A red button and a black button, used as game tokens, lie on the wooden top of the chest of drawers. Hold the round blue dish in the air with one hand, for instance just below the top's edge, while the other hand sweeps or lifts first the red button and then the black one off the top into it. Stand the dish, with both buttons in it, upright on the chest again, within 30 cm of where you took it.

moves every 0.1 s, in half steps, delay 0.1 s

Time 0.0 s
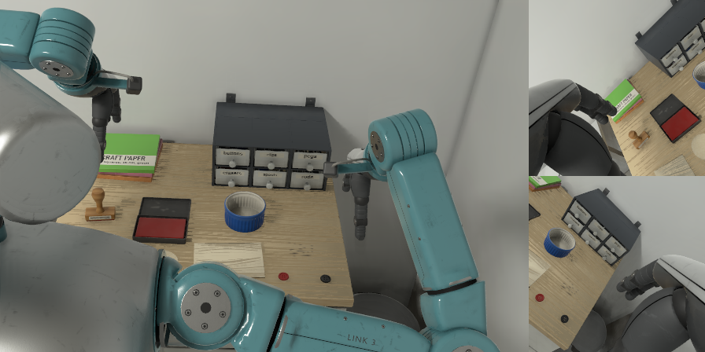C536 R547650438500600500498500600096t515488623i521606624m504606625e568649364 L448630450500600500502500400096t515512623i521394624m504394625e376590429

hold
Rm500498500
Ri498500500m500481499
Ri496500500m500456485
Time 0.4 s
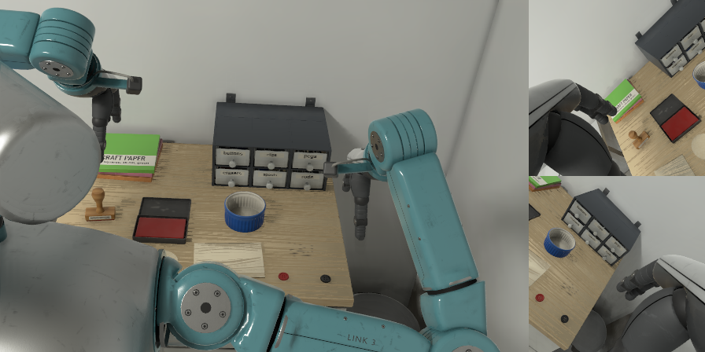C536 R547650438500600500498500600096t515488623i521606624m504605625e568649364 L448630450500600500502500400096t515512623i521394624m504394625e376590429

Ri495500500m501445462
Rm502458456
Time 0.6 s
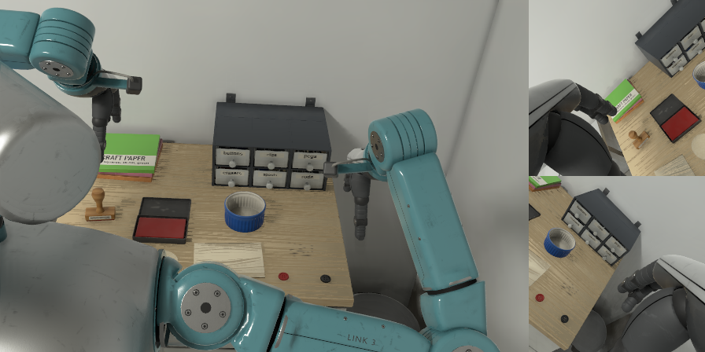C536 R547650438500600500498500600086t515488623i518605624m504573618e568649364 L448630450500600500502500400096t515512623i521394624m504394625e376590429

Ri498500500m502482469
Rm501496487
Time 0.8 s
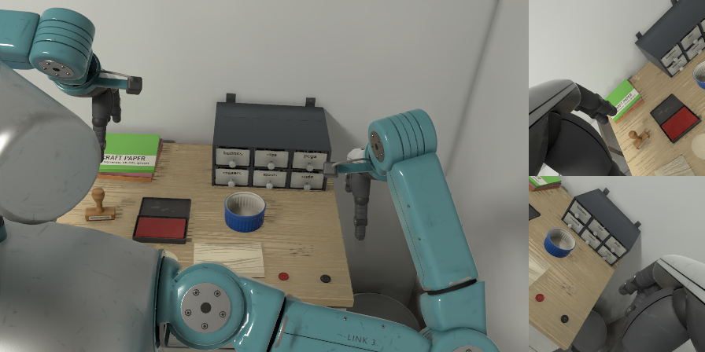C536 R547650438500600500498500600072t515488623i516604624m505545586e568649364 L448630450500600500502500400096t515512623i521394624m504394625e376590429

Rm500499494
Rm500500495
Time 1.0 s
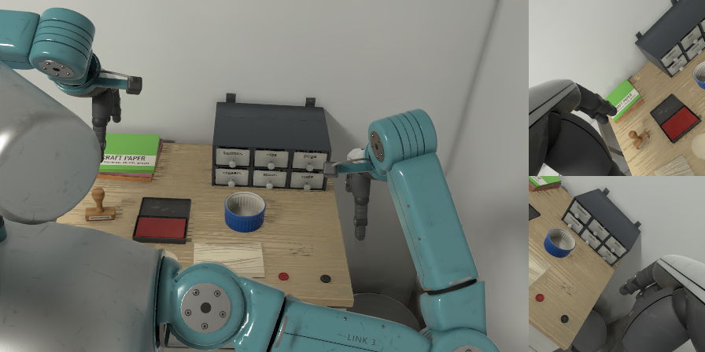C536 R547650438500600500498500600072t515488623i516605624m506544579e568649364 L448630450500600500502500400096t515512623i521394624m504394625e376590429

R500504500e499508504 L500504500e500510506
R501516502e498526513 L501516502e504532518
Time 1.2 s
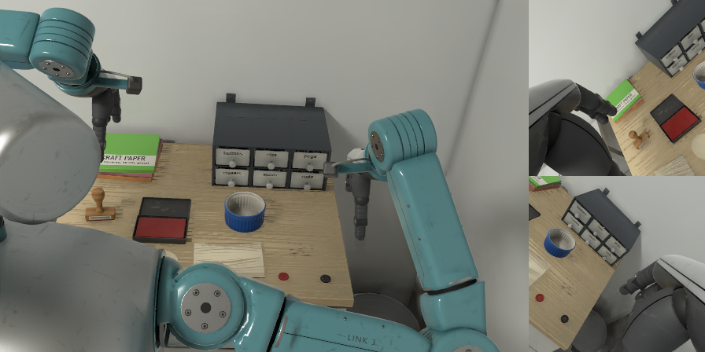C536 R547650438500600500498500600072t515488623i516605624m506544575e568649364 L448630450500600500502500400096t515512623i521394624m504394625e376590429

R501530504e497546522 L499532504e506554530
R499542504498500501500e496560525 L500544506498500501500e508568535
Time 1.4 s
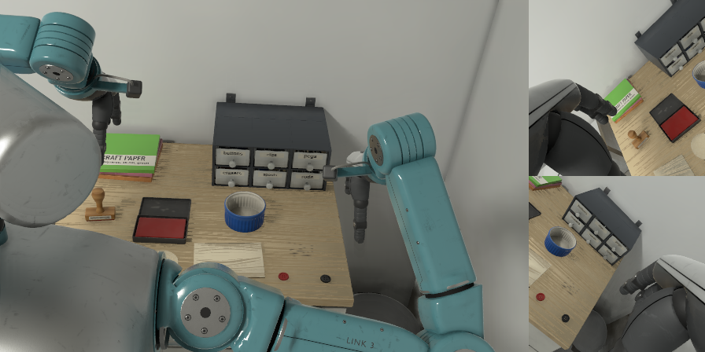C536 R547652438500600500498500600072t515488623i516605624m506544574e568652365 L448633450500600500502500400096t515512623i521394624m504394625e376592430

R499552503e495568523 L501552502e508570535
R500552500e495568521 L500552500e509568531
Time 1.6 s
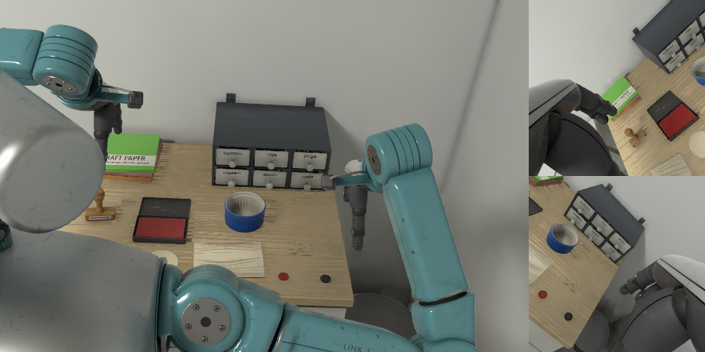C536 R547657438500600499498500600072t515488623i516605624m506544574e568658367 L448638451500600499502499400096t515512623i521394624m504394625e376599434

R501550502e495566523 L501550502e508564529
R501544502e495560523 L501544502e509558526
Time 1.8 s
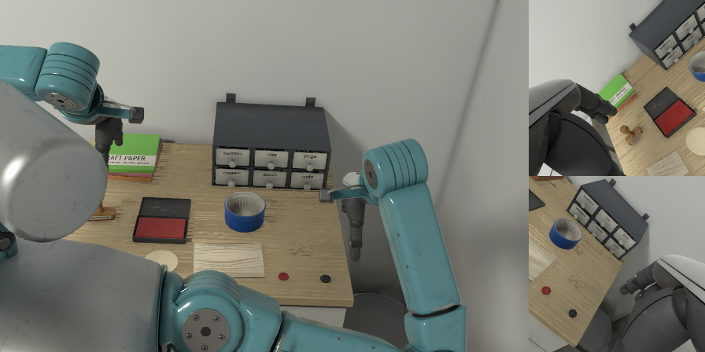C536 R547662438500600499498501600072t515488623i516605624m506544574e567665370 L448643451500600499502499400096t515512623i521394624m504394625e377607437

R500540500e496552520 L500540500e508552523
R499542498e496556520 L499542498e508554523
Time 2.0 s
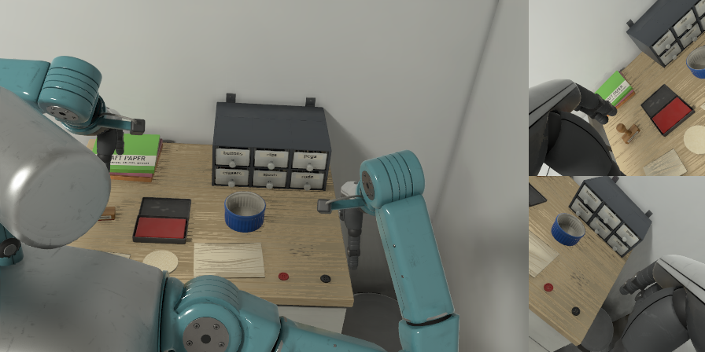C536 R547666438500600499498501600072t515488623i516605624m506544574e567672372 L448647451500600499502499400096t515512623i521394624m504394625e378613440

R500546500e495560523 L500546500e510558524
R501546502e495560523 L500546500e510558524
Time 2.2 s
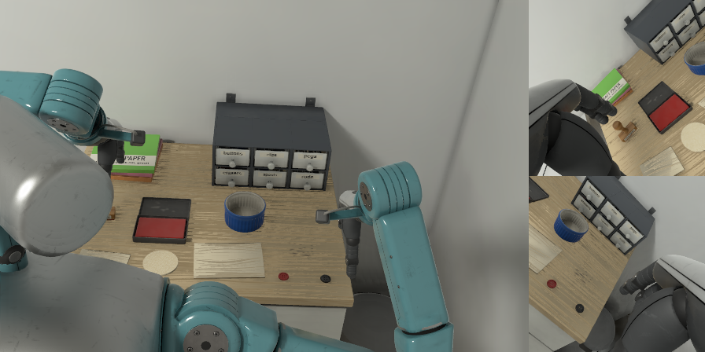C536 R547672438500600500498500600072t515488623i516605624m506544574e566678374 L448653451500600499502499400096t515512623i521394624m504394625e379619443

R500542500e496556525 L502542499e510552522
R499540498e495556523 L501540497e508542516
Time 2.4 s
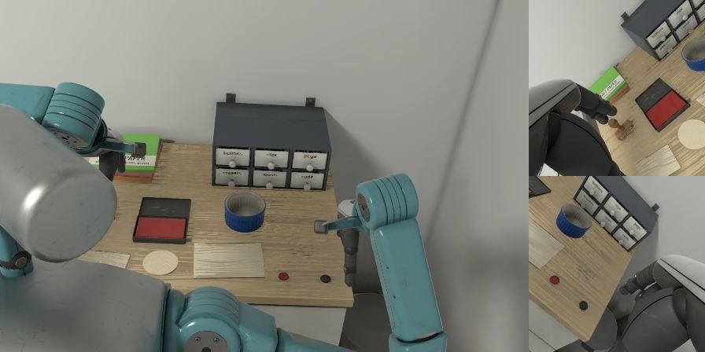C536 R547676438500600500498500600072t515488623i516605624m506544574e566684376 L448657451500600499502499400096t515512623i521394624m504394625e380625445

R499538498e496550518 L499538498e505534513
R501534497e499542511 L499538503498500501500e503534514
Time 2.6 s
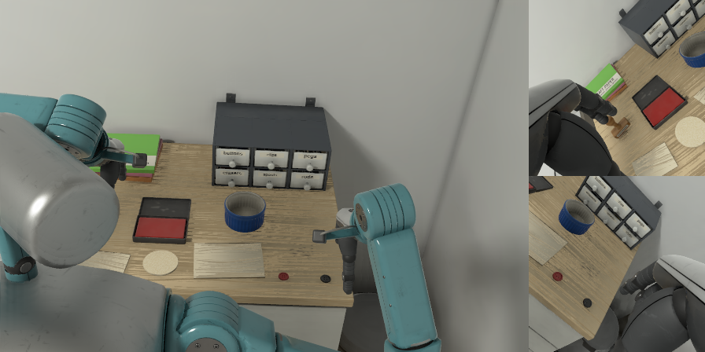C536 R547681438500600500498500600072t515488623i516605624m506544574e565690379 L448662451500600499502499400096t515512623i521394624m504394625e381629447

R501524497e504532511 L500532506e503536514
R501512497500500500500 L500518506497500499500
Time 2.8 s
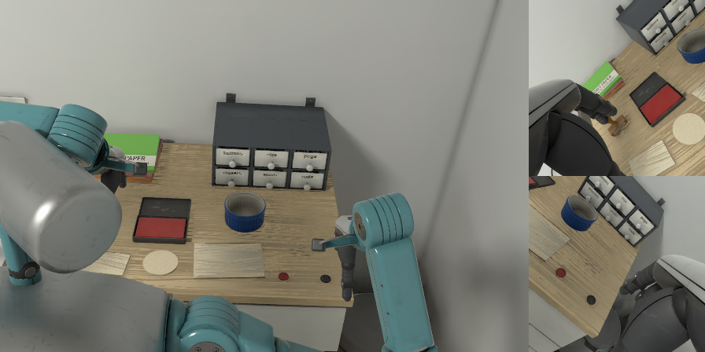C536 R547684438500600500498500600072t515488623i516605624m506544574e565695380 L448666451500600499502499400096t515512623i521394624m504394625e381633448

R499502498
hold
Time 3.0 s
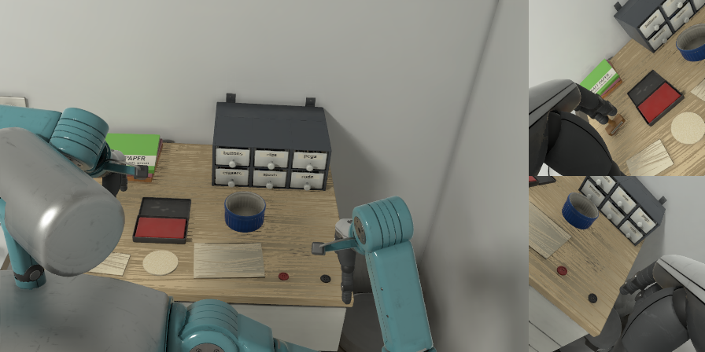C536 R547685438500600500498500600072t515488623i516605624m506544574e565697381 L448667452500600498502498400096t515512623i521394624m504394625e381636450

hold
R501504502500500500500
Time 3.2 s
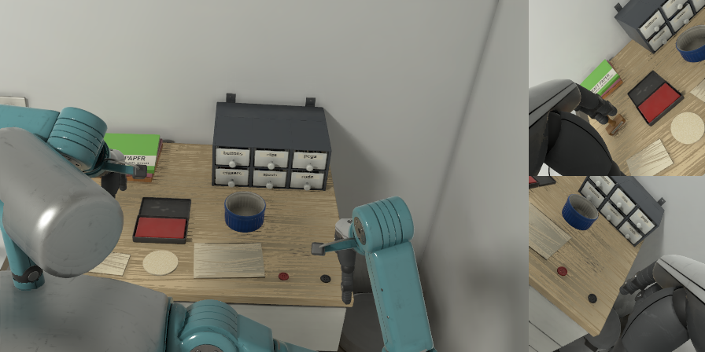C536 R547684437500600500498500600072t515488623i516605624m506544574e565697381 L448666451500600498502498400096t515512623i521394624m504394625e381636450

hold
R499502503500498500500t500504501i500496501 L504504505499500498500
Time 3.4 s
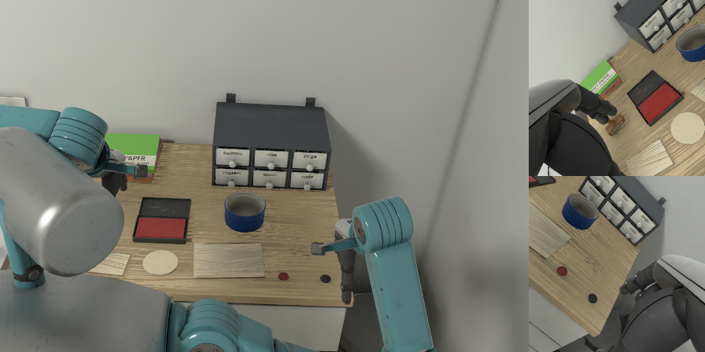C536 R547685438500600500498500600072t515488623i516605624m506544574e565697381 L448667451500600498502498400096t515512623i521394624m504394625e381636450

R494506513499492503500t500510501i499491501 L514510523501500489500e487498500
R487512524496484506500t500511501i500489501e501490491 L523516543502498480500e473496496
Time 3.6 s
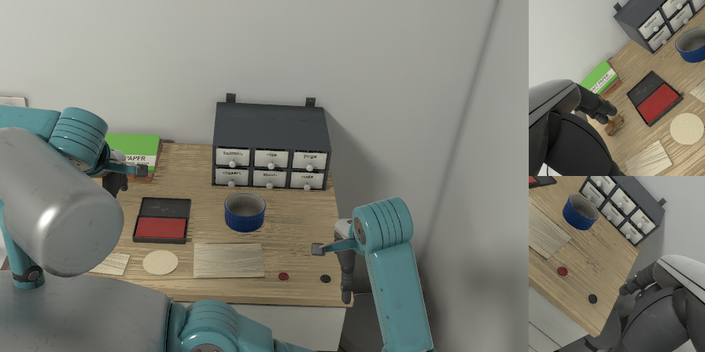C536 R547685438500600500496500600068t515490624i516603625m506544574e565697381 L449667452502600498502498400096t515512623i521394624m504394625e381636450

R483518531495476510500t500512500i500487497e502486489 L533520558503498472500e465492497
R481522536496470512500t500511495i500487490e503486497 L539526569503498465500e465500502
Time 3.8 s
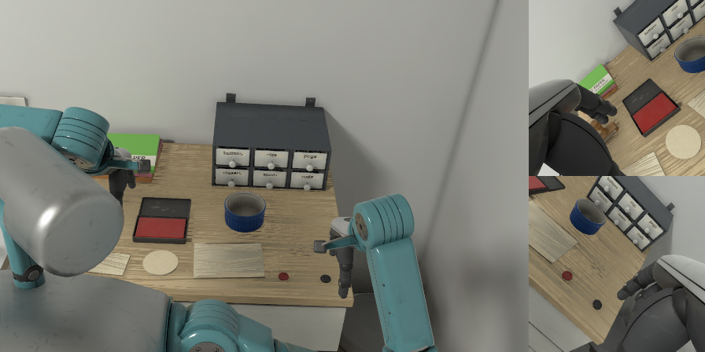C536 R545686441497600498490502599056t515498624i515595625m506544574e565696380 L452669457510600499503498400096t515512623i521394624m504394625e379635450

R480522541496470512500t500512488i500487483 L541528575502498463500e471524514
R478522541496470512500t501512483i501489486 L541528575501498461500e477546525
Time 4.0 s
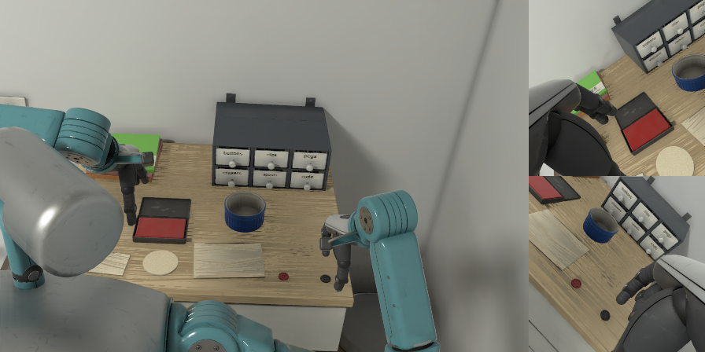C536 R543689445493600496478503598043t515506622i515584619m506544574e566695380 L456672465522598500503499400096t515512623i521394624m504394625e375635450

R478522541496470512500t500509486i501490492e505492507 L542528572503498461500e484554527
R478522539496470512500t501510493i501491498e506478517 L542530572504498463500e488556525
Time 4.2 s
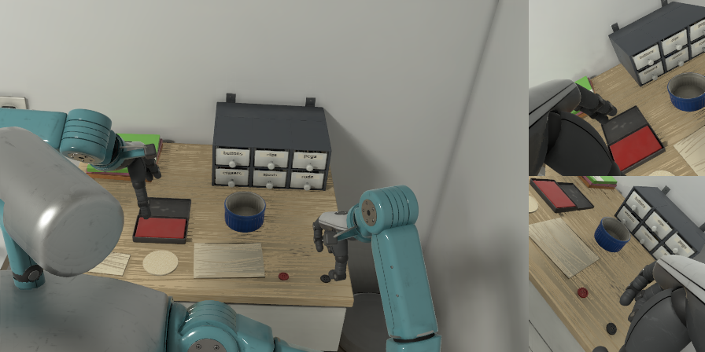C536 R540691449489599493468504595031t516514611i516577609m506544574e566693381 L461674472535594500504499400096t515512623i521394624m504394625e373639452

R478522539495470510500t500509498i500496500 L542530572502498463500e491558522
R478524541493468511500t500505499i500497500 L543532574501498461500
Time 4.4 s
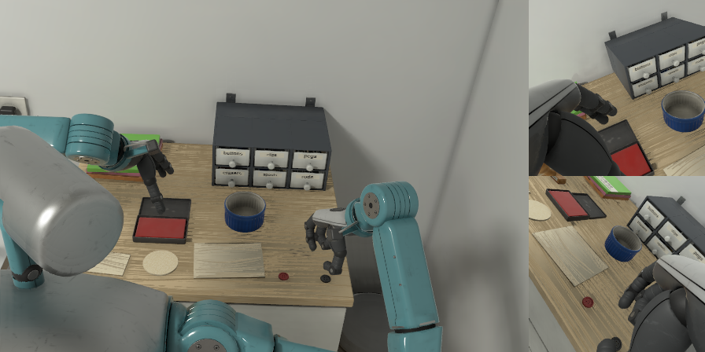C536 R538693453486598489457504590023t516519607i517571608m506544574e567691383 L466677480546589502504500400096t515512623i521394624m504394625e372645454

R478520541496468512500 L543530574503498461500
R478522539496470512500 L544532574504498463500
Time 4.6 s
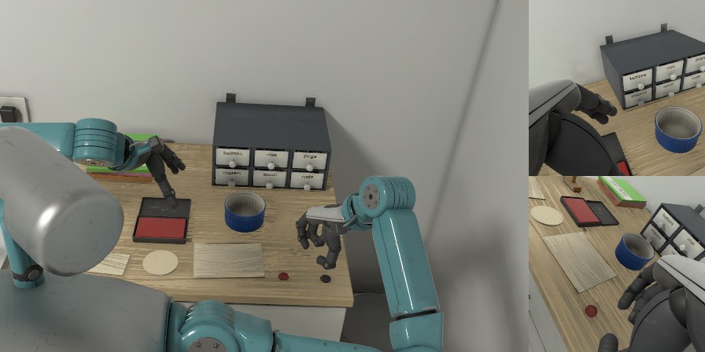C536 R536695456485598486449504586020t516523607i517571608m506544574e568687385 L470679486555584502504499400096t515512623i521394624m504394625e372651457

R478526541496470512500t501501500 L546536573504498463500
R480532541496470512500 L549546570502498463500
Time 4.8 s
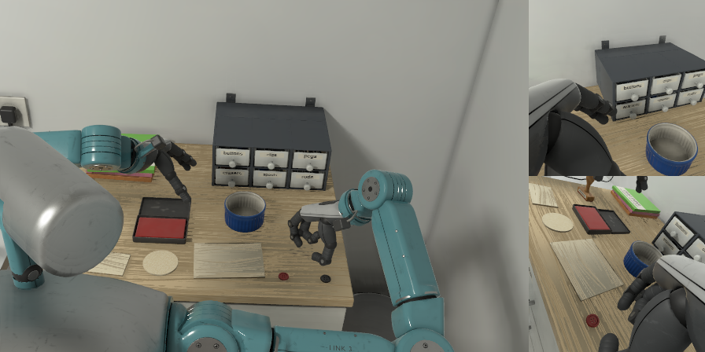C536 R533698461482597481438503578019t516523606i517570608m506544574e569682388 L476683495568574503505500400096t515512623i521394624m504394625e373658459

R480542539496472512500t500499500i500499500 L551558563502498468500e530572507
R484550533495476510500t500501500i501496499m500500499 L549564549502498474500e535564503
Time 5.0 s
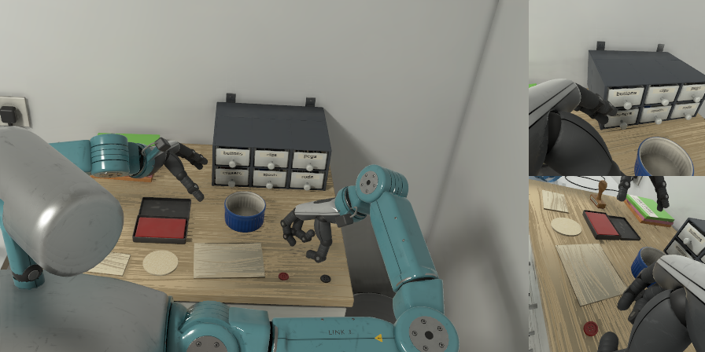C536 R531701465480595477429502571018t517524606i517570608m506544574e569676392 L481688502576565504505499400096t515512623i521394624m504394625e375666460

R490550520498486505500i500499500m500499500 L539558527
R496538508t500501500i500501500 L524542509
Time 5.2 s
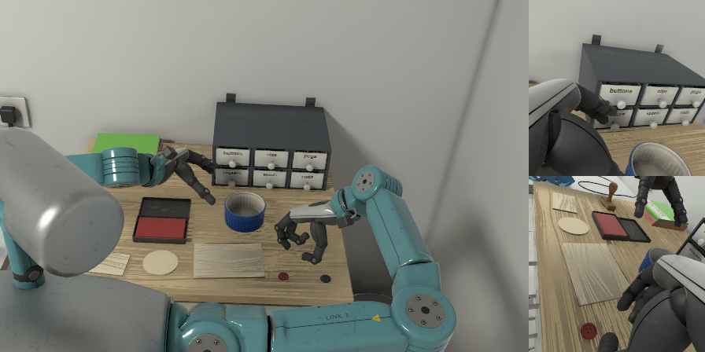C536 R529707468479594474424501565017t517524606i517568607m506544574e569671397 L486694507581559504506499400096t515512623i521394624m504394625e378673460

R500520500 L513522500
hold
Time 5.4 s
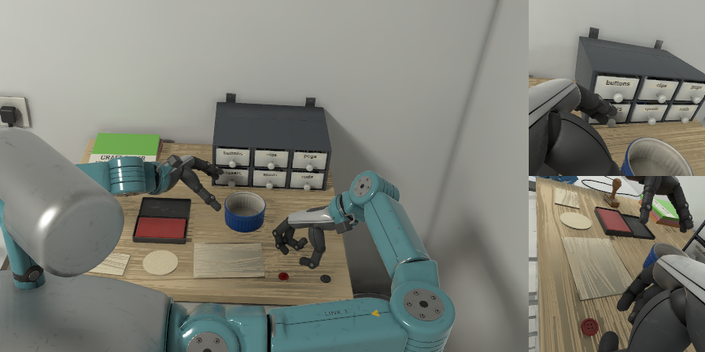C536 R529710469479594474423501564016t517524606i517569608m506543574e568670398 L488698507581558505506500400096t515512623i521394624m504394625e381676460

Rm500501500
hold
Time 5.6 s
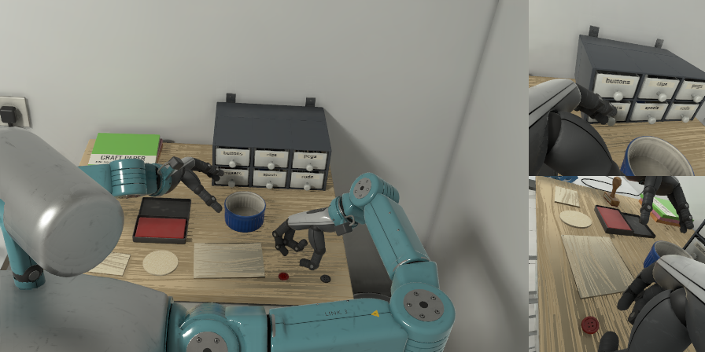C536 R529710469479594474423500564017t517524606i517570608m506543574e569671398 L489698507581558505506500400096t515512623i521394624m504394625e381677460

hold
L515516499501500497500
L531536498
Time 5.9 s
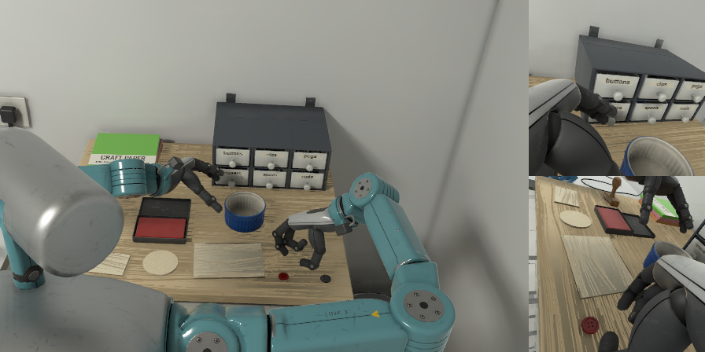C536 R529710469479594474423500564017t517524606i517570608m506544574e569671398 L489698507581558505506500400096t515512623i521394624m504394625e381677460

L544550500
L551552499
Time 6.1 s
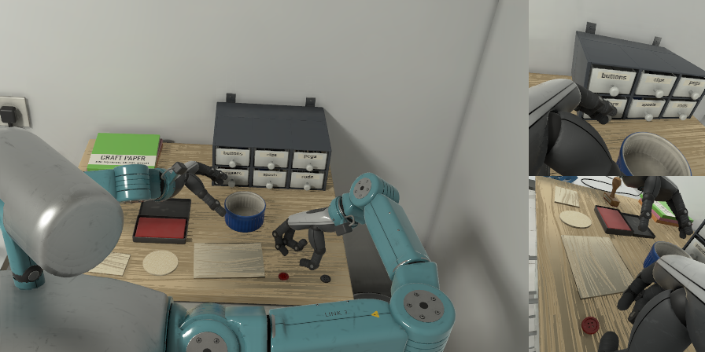C536 R529710469479594474423500564017t517524606i517570608m506544574e569671398 L492701507582557505506500400096t515512623i521394624m504394625e384680459

L549544500e554518484
L540534501
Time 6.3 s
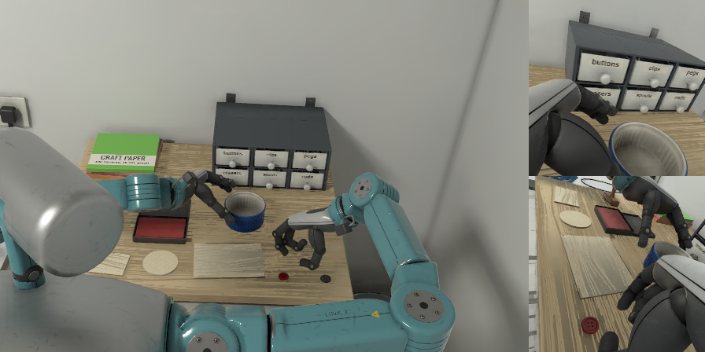C536 R529710469479594474423500564017t517524606i517570608m506544574e569671398 L497707507582557505506500400096t515512623i521394624m504394625e390683458

L524520502
hold
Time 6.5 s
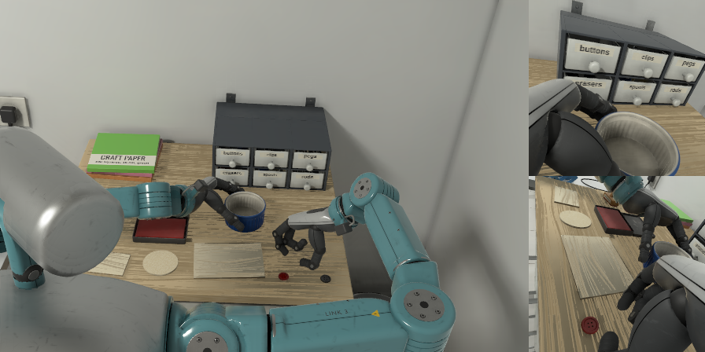C536 R529710469479594474423500564017t517524606i517570608m506544574e569670398 L501710507582557505506500400096t515512623i521394624m504394625e395684456

hold
hold
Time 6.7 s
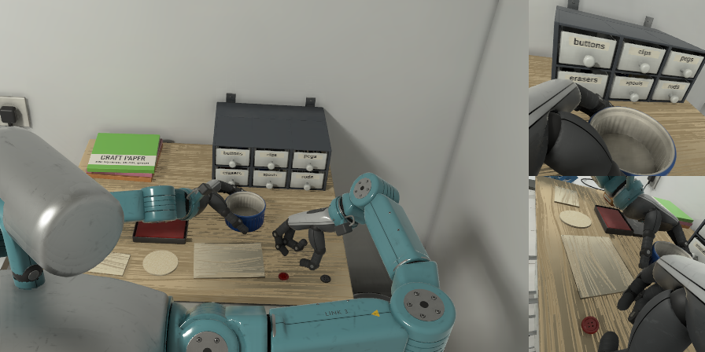C536 R529710469479594474423500564017t517524606i517570608m506544574e569670398 L503712507582557505506500400096t515512623i521394624m504394625e396685456

Lt500496501i500504501m500504500
L500500500m500505500
Li500505501m500505500
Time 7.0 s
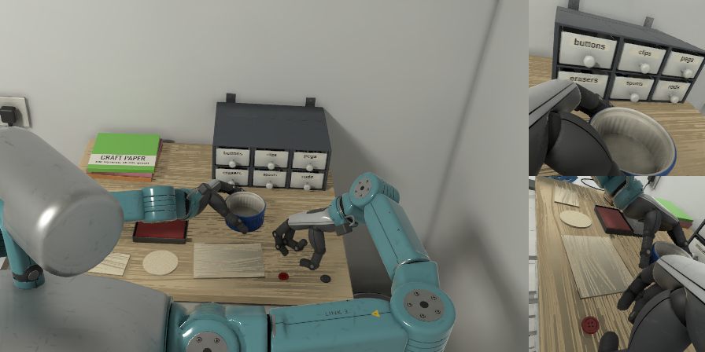C536 R529710469479594474423500564017t517524606i517570608m506544574e569670398 L503712507582557505506500400096t515512623i521394624m504394625e396685456

Lt500493500i500506500m500505500
Lm500505500
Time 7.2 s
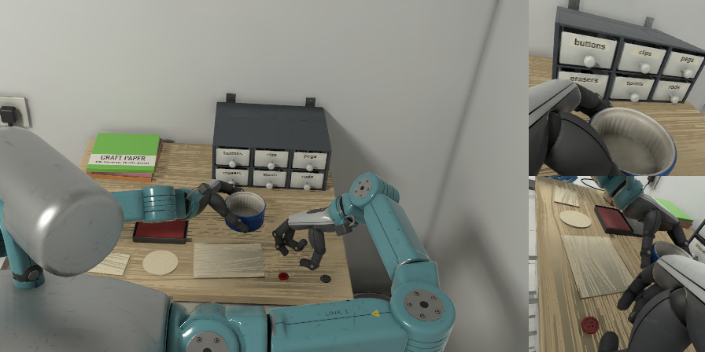C536 R529710469479594474423500564017t517524606i517570608m506544574e569670398 L503712507582557505506500400095t515508624i521399625m504398625e396685456

Lt500495500i500504500m500505500
Lt500497500i500499500m500505500
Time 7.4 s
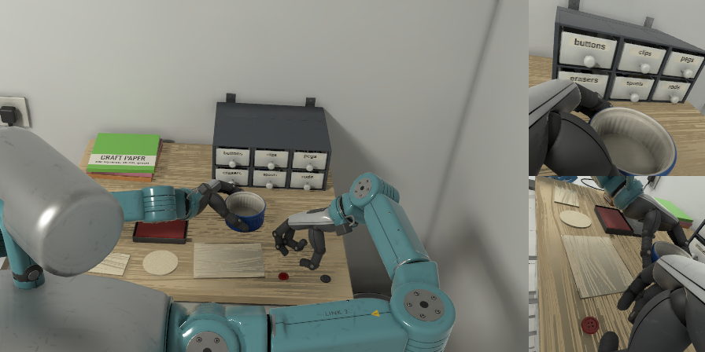C536 R529710469479594474423500564017t517524606i517570608m506544574e569670398 L503712507582557505506500400086t516503624i521403625m504401625e396685456

Lt499500500m500505500
Lm500505500
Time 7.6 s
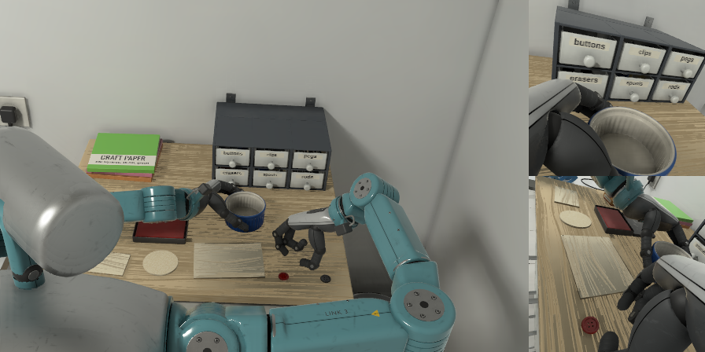C536 R529710469479594474423500564017t517524606i517570608m506544574e569670398 L503712507582557505506500400084t515503624i521402625m504405625e396685456

Lt500490501i500507501m500502500
Lt501478501i500514501m500505500
Lt502468499i500519501m500508500
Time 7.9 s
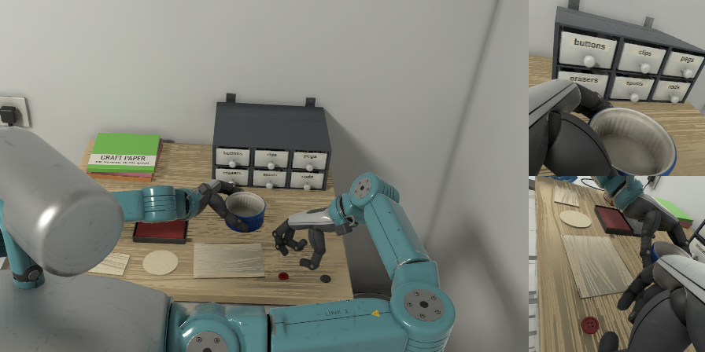C536 R529710469479594474423500564017t517524606i517570608m506544574e569670398 L503712507582557505506500400085t515503624i521402625m504406625e396685456

Lm500509500
Lt502470499i499517501m500510500
hold
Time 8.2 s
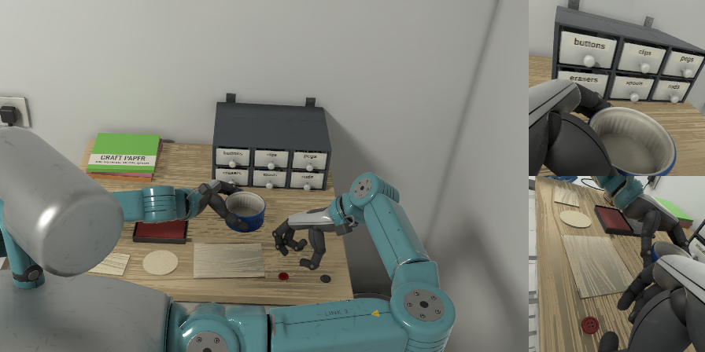C536 R529710469479594474423500564017t517524606i517570608m506544574e569670398 L503712507582557505506500400079t515500624i521406626m504406625e396685456

hold
R489514493 L499482498
R480528486 L500468494
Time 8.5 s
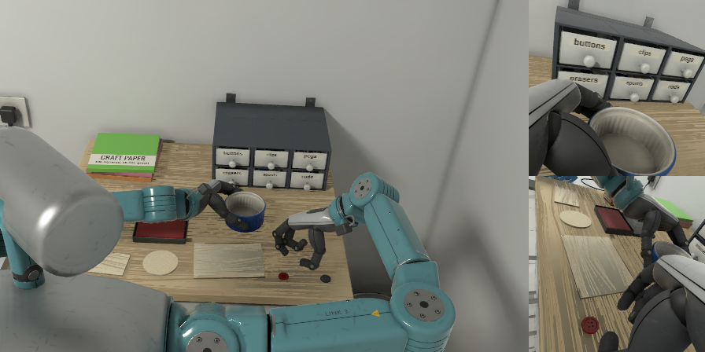C536 R529710469479594474423500564017t517524606i517570608m506544574e569670398 L503712507582557505506500400079t515500624i521406626m504406625e396685456

R480536484501500502500 L498464475500498500500
R483536487 L496472459
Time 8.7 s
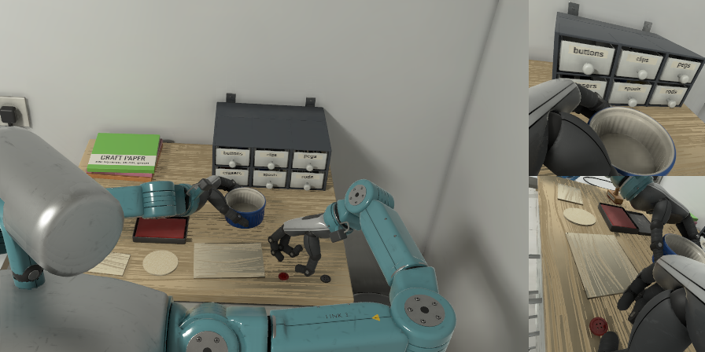C536 R526714467479594474423500564017t517524606i517570608m506544574e569672397 L502708506582557505506500400079t515500624i520406626m504406625e396683456

R489532493 L497484454500498500500e485494505
R497522497 L497496461500498500500e491498503
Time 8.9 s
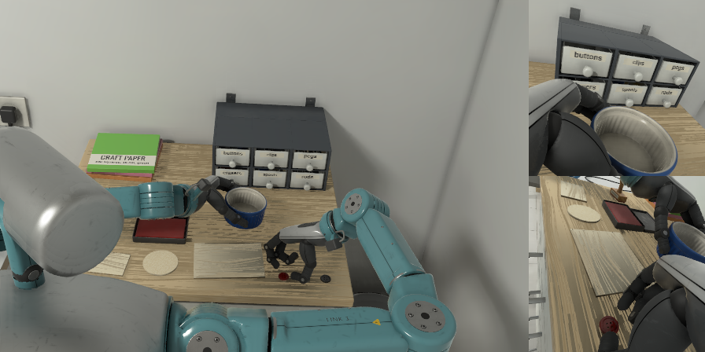C536 R525718466478594474423500564017t517524606i517570608m506544574e569674395 L502705502582557506507500400079t515500624i520406626m504406625e394683456

L498500477e494500502
hold
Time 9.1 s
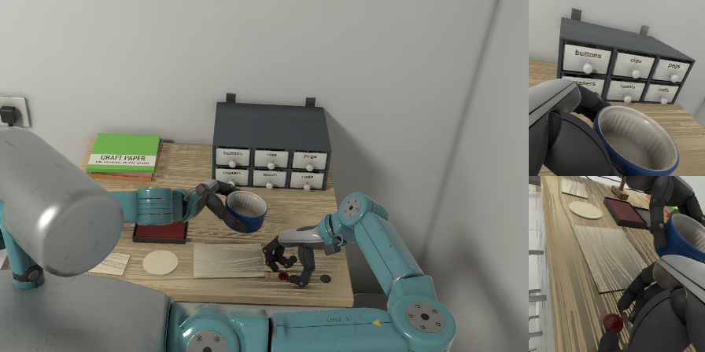C536 R525719466478594475423499564017t517524606i517570607m506544574e569674395 L502705498582557507508500400079t515500624i520406626m504406625e393682457

R500506500t500500501
hold
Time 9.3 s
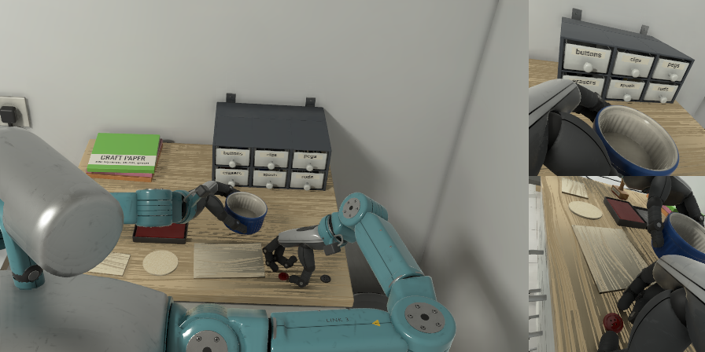C536 R525719466478594474423500564017t517524606i517570607m506544574e569675395 L502705498582557507509500400079t515500624i520405626m504406625e393683457

hold
Rt500504501i500495501
Ri500495500
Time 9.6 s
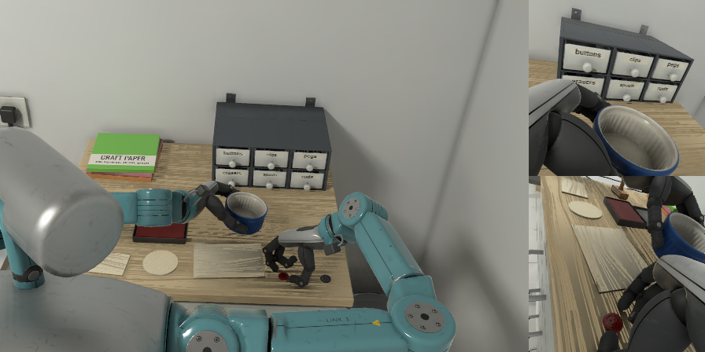C536 R525719466478594474423500564017t517524606i517569607m506544574e569675395 L502705498582557507508500400079t515500624i520405626m504406625e393683457

hold
Rt500503500i501495500
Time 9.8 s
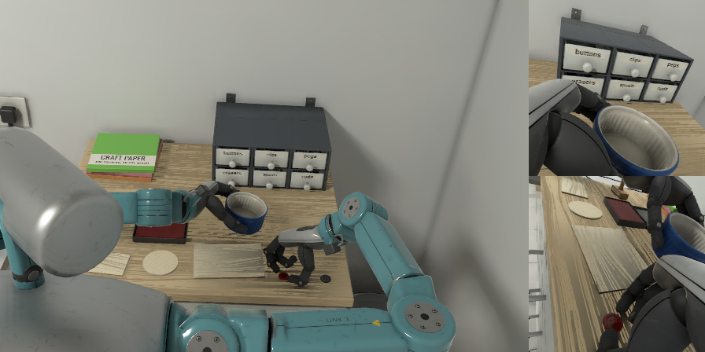C536 R525719466478594474423500564013t518526606i517566608m506544574e569674395 L502705498582557507508500400079t515500624i520405626m504406625e393682457

Rt500503500i501495500
Rt500503500i501495500
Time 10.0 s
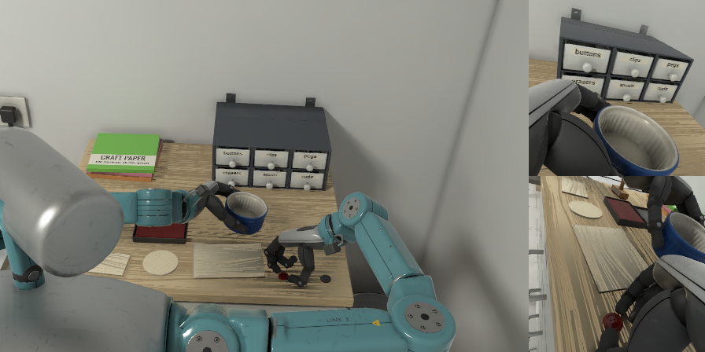C536 R525719466478594474423500564011t518528606i518563608m506544574e569675395 L502705498582557507508500400079t515500624i520405626m504406625e393683457

Rt499503500i500495500
Rt499499500i499500500
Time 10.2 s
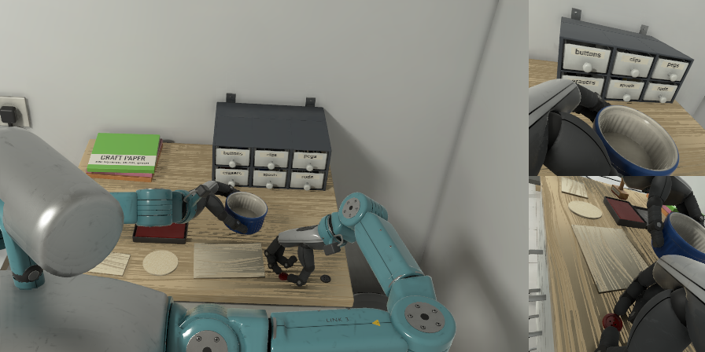C536 R525719466478594475423500564009t518528606i518561608m506544574e569675395 L502705498582557507508500400079t515500624i520405626m504406625e393683457

Rt499502500i500498499m500500498
Rt500503499i501497498m500500497
Rm500500497
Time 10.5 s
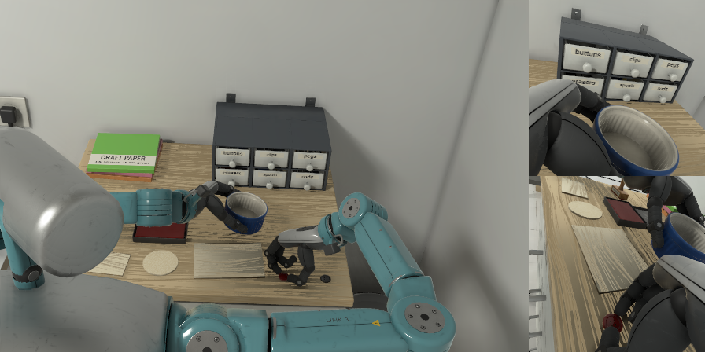C536 R525719466478594475423500564009t518529606i518561608m506544573e569675395 L502705498582557507508500400079t515500624i520405626m504406625e393682457

Rm500500497
Rm500500497
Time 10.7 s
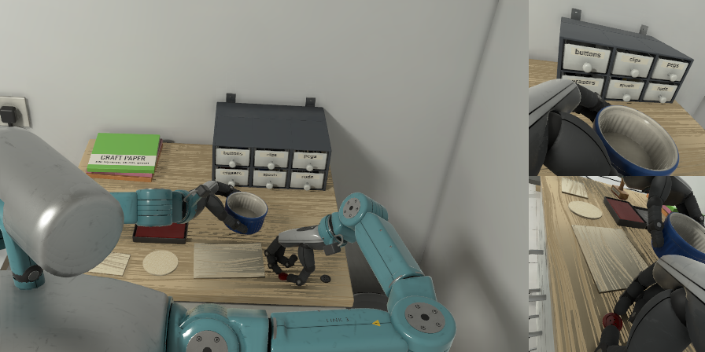C536 R525719466478594475423500564008t518530606i518562608m506544571e569675395 L502705498582557507508500400079t515500624i520405626m504406625e393682457

R499506498
Rm500500497
R499504498
R499490498498502501500m500500497
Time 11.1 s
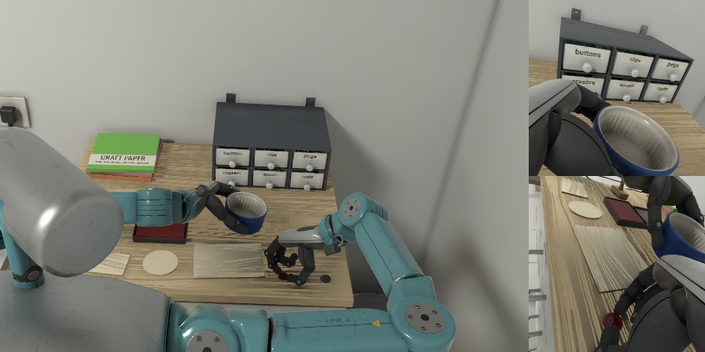C536 R525719466478594475423499564008t518530606i518562608m506544568e569675395 L502705498582557507508500400079t515500624i520405626m504406625e393682457

R499472498498506501500
R500446500499516503500t499501499m500500498
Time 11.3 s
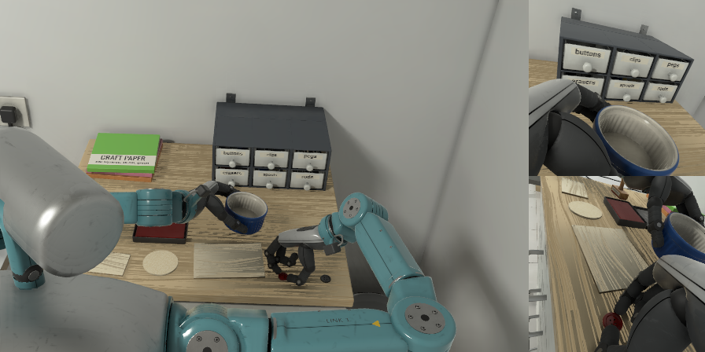C536 R525719466478594474423500564008t518530606i518562608m506544567e569675395 L502705498582557507508500400079t515500624i520405626m504406625e393683457

R502428499497526503500t499500499i500496499m500501500
R499420503498532505500m500500501
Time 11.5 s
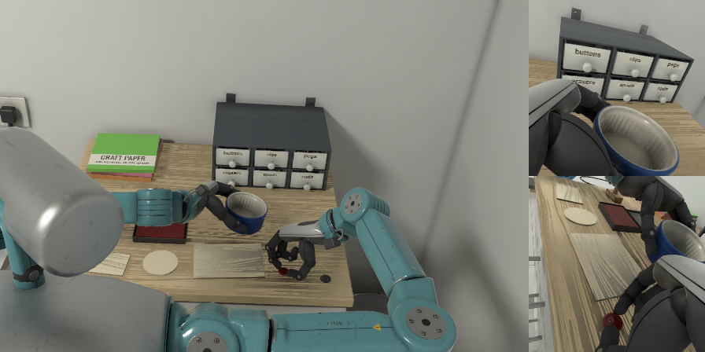C536 R525713465476594475427500568008t518530607i518562608m506544565e569676394 L502705498582557507508500400079t515500624i520405626m504406625e393682457

R494426508498534505500i500497499m500500502
R483444525498532505500t500501499
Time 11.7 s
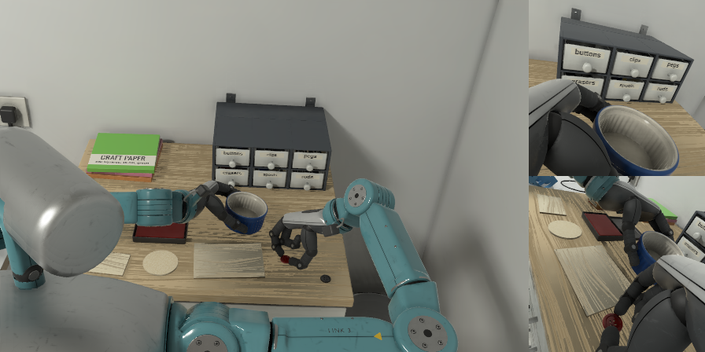C536 R525705466472593477435499576009t518529606i518561608m506545566e569678392 L502705498582557507508500400079t515500624i520405626m504406625e393682457

R471466540497530503500t500502499
R459488554499530503500
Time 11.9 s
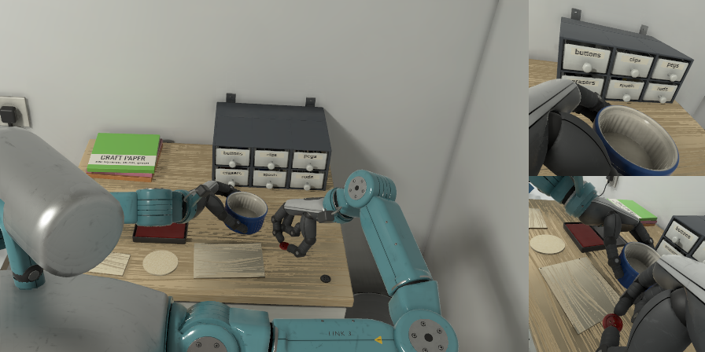C536 R523699468467592480445499583009t518529606i518561608m506544567e569677393 L502705498582557507508500400079t515500624i520405626m504406625e393682457

R452504563499528504500
R449510566499528504500i501496498
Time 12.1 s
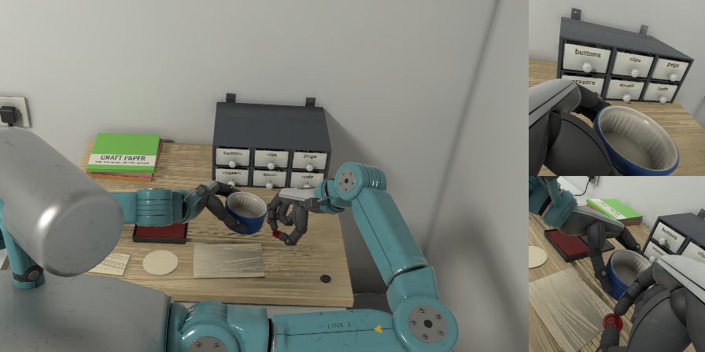C536 R520697472466592482452499588008t518529607i518561608m506544567e569672395 L502705498582557507508500400079t515500624i520405626m504406625e393682457

R449512568499528504500m500500499
R448512569499528504500t500502498m500500498 Li501518501
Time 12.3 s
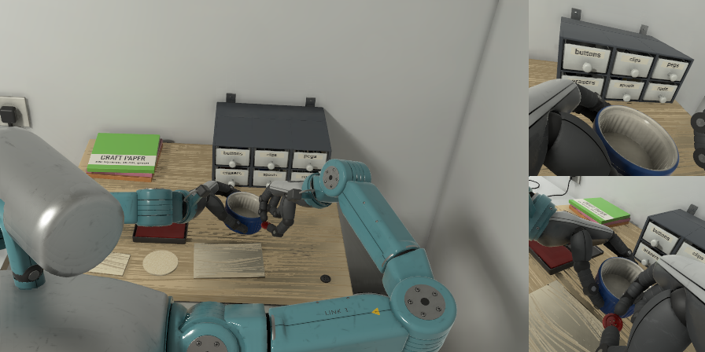C536 R513698481462591485463499593008t518530607i518562608m506544567e568666400 L502705498582557507508500400079t515500624i520405626m504406625e393682457

R449512566499526504500
R456510557499524503500
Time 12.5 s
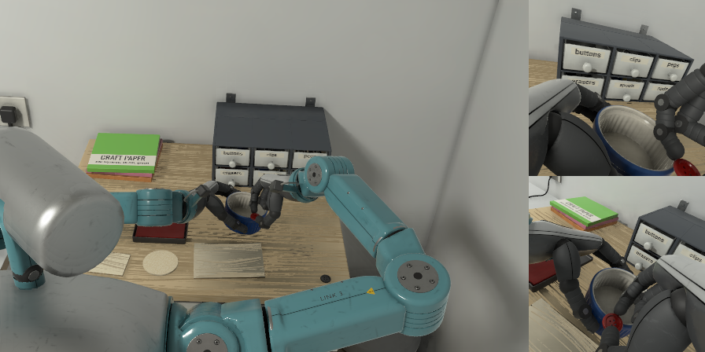C536 R508699488459591489473500596008t518530607i518562608m506544566e566660405 L502705498582557507508500400079t515500624i521406626m504406625e393682457

R465508546501520502500e476466542
R480504528e487484524
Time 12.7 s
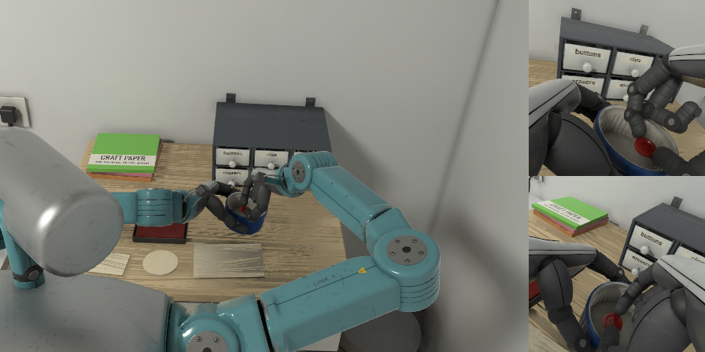C536 R503700494457590491481500598008t518530606i518562608m506544565e563654411 L502705498582557507508500400079t515500624i521406626m504406625e393682457

Re496498508 L500500500
Rt500501499i500497499
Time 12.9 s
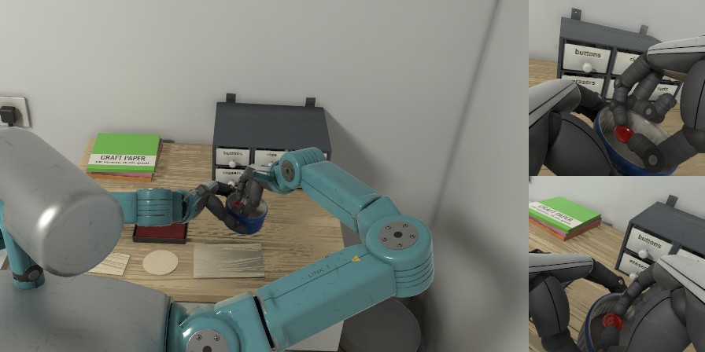C536 R500700498457590493485500599008t518530606i518562608m506544565e561652414 L502705498582557507508500400079t515500624i521406626m504406625e393682457

Rm500500501
Rm500500502
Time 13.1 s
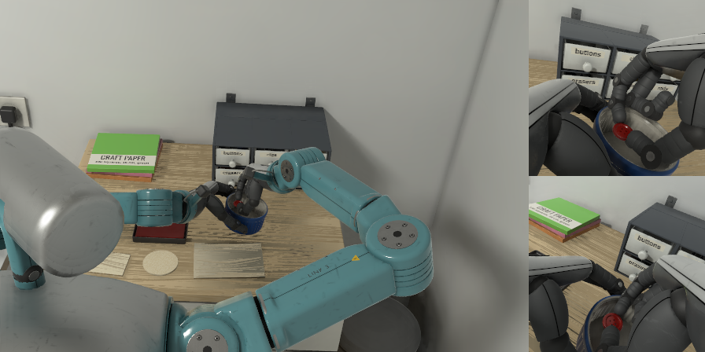C536 R500700498457590494486500599008t518530606i518562608m506544565e561652414 L502705498582557507508500400079t515500624i521406626m504406625e393683457

Rt500500499i501498499m500500501
R500500500t499500500i501500500m500500499
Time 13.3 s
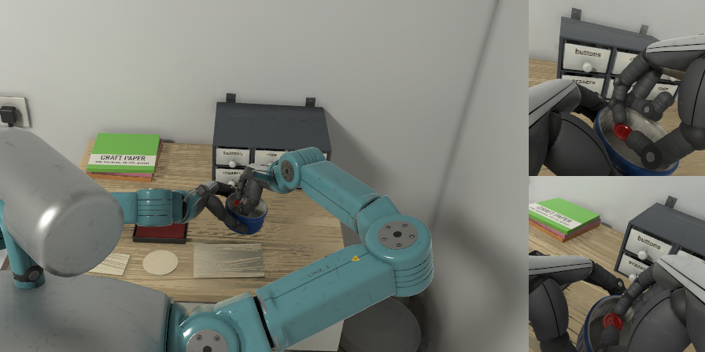C536 R500700498457590494486500599008t518530606i518562608m506544566e561652414 L502705498582557507508500400079t515500624i521406626m504406625e393683457

Rt500499500i500501500
R500498500t500498500i500502500
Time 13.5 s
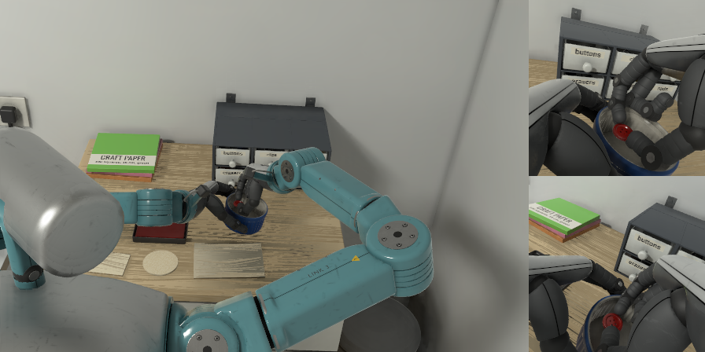C536 R500700498457590494486500599009t518529606i518562608m506544566e561652414 L502705498582557507508500400079t515500624i521406626m504406625e393683457

Rt500496500i499505500m500500501
Rt500495500i499507499m500499505
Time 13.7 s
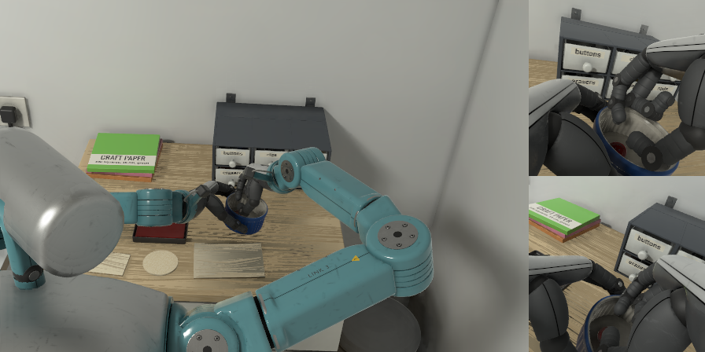C536 R500700498457590494486500599010t518529606i518563608m506544565e561652414 L502705498582557507508500400079t515500624i521406626m504406625e393683457

Rm500500506
Rm500500506
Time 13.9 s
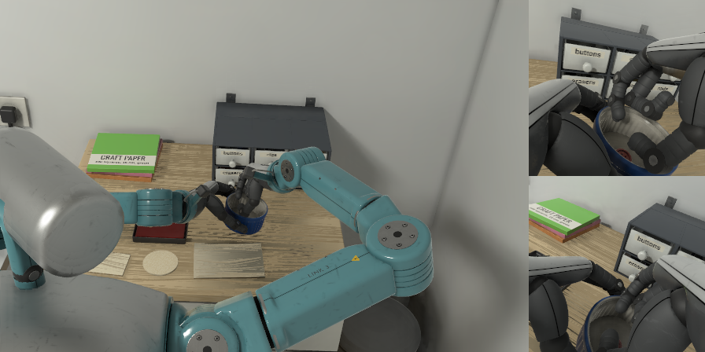C536 R500700498457590494486500599014t518526606i518566608m506544567e561652414 L502705498582557507508500400079t515500624i521406626m504406625e393683457

Rt499500500m500500504
Rm500500503
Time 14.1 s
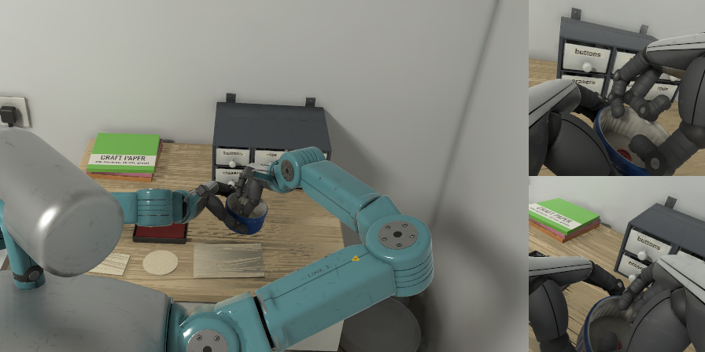C536 R500700498457590494486500599017t518524606i517569607m506544570e561652414 L502705498582557507508500400079t515500624i521406626m504406625e393683457

hold
R500498500
R510496492500498500500
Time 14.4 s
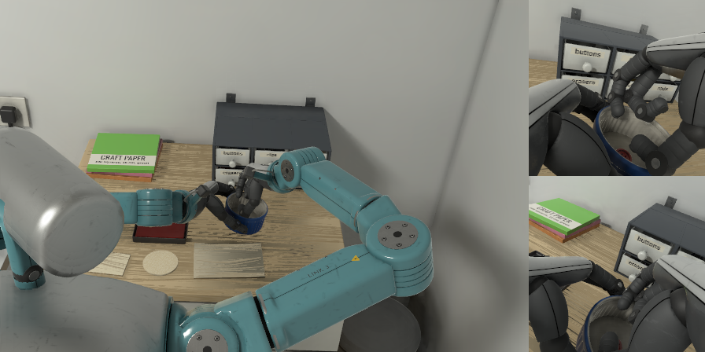C536 R500700498457590494486500599017t517524606i517570607m506544574e561652414 L502705498582557507508500400079t515500624i521406626m504406625e393683457

R530494481501492497500
R554494467502484495500
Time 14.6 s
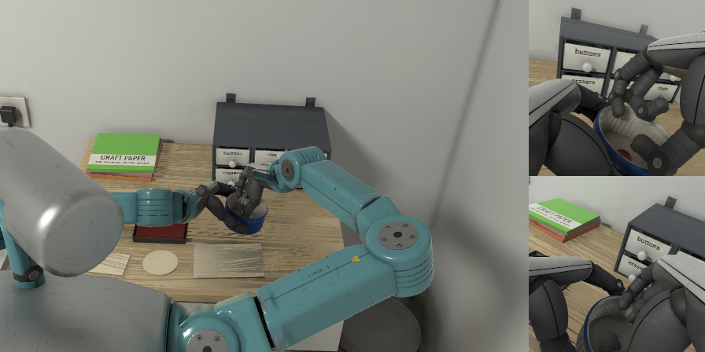C536 R501700497457590494485500599017t517524606i517570607m506544574e562652413 L502705498582557507508500400079t515500624i521406626m504406625e393683457

R571494454504478494500
R581494447504474492500 Lt504471499i499518501
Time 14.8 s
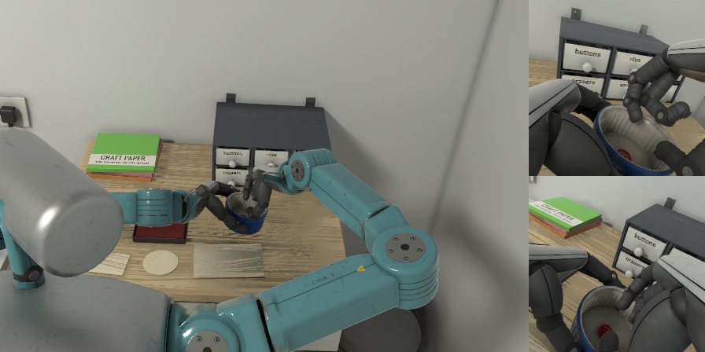C536 R505699495458591493482499598017t517524606i517570607m506544574e564656409 L502705498582557507508500400079t515500624i521406626m504406625e393683457

R585494445504474492500
R585494447503472490500
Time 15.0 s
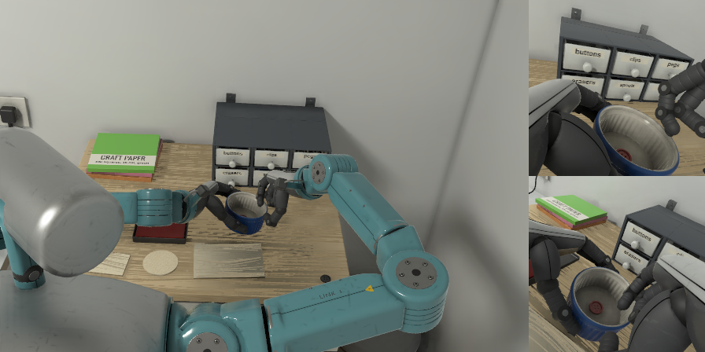C536 R515699489462592491471498596017t517524606i517570607m506544574e567662403 L502705498582557507508500400079t515500624i521406626m504406625e393683457

R585494445503472490500
R585492445503472490500
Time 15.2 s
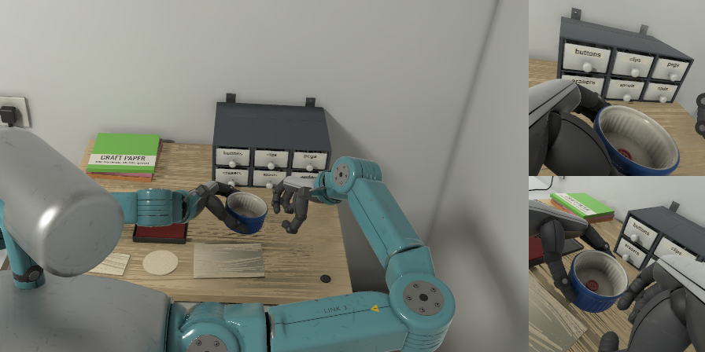C536 R524698483465593489462497593017t517524606i517570607m506544574e568668398 L502705498582557507508500400079t516499625i521405626m504406625e393683457

R585492445501472491500
R580500449501472491500 Lt501471499
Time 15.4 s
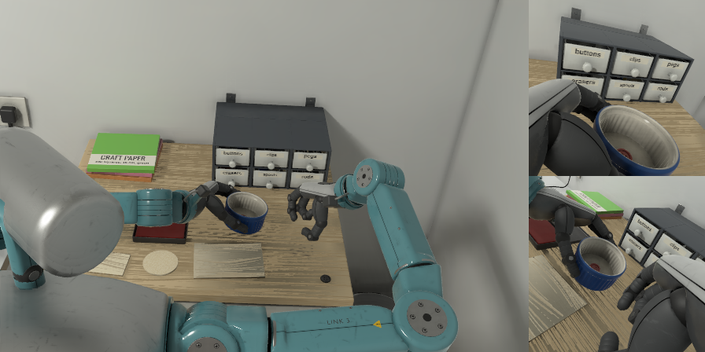C536 R533697477469594488453496588017t517524606i517570607m506544574e569673395 L502705498582557507508500400079t517499625i521405626m504406625e393683457

R569512455503470490500
R551530465505468490500
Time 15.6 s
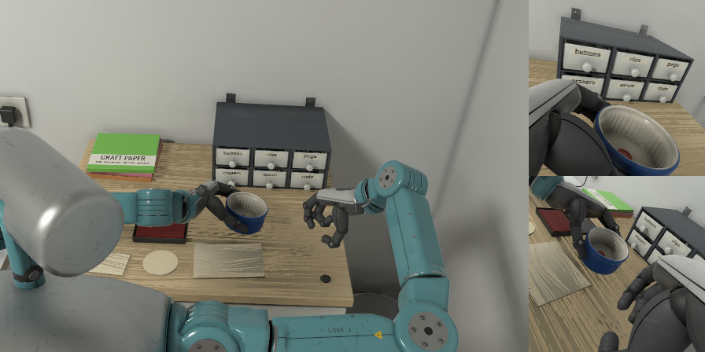C536 R542697472473595486445497583017t517524606i517570607m506544574e569676393 L502705498582557507508500400079t517499625i521405626m504406625e393683457

R528548482504466488500
R508554493502470489500
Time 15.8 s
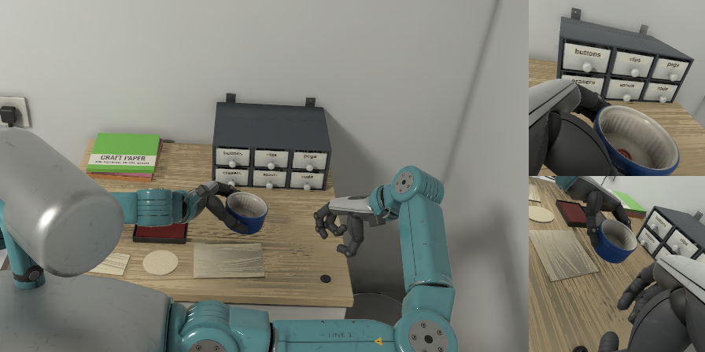C536 R547700468478596485436497577017t517524606i517570607m506544574e569678392 L502705498582557507508500400079t516499625i521405626m504406625e393683457

R499546498502476493500
R500530500502486495500
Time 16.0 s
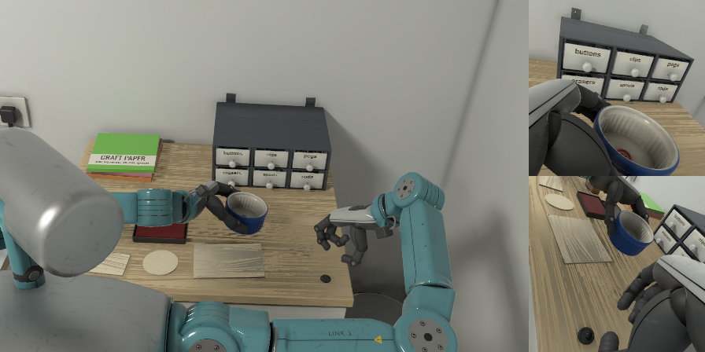C536 R549706467484597484427499569017t517524606i517570607m506544574e569678393 L502705498582557507508500400079t516499625i521405626m504406625e393683457

R501512502501494497500
R500502500
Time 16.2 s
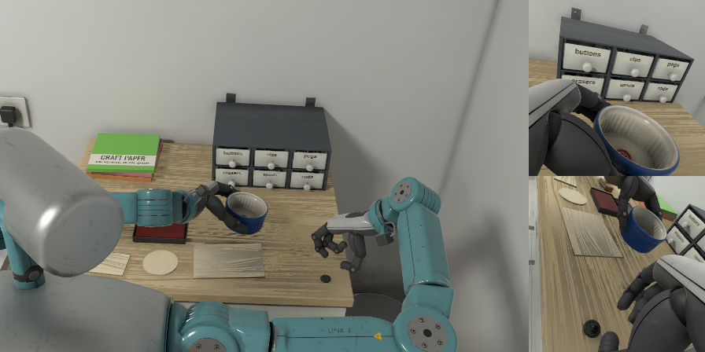C536 R549709467486598484423499564017t517524606i517570607m506544574e569677393 L502705498582557507508500400079t516499625i521405626m504406625e393683457

hold
hold
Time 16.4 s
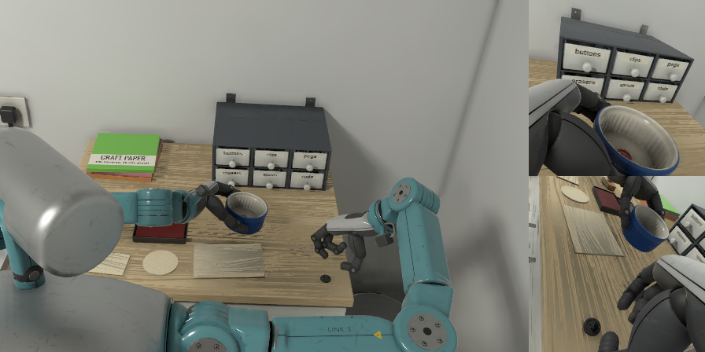C536 R549710467487598484423500564017t517524606i517570607m506544574e569677393 L502705498582557507508500400079t516499625i521405626m504406625e393683457

R492514496
R487528494e501512489
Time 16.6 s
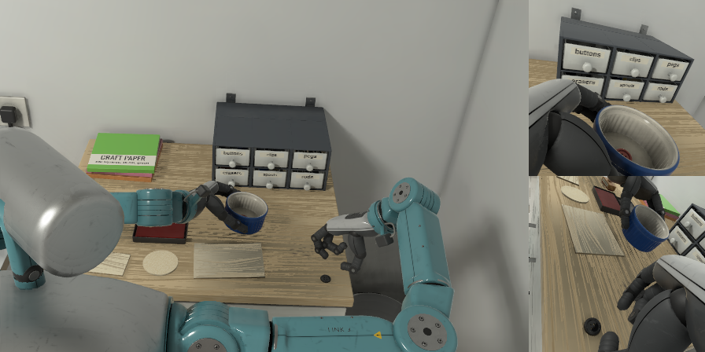C536 R549710467487598484423500564017t517524606i517570607m506544574e569677393 L502705498582557507508500400079t516499625i521405626m504406625e393683457

R485538493e500514487
R487540494e500514487 Lt500472499i500519501
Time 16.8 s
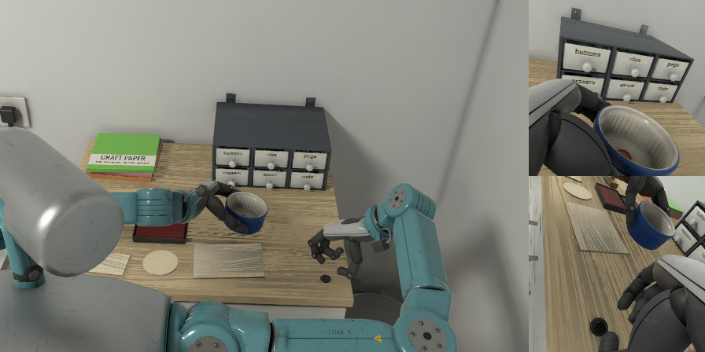C536 R547713466487598484423500564017t517524606i517570607m506544574e569679392 L502705498582557507508500400079t516499625i521405626m504406625e393683457

R492532496
R497522499
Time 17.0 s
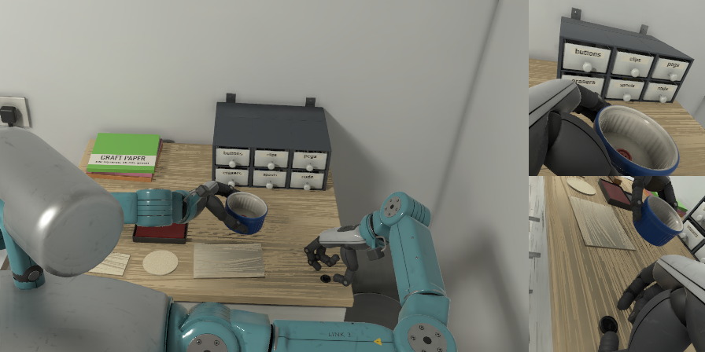C536 R546718466487598484423500564017t517524606i517570607m506544574e569680391 L502705498582557507508500400079t515499624i521406626m504406625e393683457

hold
hold
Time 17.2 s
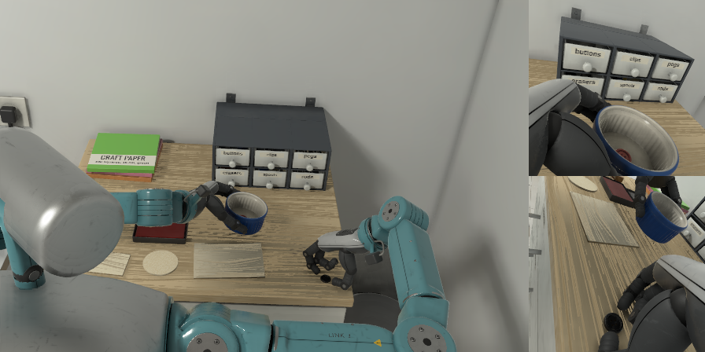C536 R546719466487598484423500564017t517524606i517570607m506544574e569681391 L502705498582557507508500400079t514499624i521406626m504406626e393683457

hold
Rt501502500i500498500
Rt501505500i500495500 Lt503471499
hold
Ri500495501
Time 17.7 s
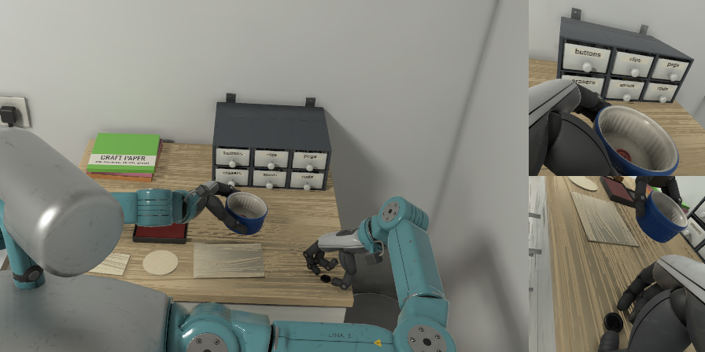C536 R546719466487598484423500564015t517526606i517568607m506544574e569681391 L502705498582557507508500400079t514499624i521406626m504406626e393683457

Ri501495501
Ri501495500
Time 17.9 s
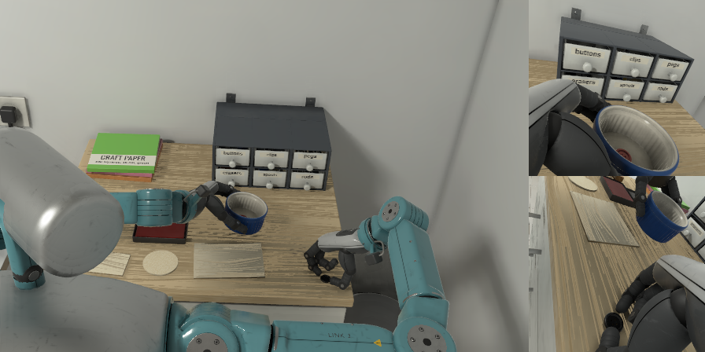C536 R546719466487598484423500564011t518529606i518565608m506544574e569681391 L502705498582557507508500400079t515499624i521406626m504406626e393683457

Rt500502501i501495500
Rt500499500i500499499
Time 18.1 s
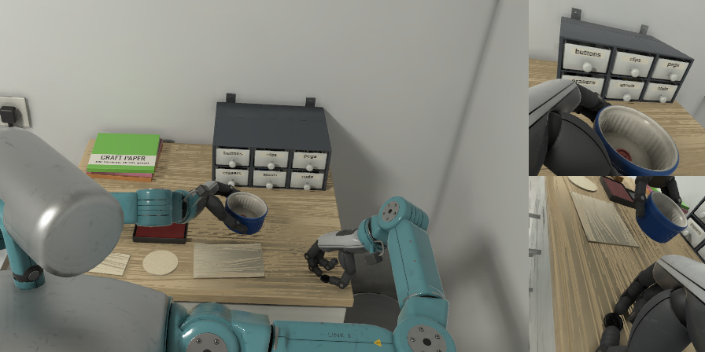C536 R546719466487598484423500564009t518529606i518562608m506544574e569681391 L502705498582557507508500400079t515499624i521406626m504406626e393683457

Rt500502499i500498498m500500498
Ri500497498m500500497
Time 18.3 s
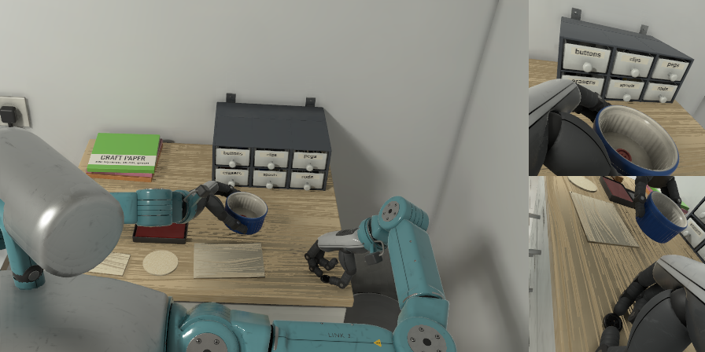C536 R546719466486598484423500564008t518529606i518561608m506544574e569681391 L502705498582557507508500400079t515499624i521406626m504406626e393683457

Rt500504499i500496499m500500497
Rt500503499m500500497
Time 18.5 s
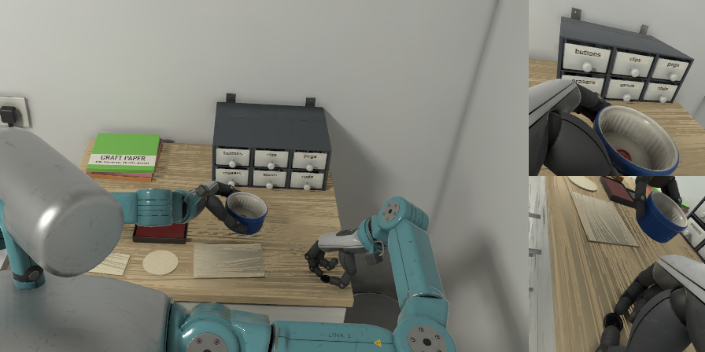C536 R546719466487598484423500564008t518529606i518562607m506544573e569681391 L502705498582557507508500400079t515499624i521406626m504406626e393683457

Rm500500497
Rm500500497
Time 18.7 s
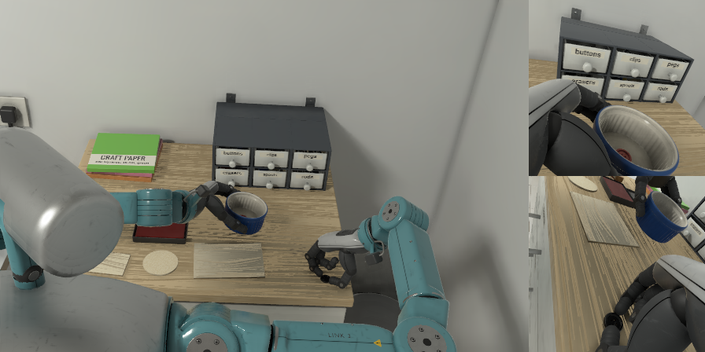C536 R546719466487598484423500564008t518530606i518562608m506544571e569681391 L502705498582557507508500400079t515499624i521406626m504406626e393683457

Rm500500497
R500504500
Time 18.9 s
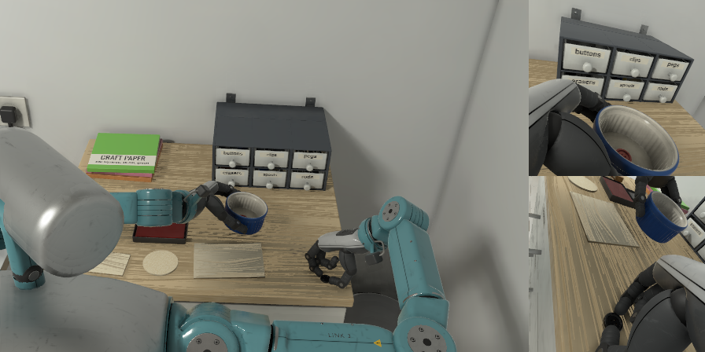C536 R546719466487598484423500564008t518530606i518562608m506544569e569681391 L502705498582557507508500400079t515499624i521406626m504406626e393683457

R500496500500502500500m500500497
R500480500500504500500
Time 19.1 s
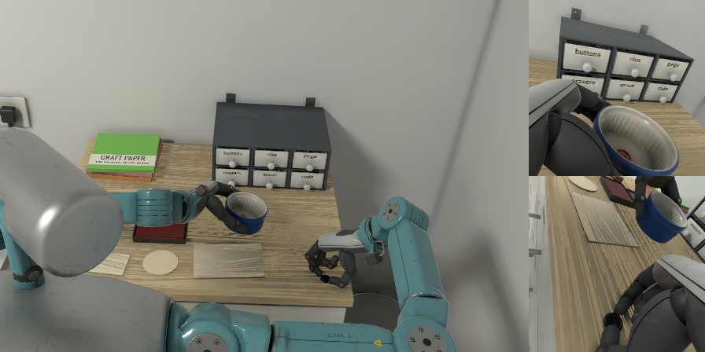C536 R546719466486598484423500564008t518530606i518562608m506544567e569681391 L502705498582557507508500400079t515499624i521406626m504406626e393683457

R500458500499510503500t500501498i501496498m500501498
R502436499496520508500t500500499i501497499m500500501
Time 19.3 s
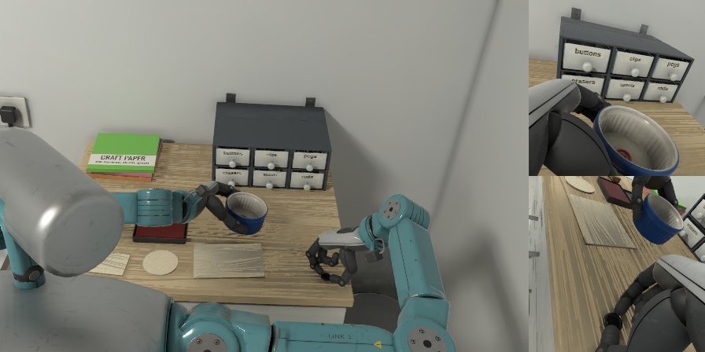C536 R546716466486598484424500565008t518530607i518562608m506544565e569681390 L502705498582557507508500400079t515499624i521406626m504406626e393683457

R500424500495530510500
R497422503495534510500t499501499m500500502
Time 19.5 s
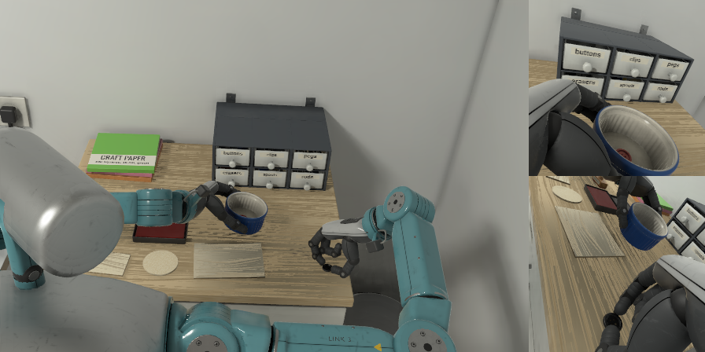C536 R546711466483597484428499570008t518530606i518562608m506544565e569681390 L502705498582557507508500400079t515499624i521406626m504406626e393683457

R484434514494532508500m500500502
R466456529494530508500
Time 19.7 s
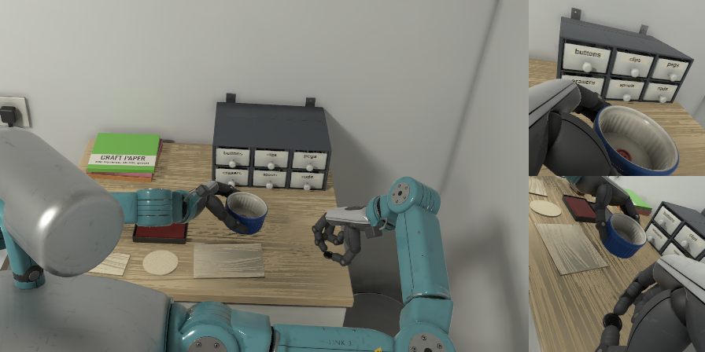C536 R545701466476596485440498580008t518530606i518562608m506544566e569681390 L502705498582557507508500400079t515499624i521406626m504406626e393683457

R449478543494528508500 Lt504472499
R439496551496524508500
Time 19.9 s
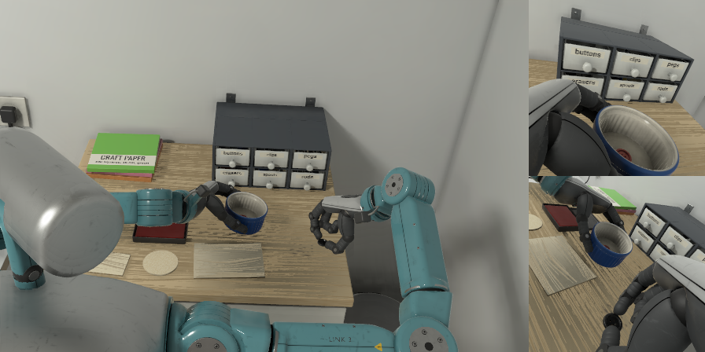C536 R542698469473595485447498584008t517530606i518562609m506544567e569679391 L502705498582557507508500400079t515499624i521406626m504406626e393683457

R434506554496522508500
R433508557498522507500t500501499i500497498
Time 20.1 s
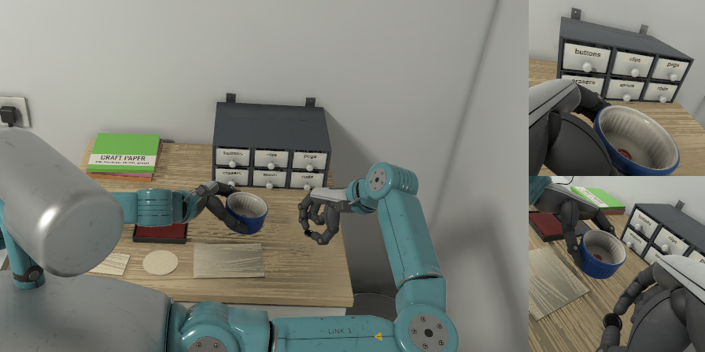C536 R534697475469594486456498590008t517530606i518562609m506544568e569676393 L502705498582557507508500400079t516500625i521406626m504406626e393683457

R432508555498522507500t500502499i500496498
R432508555498522507500m500500499
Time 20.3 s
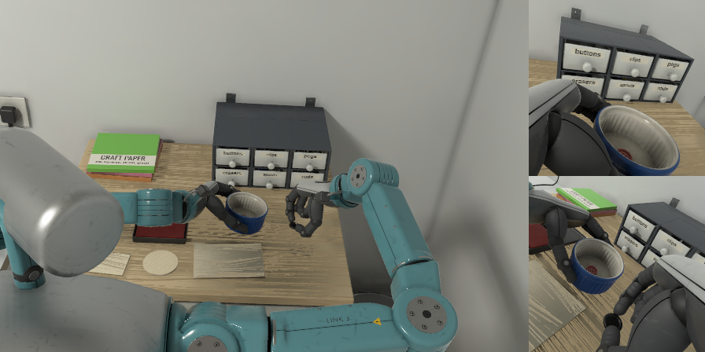C536 R527698481465593488463499593008t517530606i518562608m506544568e569671396 L502705498582557507508500400079t516500625i521406626m504406626e393683457

R432510555498522507500m500500498 Lt501471498m499510499
R433510557498522507500
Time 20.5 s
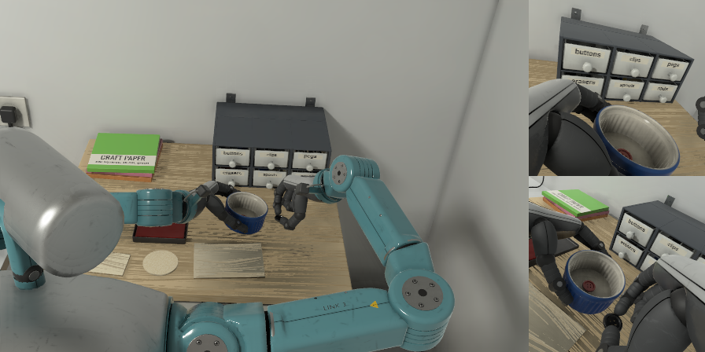C536 R520698487462592489471499596008t518530607i518562608m506544567e568666400 L502705498582557507508500400079t516500625i521406626m504406626e393683457

R439510551498522507500t500502498m500500498
R447508544498518507500
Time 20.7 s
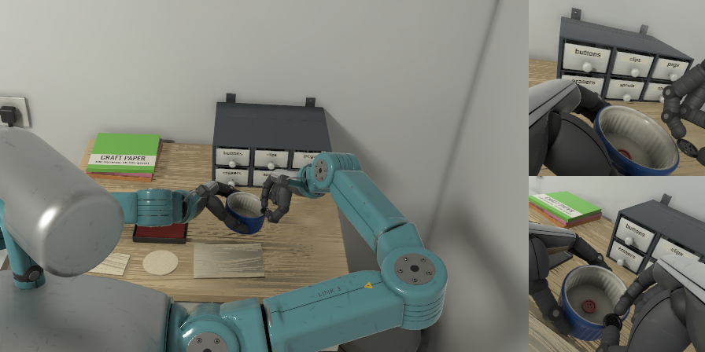C536 R513699493459591491478500598008t518530607i518562608m506544566e566660405 L502705498582557507508500400079t516500624i520406626m503406625e393683457

R464506529499512504500
R482504515501506502500
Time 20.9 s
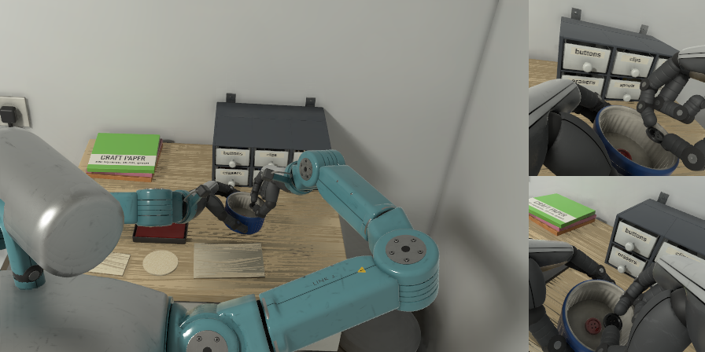C536 R507700497457590493484500599008t518530606i518562608m506544565e564655410 L502705498582557507508500400079t516499624i520406626m503406625e393683457

hold
Rt500501499i501497498m500500501
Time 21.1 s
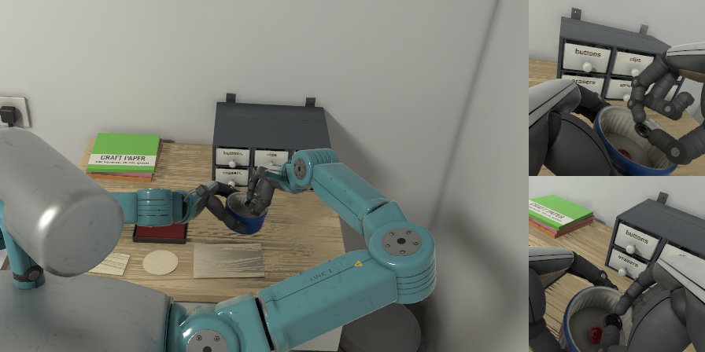C536 R506700498456590494486500599008t518530606i518562608m506544565e562654412 L502705498582557507508500400079t516499624i520406626m503406625e393683457

Rm500500502 Lt500472499i501519501
Ri501498499
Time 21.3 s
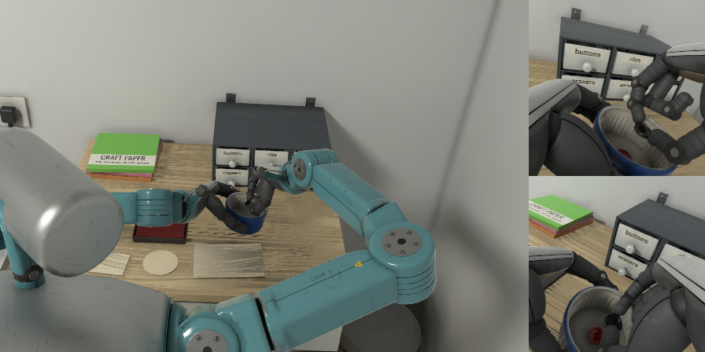C536 R506700498456590494486500599008t518530606i518562608m506544565e562654412 L502705498582557507508500400079t516500624i520406626m503406625e393683457

R502498499t500500499i500499500m500500499
Rt500499500i499500500
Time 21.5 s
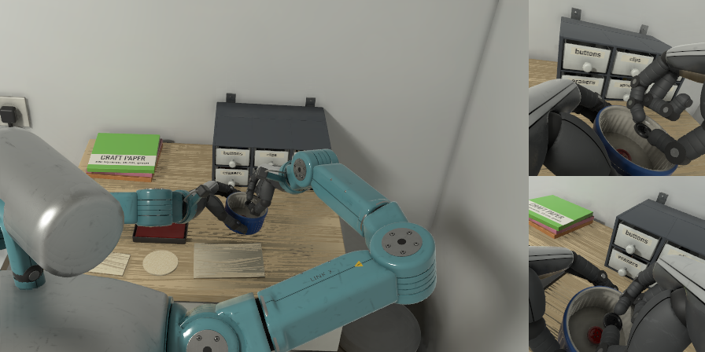C536 R506700498456590494486500599008t518530606i518562608m506544567e562654412 L502705498582557507508500400079t515500624i521406626m503406625e393683457

Rt500498500i499501500
Rt500498500i500503500
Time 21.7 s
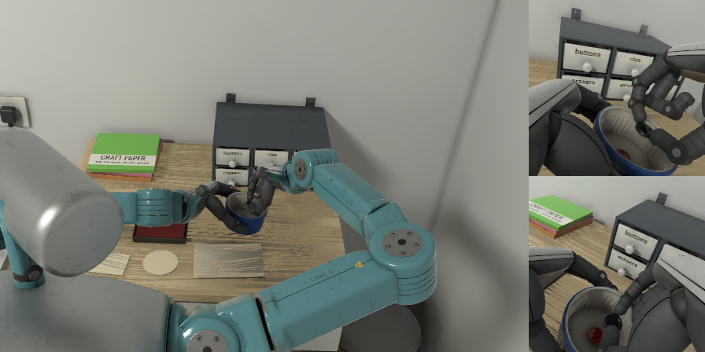C536 R506700498456590494486500599008t518530606i518562608m506544565e563654412 L502705498582557507508500400079t514500624i521406626m503406625e393683457

Rt499494500i499507500m500500503
Rt499496500m500500506
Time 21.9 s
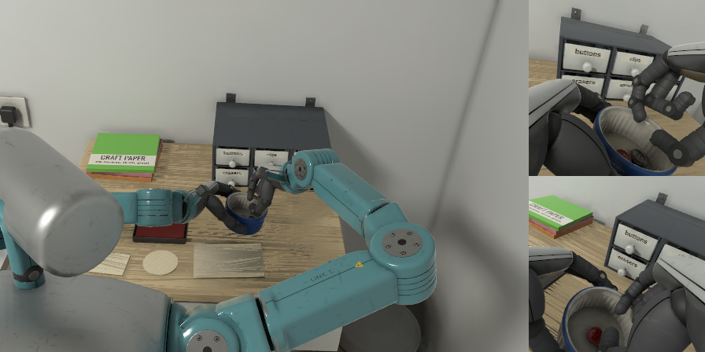C536 R506700498456590494486500599011t518528606i518564608m506544565e563654412 L502705498582557507508500400079t514500624i521406626m503406625e393683457

Rm500500506
Ri500502499m500500506
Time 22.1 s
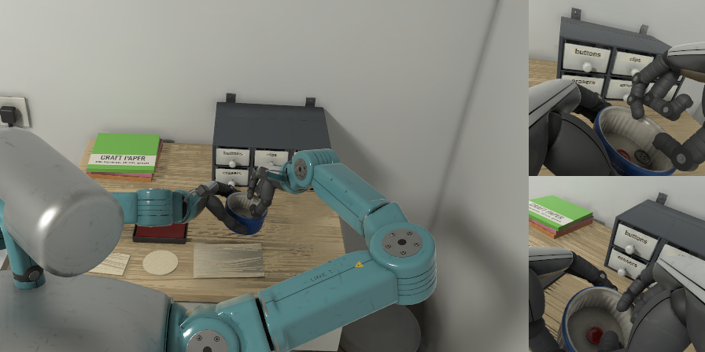C536 R506700498456590494486500599017t517525606i517569608m506544569e563654412 L502705498582557507508500400079t514500624i521406626m503406625e393683457

hold
R500498500
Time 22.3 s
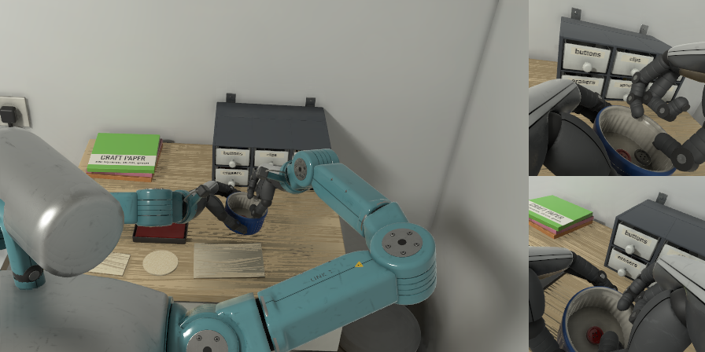C536 R506700498456590494486500599017t517524606i517569608m506544572e563654412 L502705498582557507508500400079t514500624i521406626m503406625e393683457

Lt503471499m501510500
R502492499m500500501
R509478495
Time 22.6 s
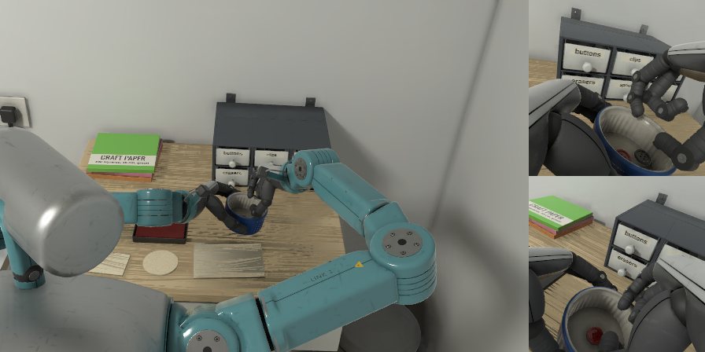C536 R506700498456590494486500599017t517524606i517570607m506544574e563654412 L502705498582557507508500400079t514500624i521406626m504406625e393683457

R523464488 L499498504
R548462475 L501498527500502500500
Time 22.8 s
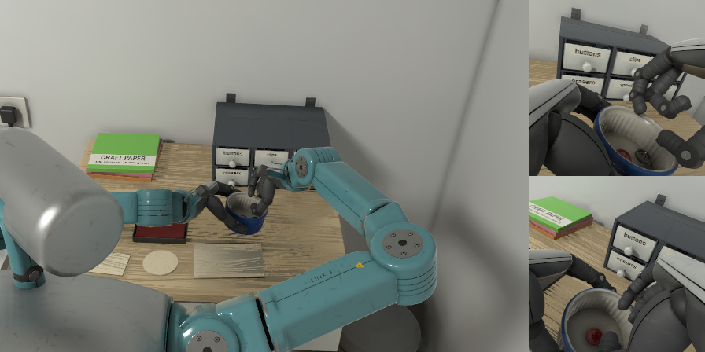C536 R507699498456590494486500599017t517524606i517570607m506544574e563654411 L502705498582557507508500400079t515500624i521406626m504406625e393683457

R571468461 L504500549
R582474455 L504514549500502500500
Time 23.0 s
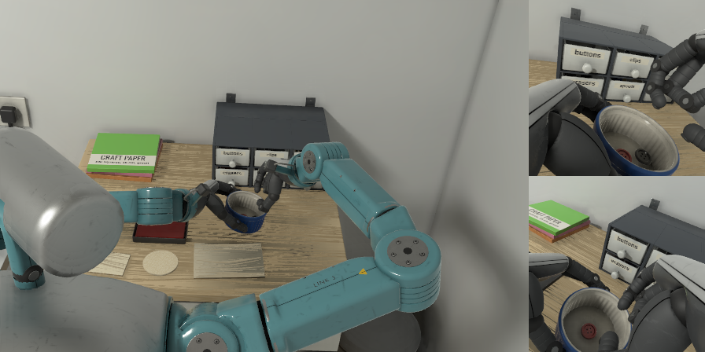C536 R512694496457590494486500599017t517524606i517570607m506544574e564656408 L502705500582557506508500400079t515500624i521406626m504406626e393683457

R580476456 L503528533500502500500e511508494
R563480463 L500534517e507512495
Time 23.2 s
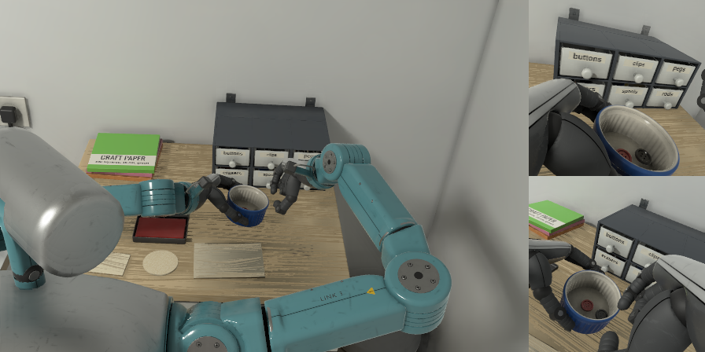C536 R520691491456590495486499599017t517525606i517570607m506544574e567661402 L502706505582557506507500400079t515500624i521406626m504406626e395683456

R546486474 L500526506e503512497
R525492487 L500516500e499508498
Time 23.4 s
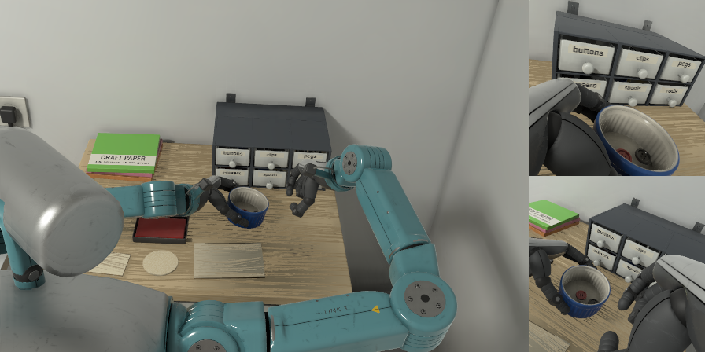C536 R527689487456590494486499599017t517524606i517570607m506544574e568666398 L503710508582557505506500400079t515500624i521406626m504406626e396684456

hold
R502500499
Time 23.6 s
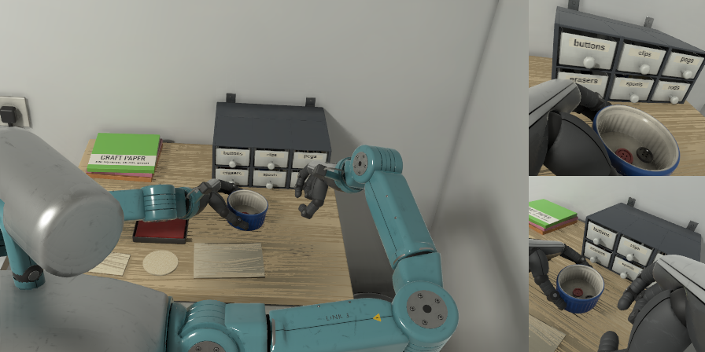C536 R530688485456590494486499599017t517525606i517570607m506544574e569668397 L503711508582557505506500400079t516500624i522406626m505406626e396685456

hold
R500500500
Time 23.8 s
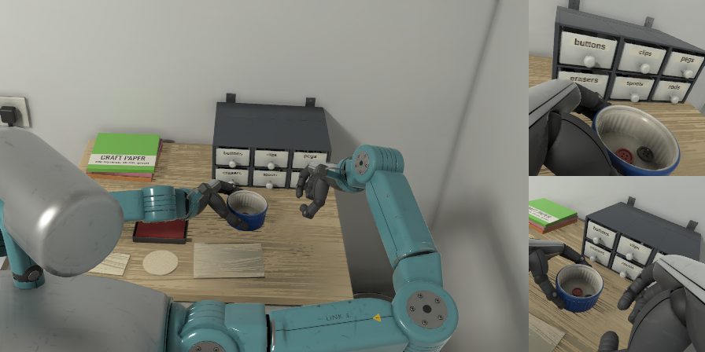C536 R531688485456590494486500599017t517525606i517570607m506544574e569668397 L503712508582557505506500400079t516500624i522406626m505406626e396685456

Lt501485501i499509501m499505500
L500500500t499500500i500500501m500501500
L500498500t500501500i500499500m500499500
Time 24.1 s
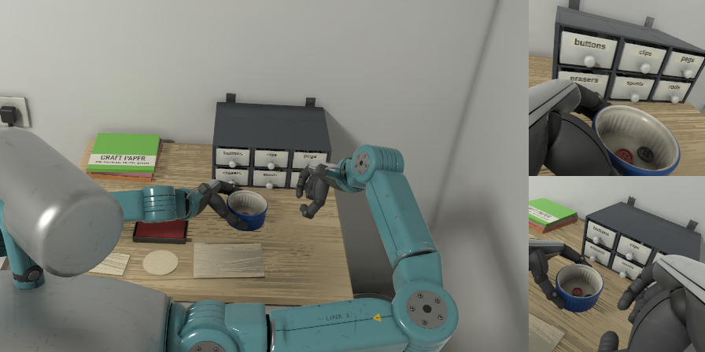C536 R531688485456590494486500599017t517524606i517570607m506544574e568668397 L503712508582557505506500400079t516500624i521406626m505406626e396685456

Lt500501500i500499500m500498500
L502496499t501501500i500498500m500498500
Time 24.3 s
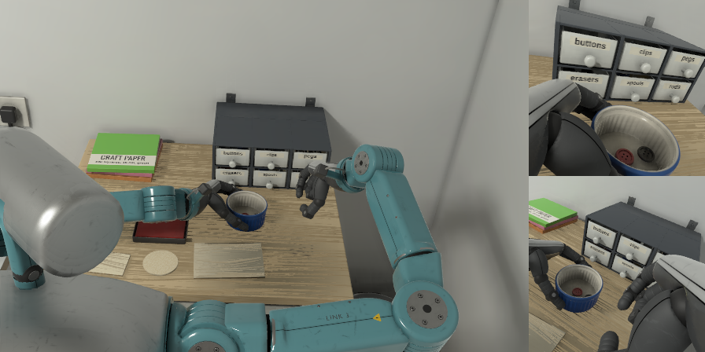C536 R531688485456590494486500599017t517525606i517570607m506544574e568668397 L502712508582557505506500400083t515502624i521404626m505405626e396685456

L502494499t501502500i500497500m500497500
L492488501t501507500i500494500m500492500
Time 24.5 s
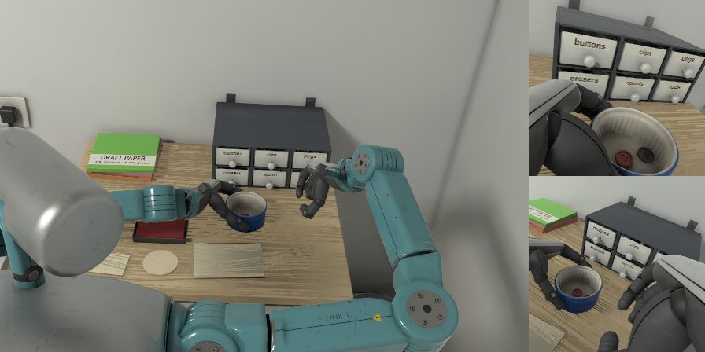C536 R531688485456590494486500599017t517525606i517570607m506544574e568668397 L502712508582557505506500400084t515503624i521404626m505404626e396685456

L478478499t500510499i500492498m500491500
L463466498t499507499i500493498m500493499
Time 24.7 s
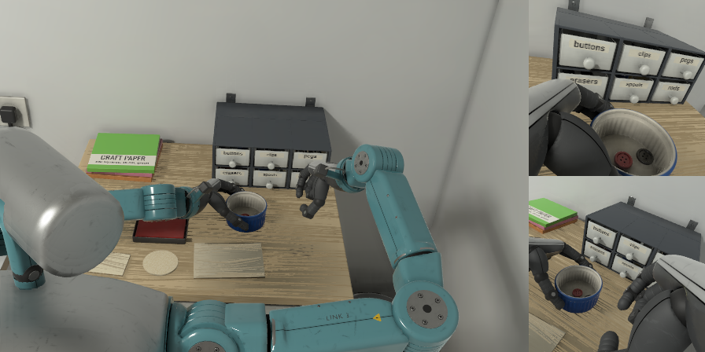C536 R531688485456590494486500599017t517525606i517570607m506544574e568668397 L502710508582557505506500400090t516506624i521400626m504401626e396684456

L458458495i500497499
L457448498e451470513
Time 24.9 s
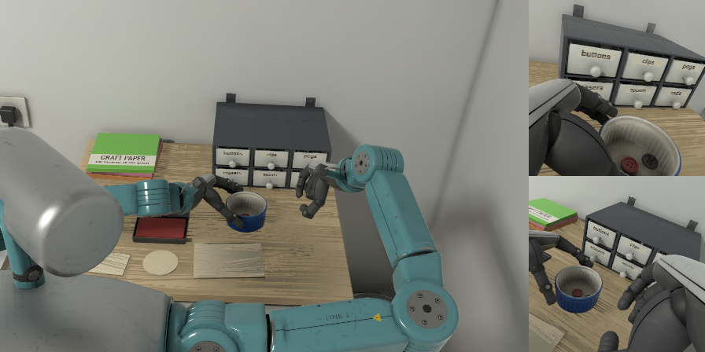C536 R531688485456590494486500599017t517525606i517570607m506544574e568668397 L499707507582557506507500400096t516512623i521395624m504395626e392683457

L457440498e455462511
L459432497e456458509
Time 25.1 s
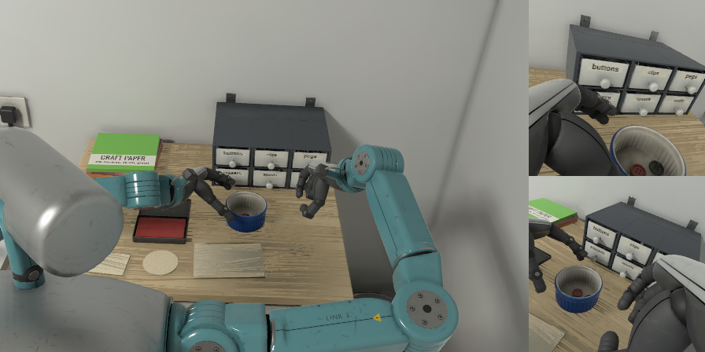C536 R531688485456590494486500599017t517524606i517570607m506544574e568668397 L494702507582557506507500400096t515513623i521394624m504394625e387680459

L463426496e461454505
L468430498e469458502
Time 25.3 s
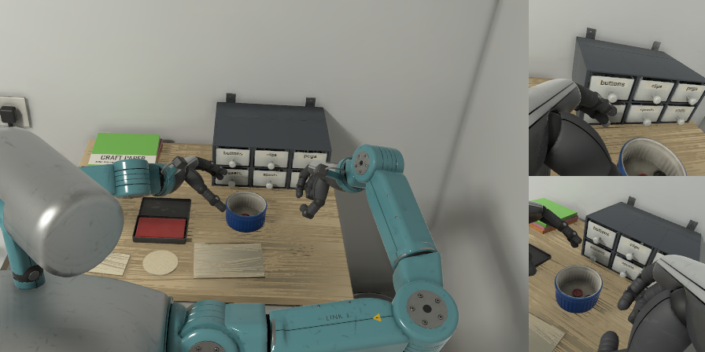C536 R531688485456590494486500599017t517524606i517570607m506544574e568668397 L490695507582557506507500400096t515513623i521394624m504394625e382676460

L476444498e477466500
L485468499
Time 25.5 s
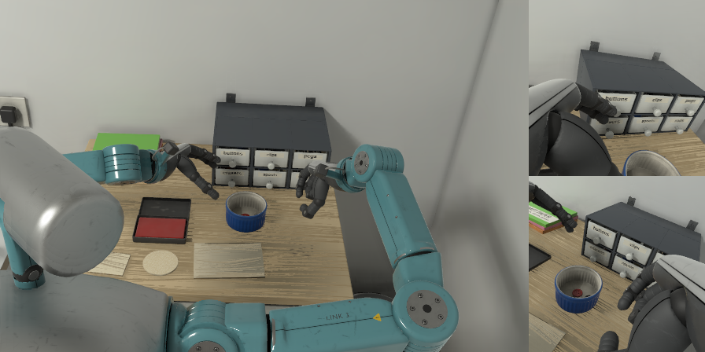C536 R531688485456590494486500599017t517525606i517570607m506544574e568668397 L486687506582557505507500400096t515513623i521394624m504394625e379671460

L494484500
hold
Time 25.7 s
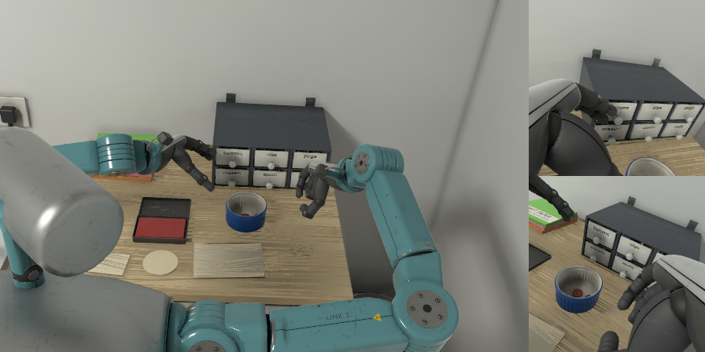C536 R531688485456590494486500599017t517524606i517570607m506544574e568668397 L484683506582557505507500400096t515513623i521394624m504394625e377669460

hold
hold
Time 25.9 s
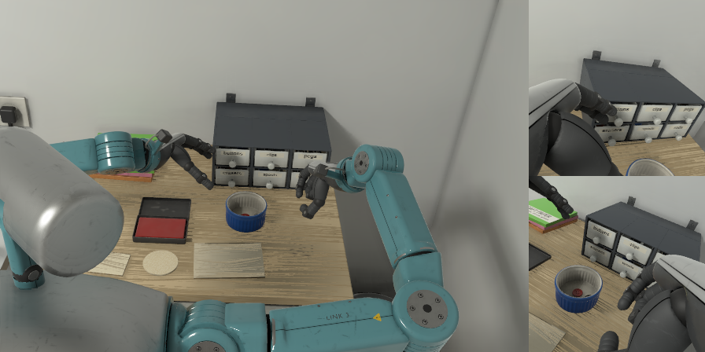C536 R531688485456590494486500599017t517525606i517570607m506544574e568668397 L484683506582557505506500400096t515513623i521394624m504394625e377668460

hold
hold
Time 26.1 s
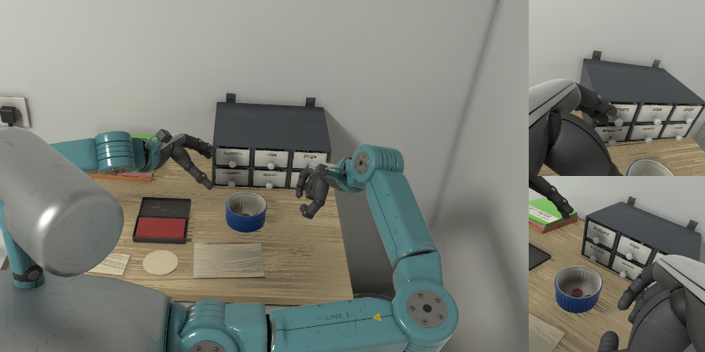C536 R531688485456590494486500599017t517524606i517570607m506544574e568668397 L484683506582557505506500400096t515513623i521394624m504394625e377668460

hold
hold
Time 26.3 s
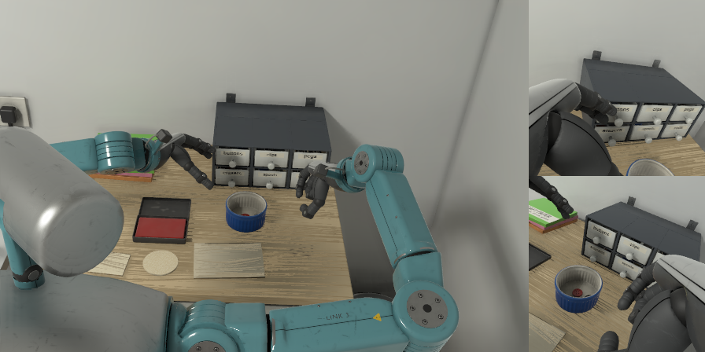C536 R531688485456590494486500599017t517524606i517570607m506544574e568668397 L484683506582557505506500400096t515513623i521394624m504394625e377668460

hold
hold
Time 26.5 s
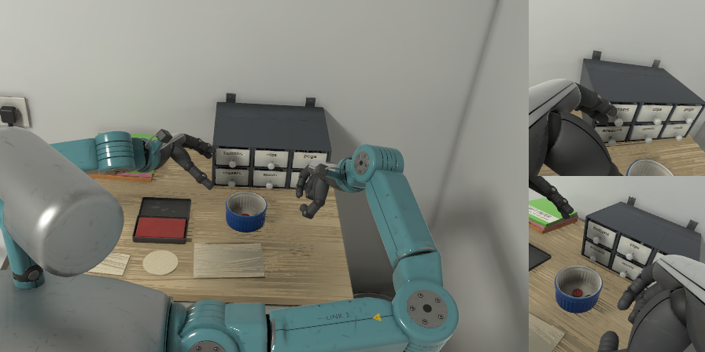C536 R531688485456590494486500599017t517524606i517570607m506544574e568668397 L484683506582557505506500400096t515513623i521394624m504394625e377668460

hold
hold
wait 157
done
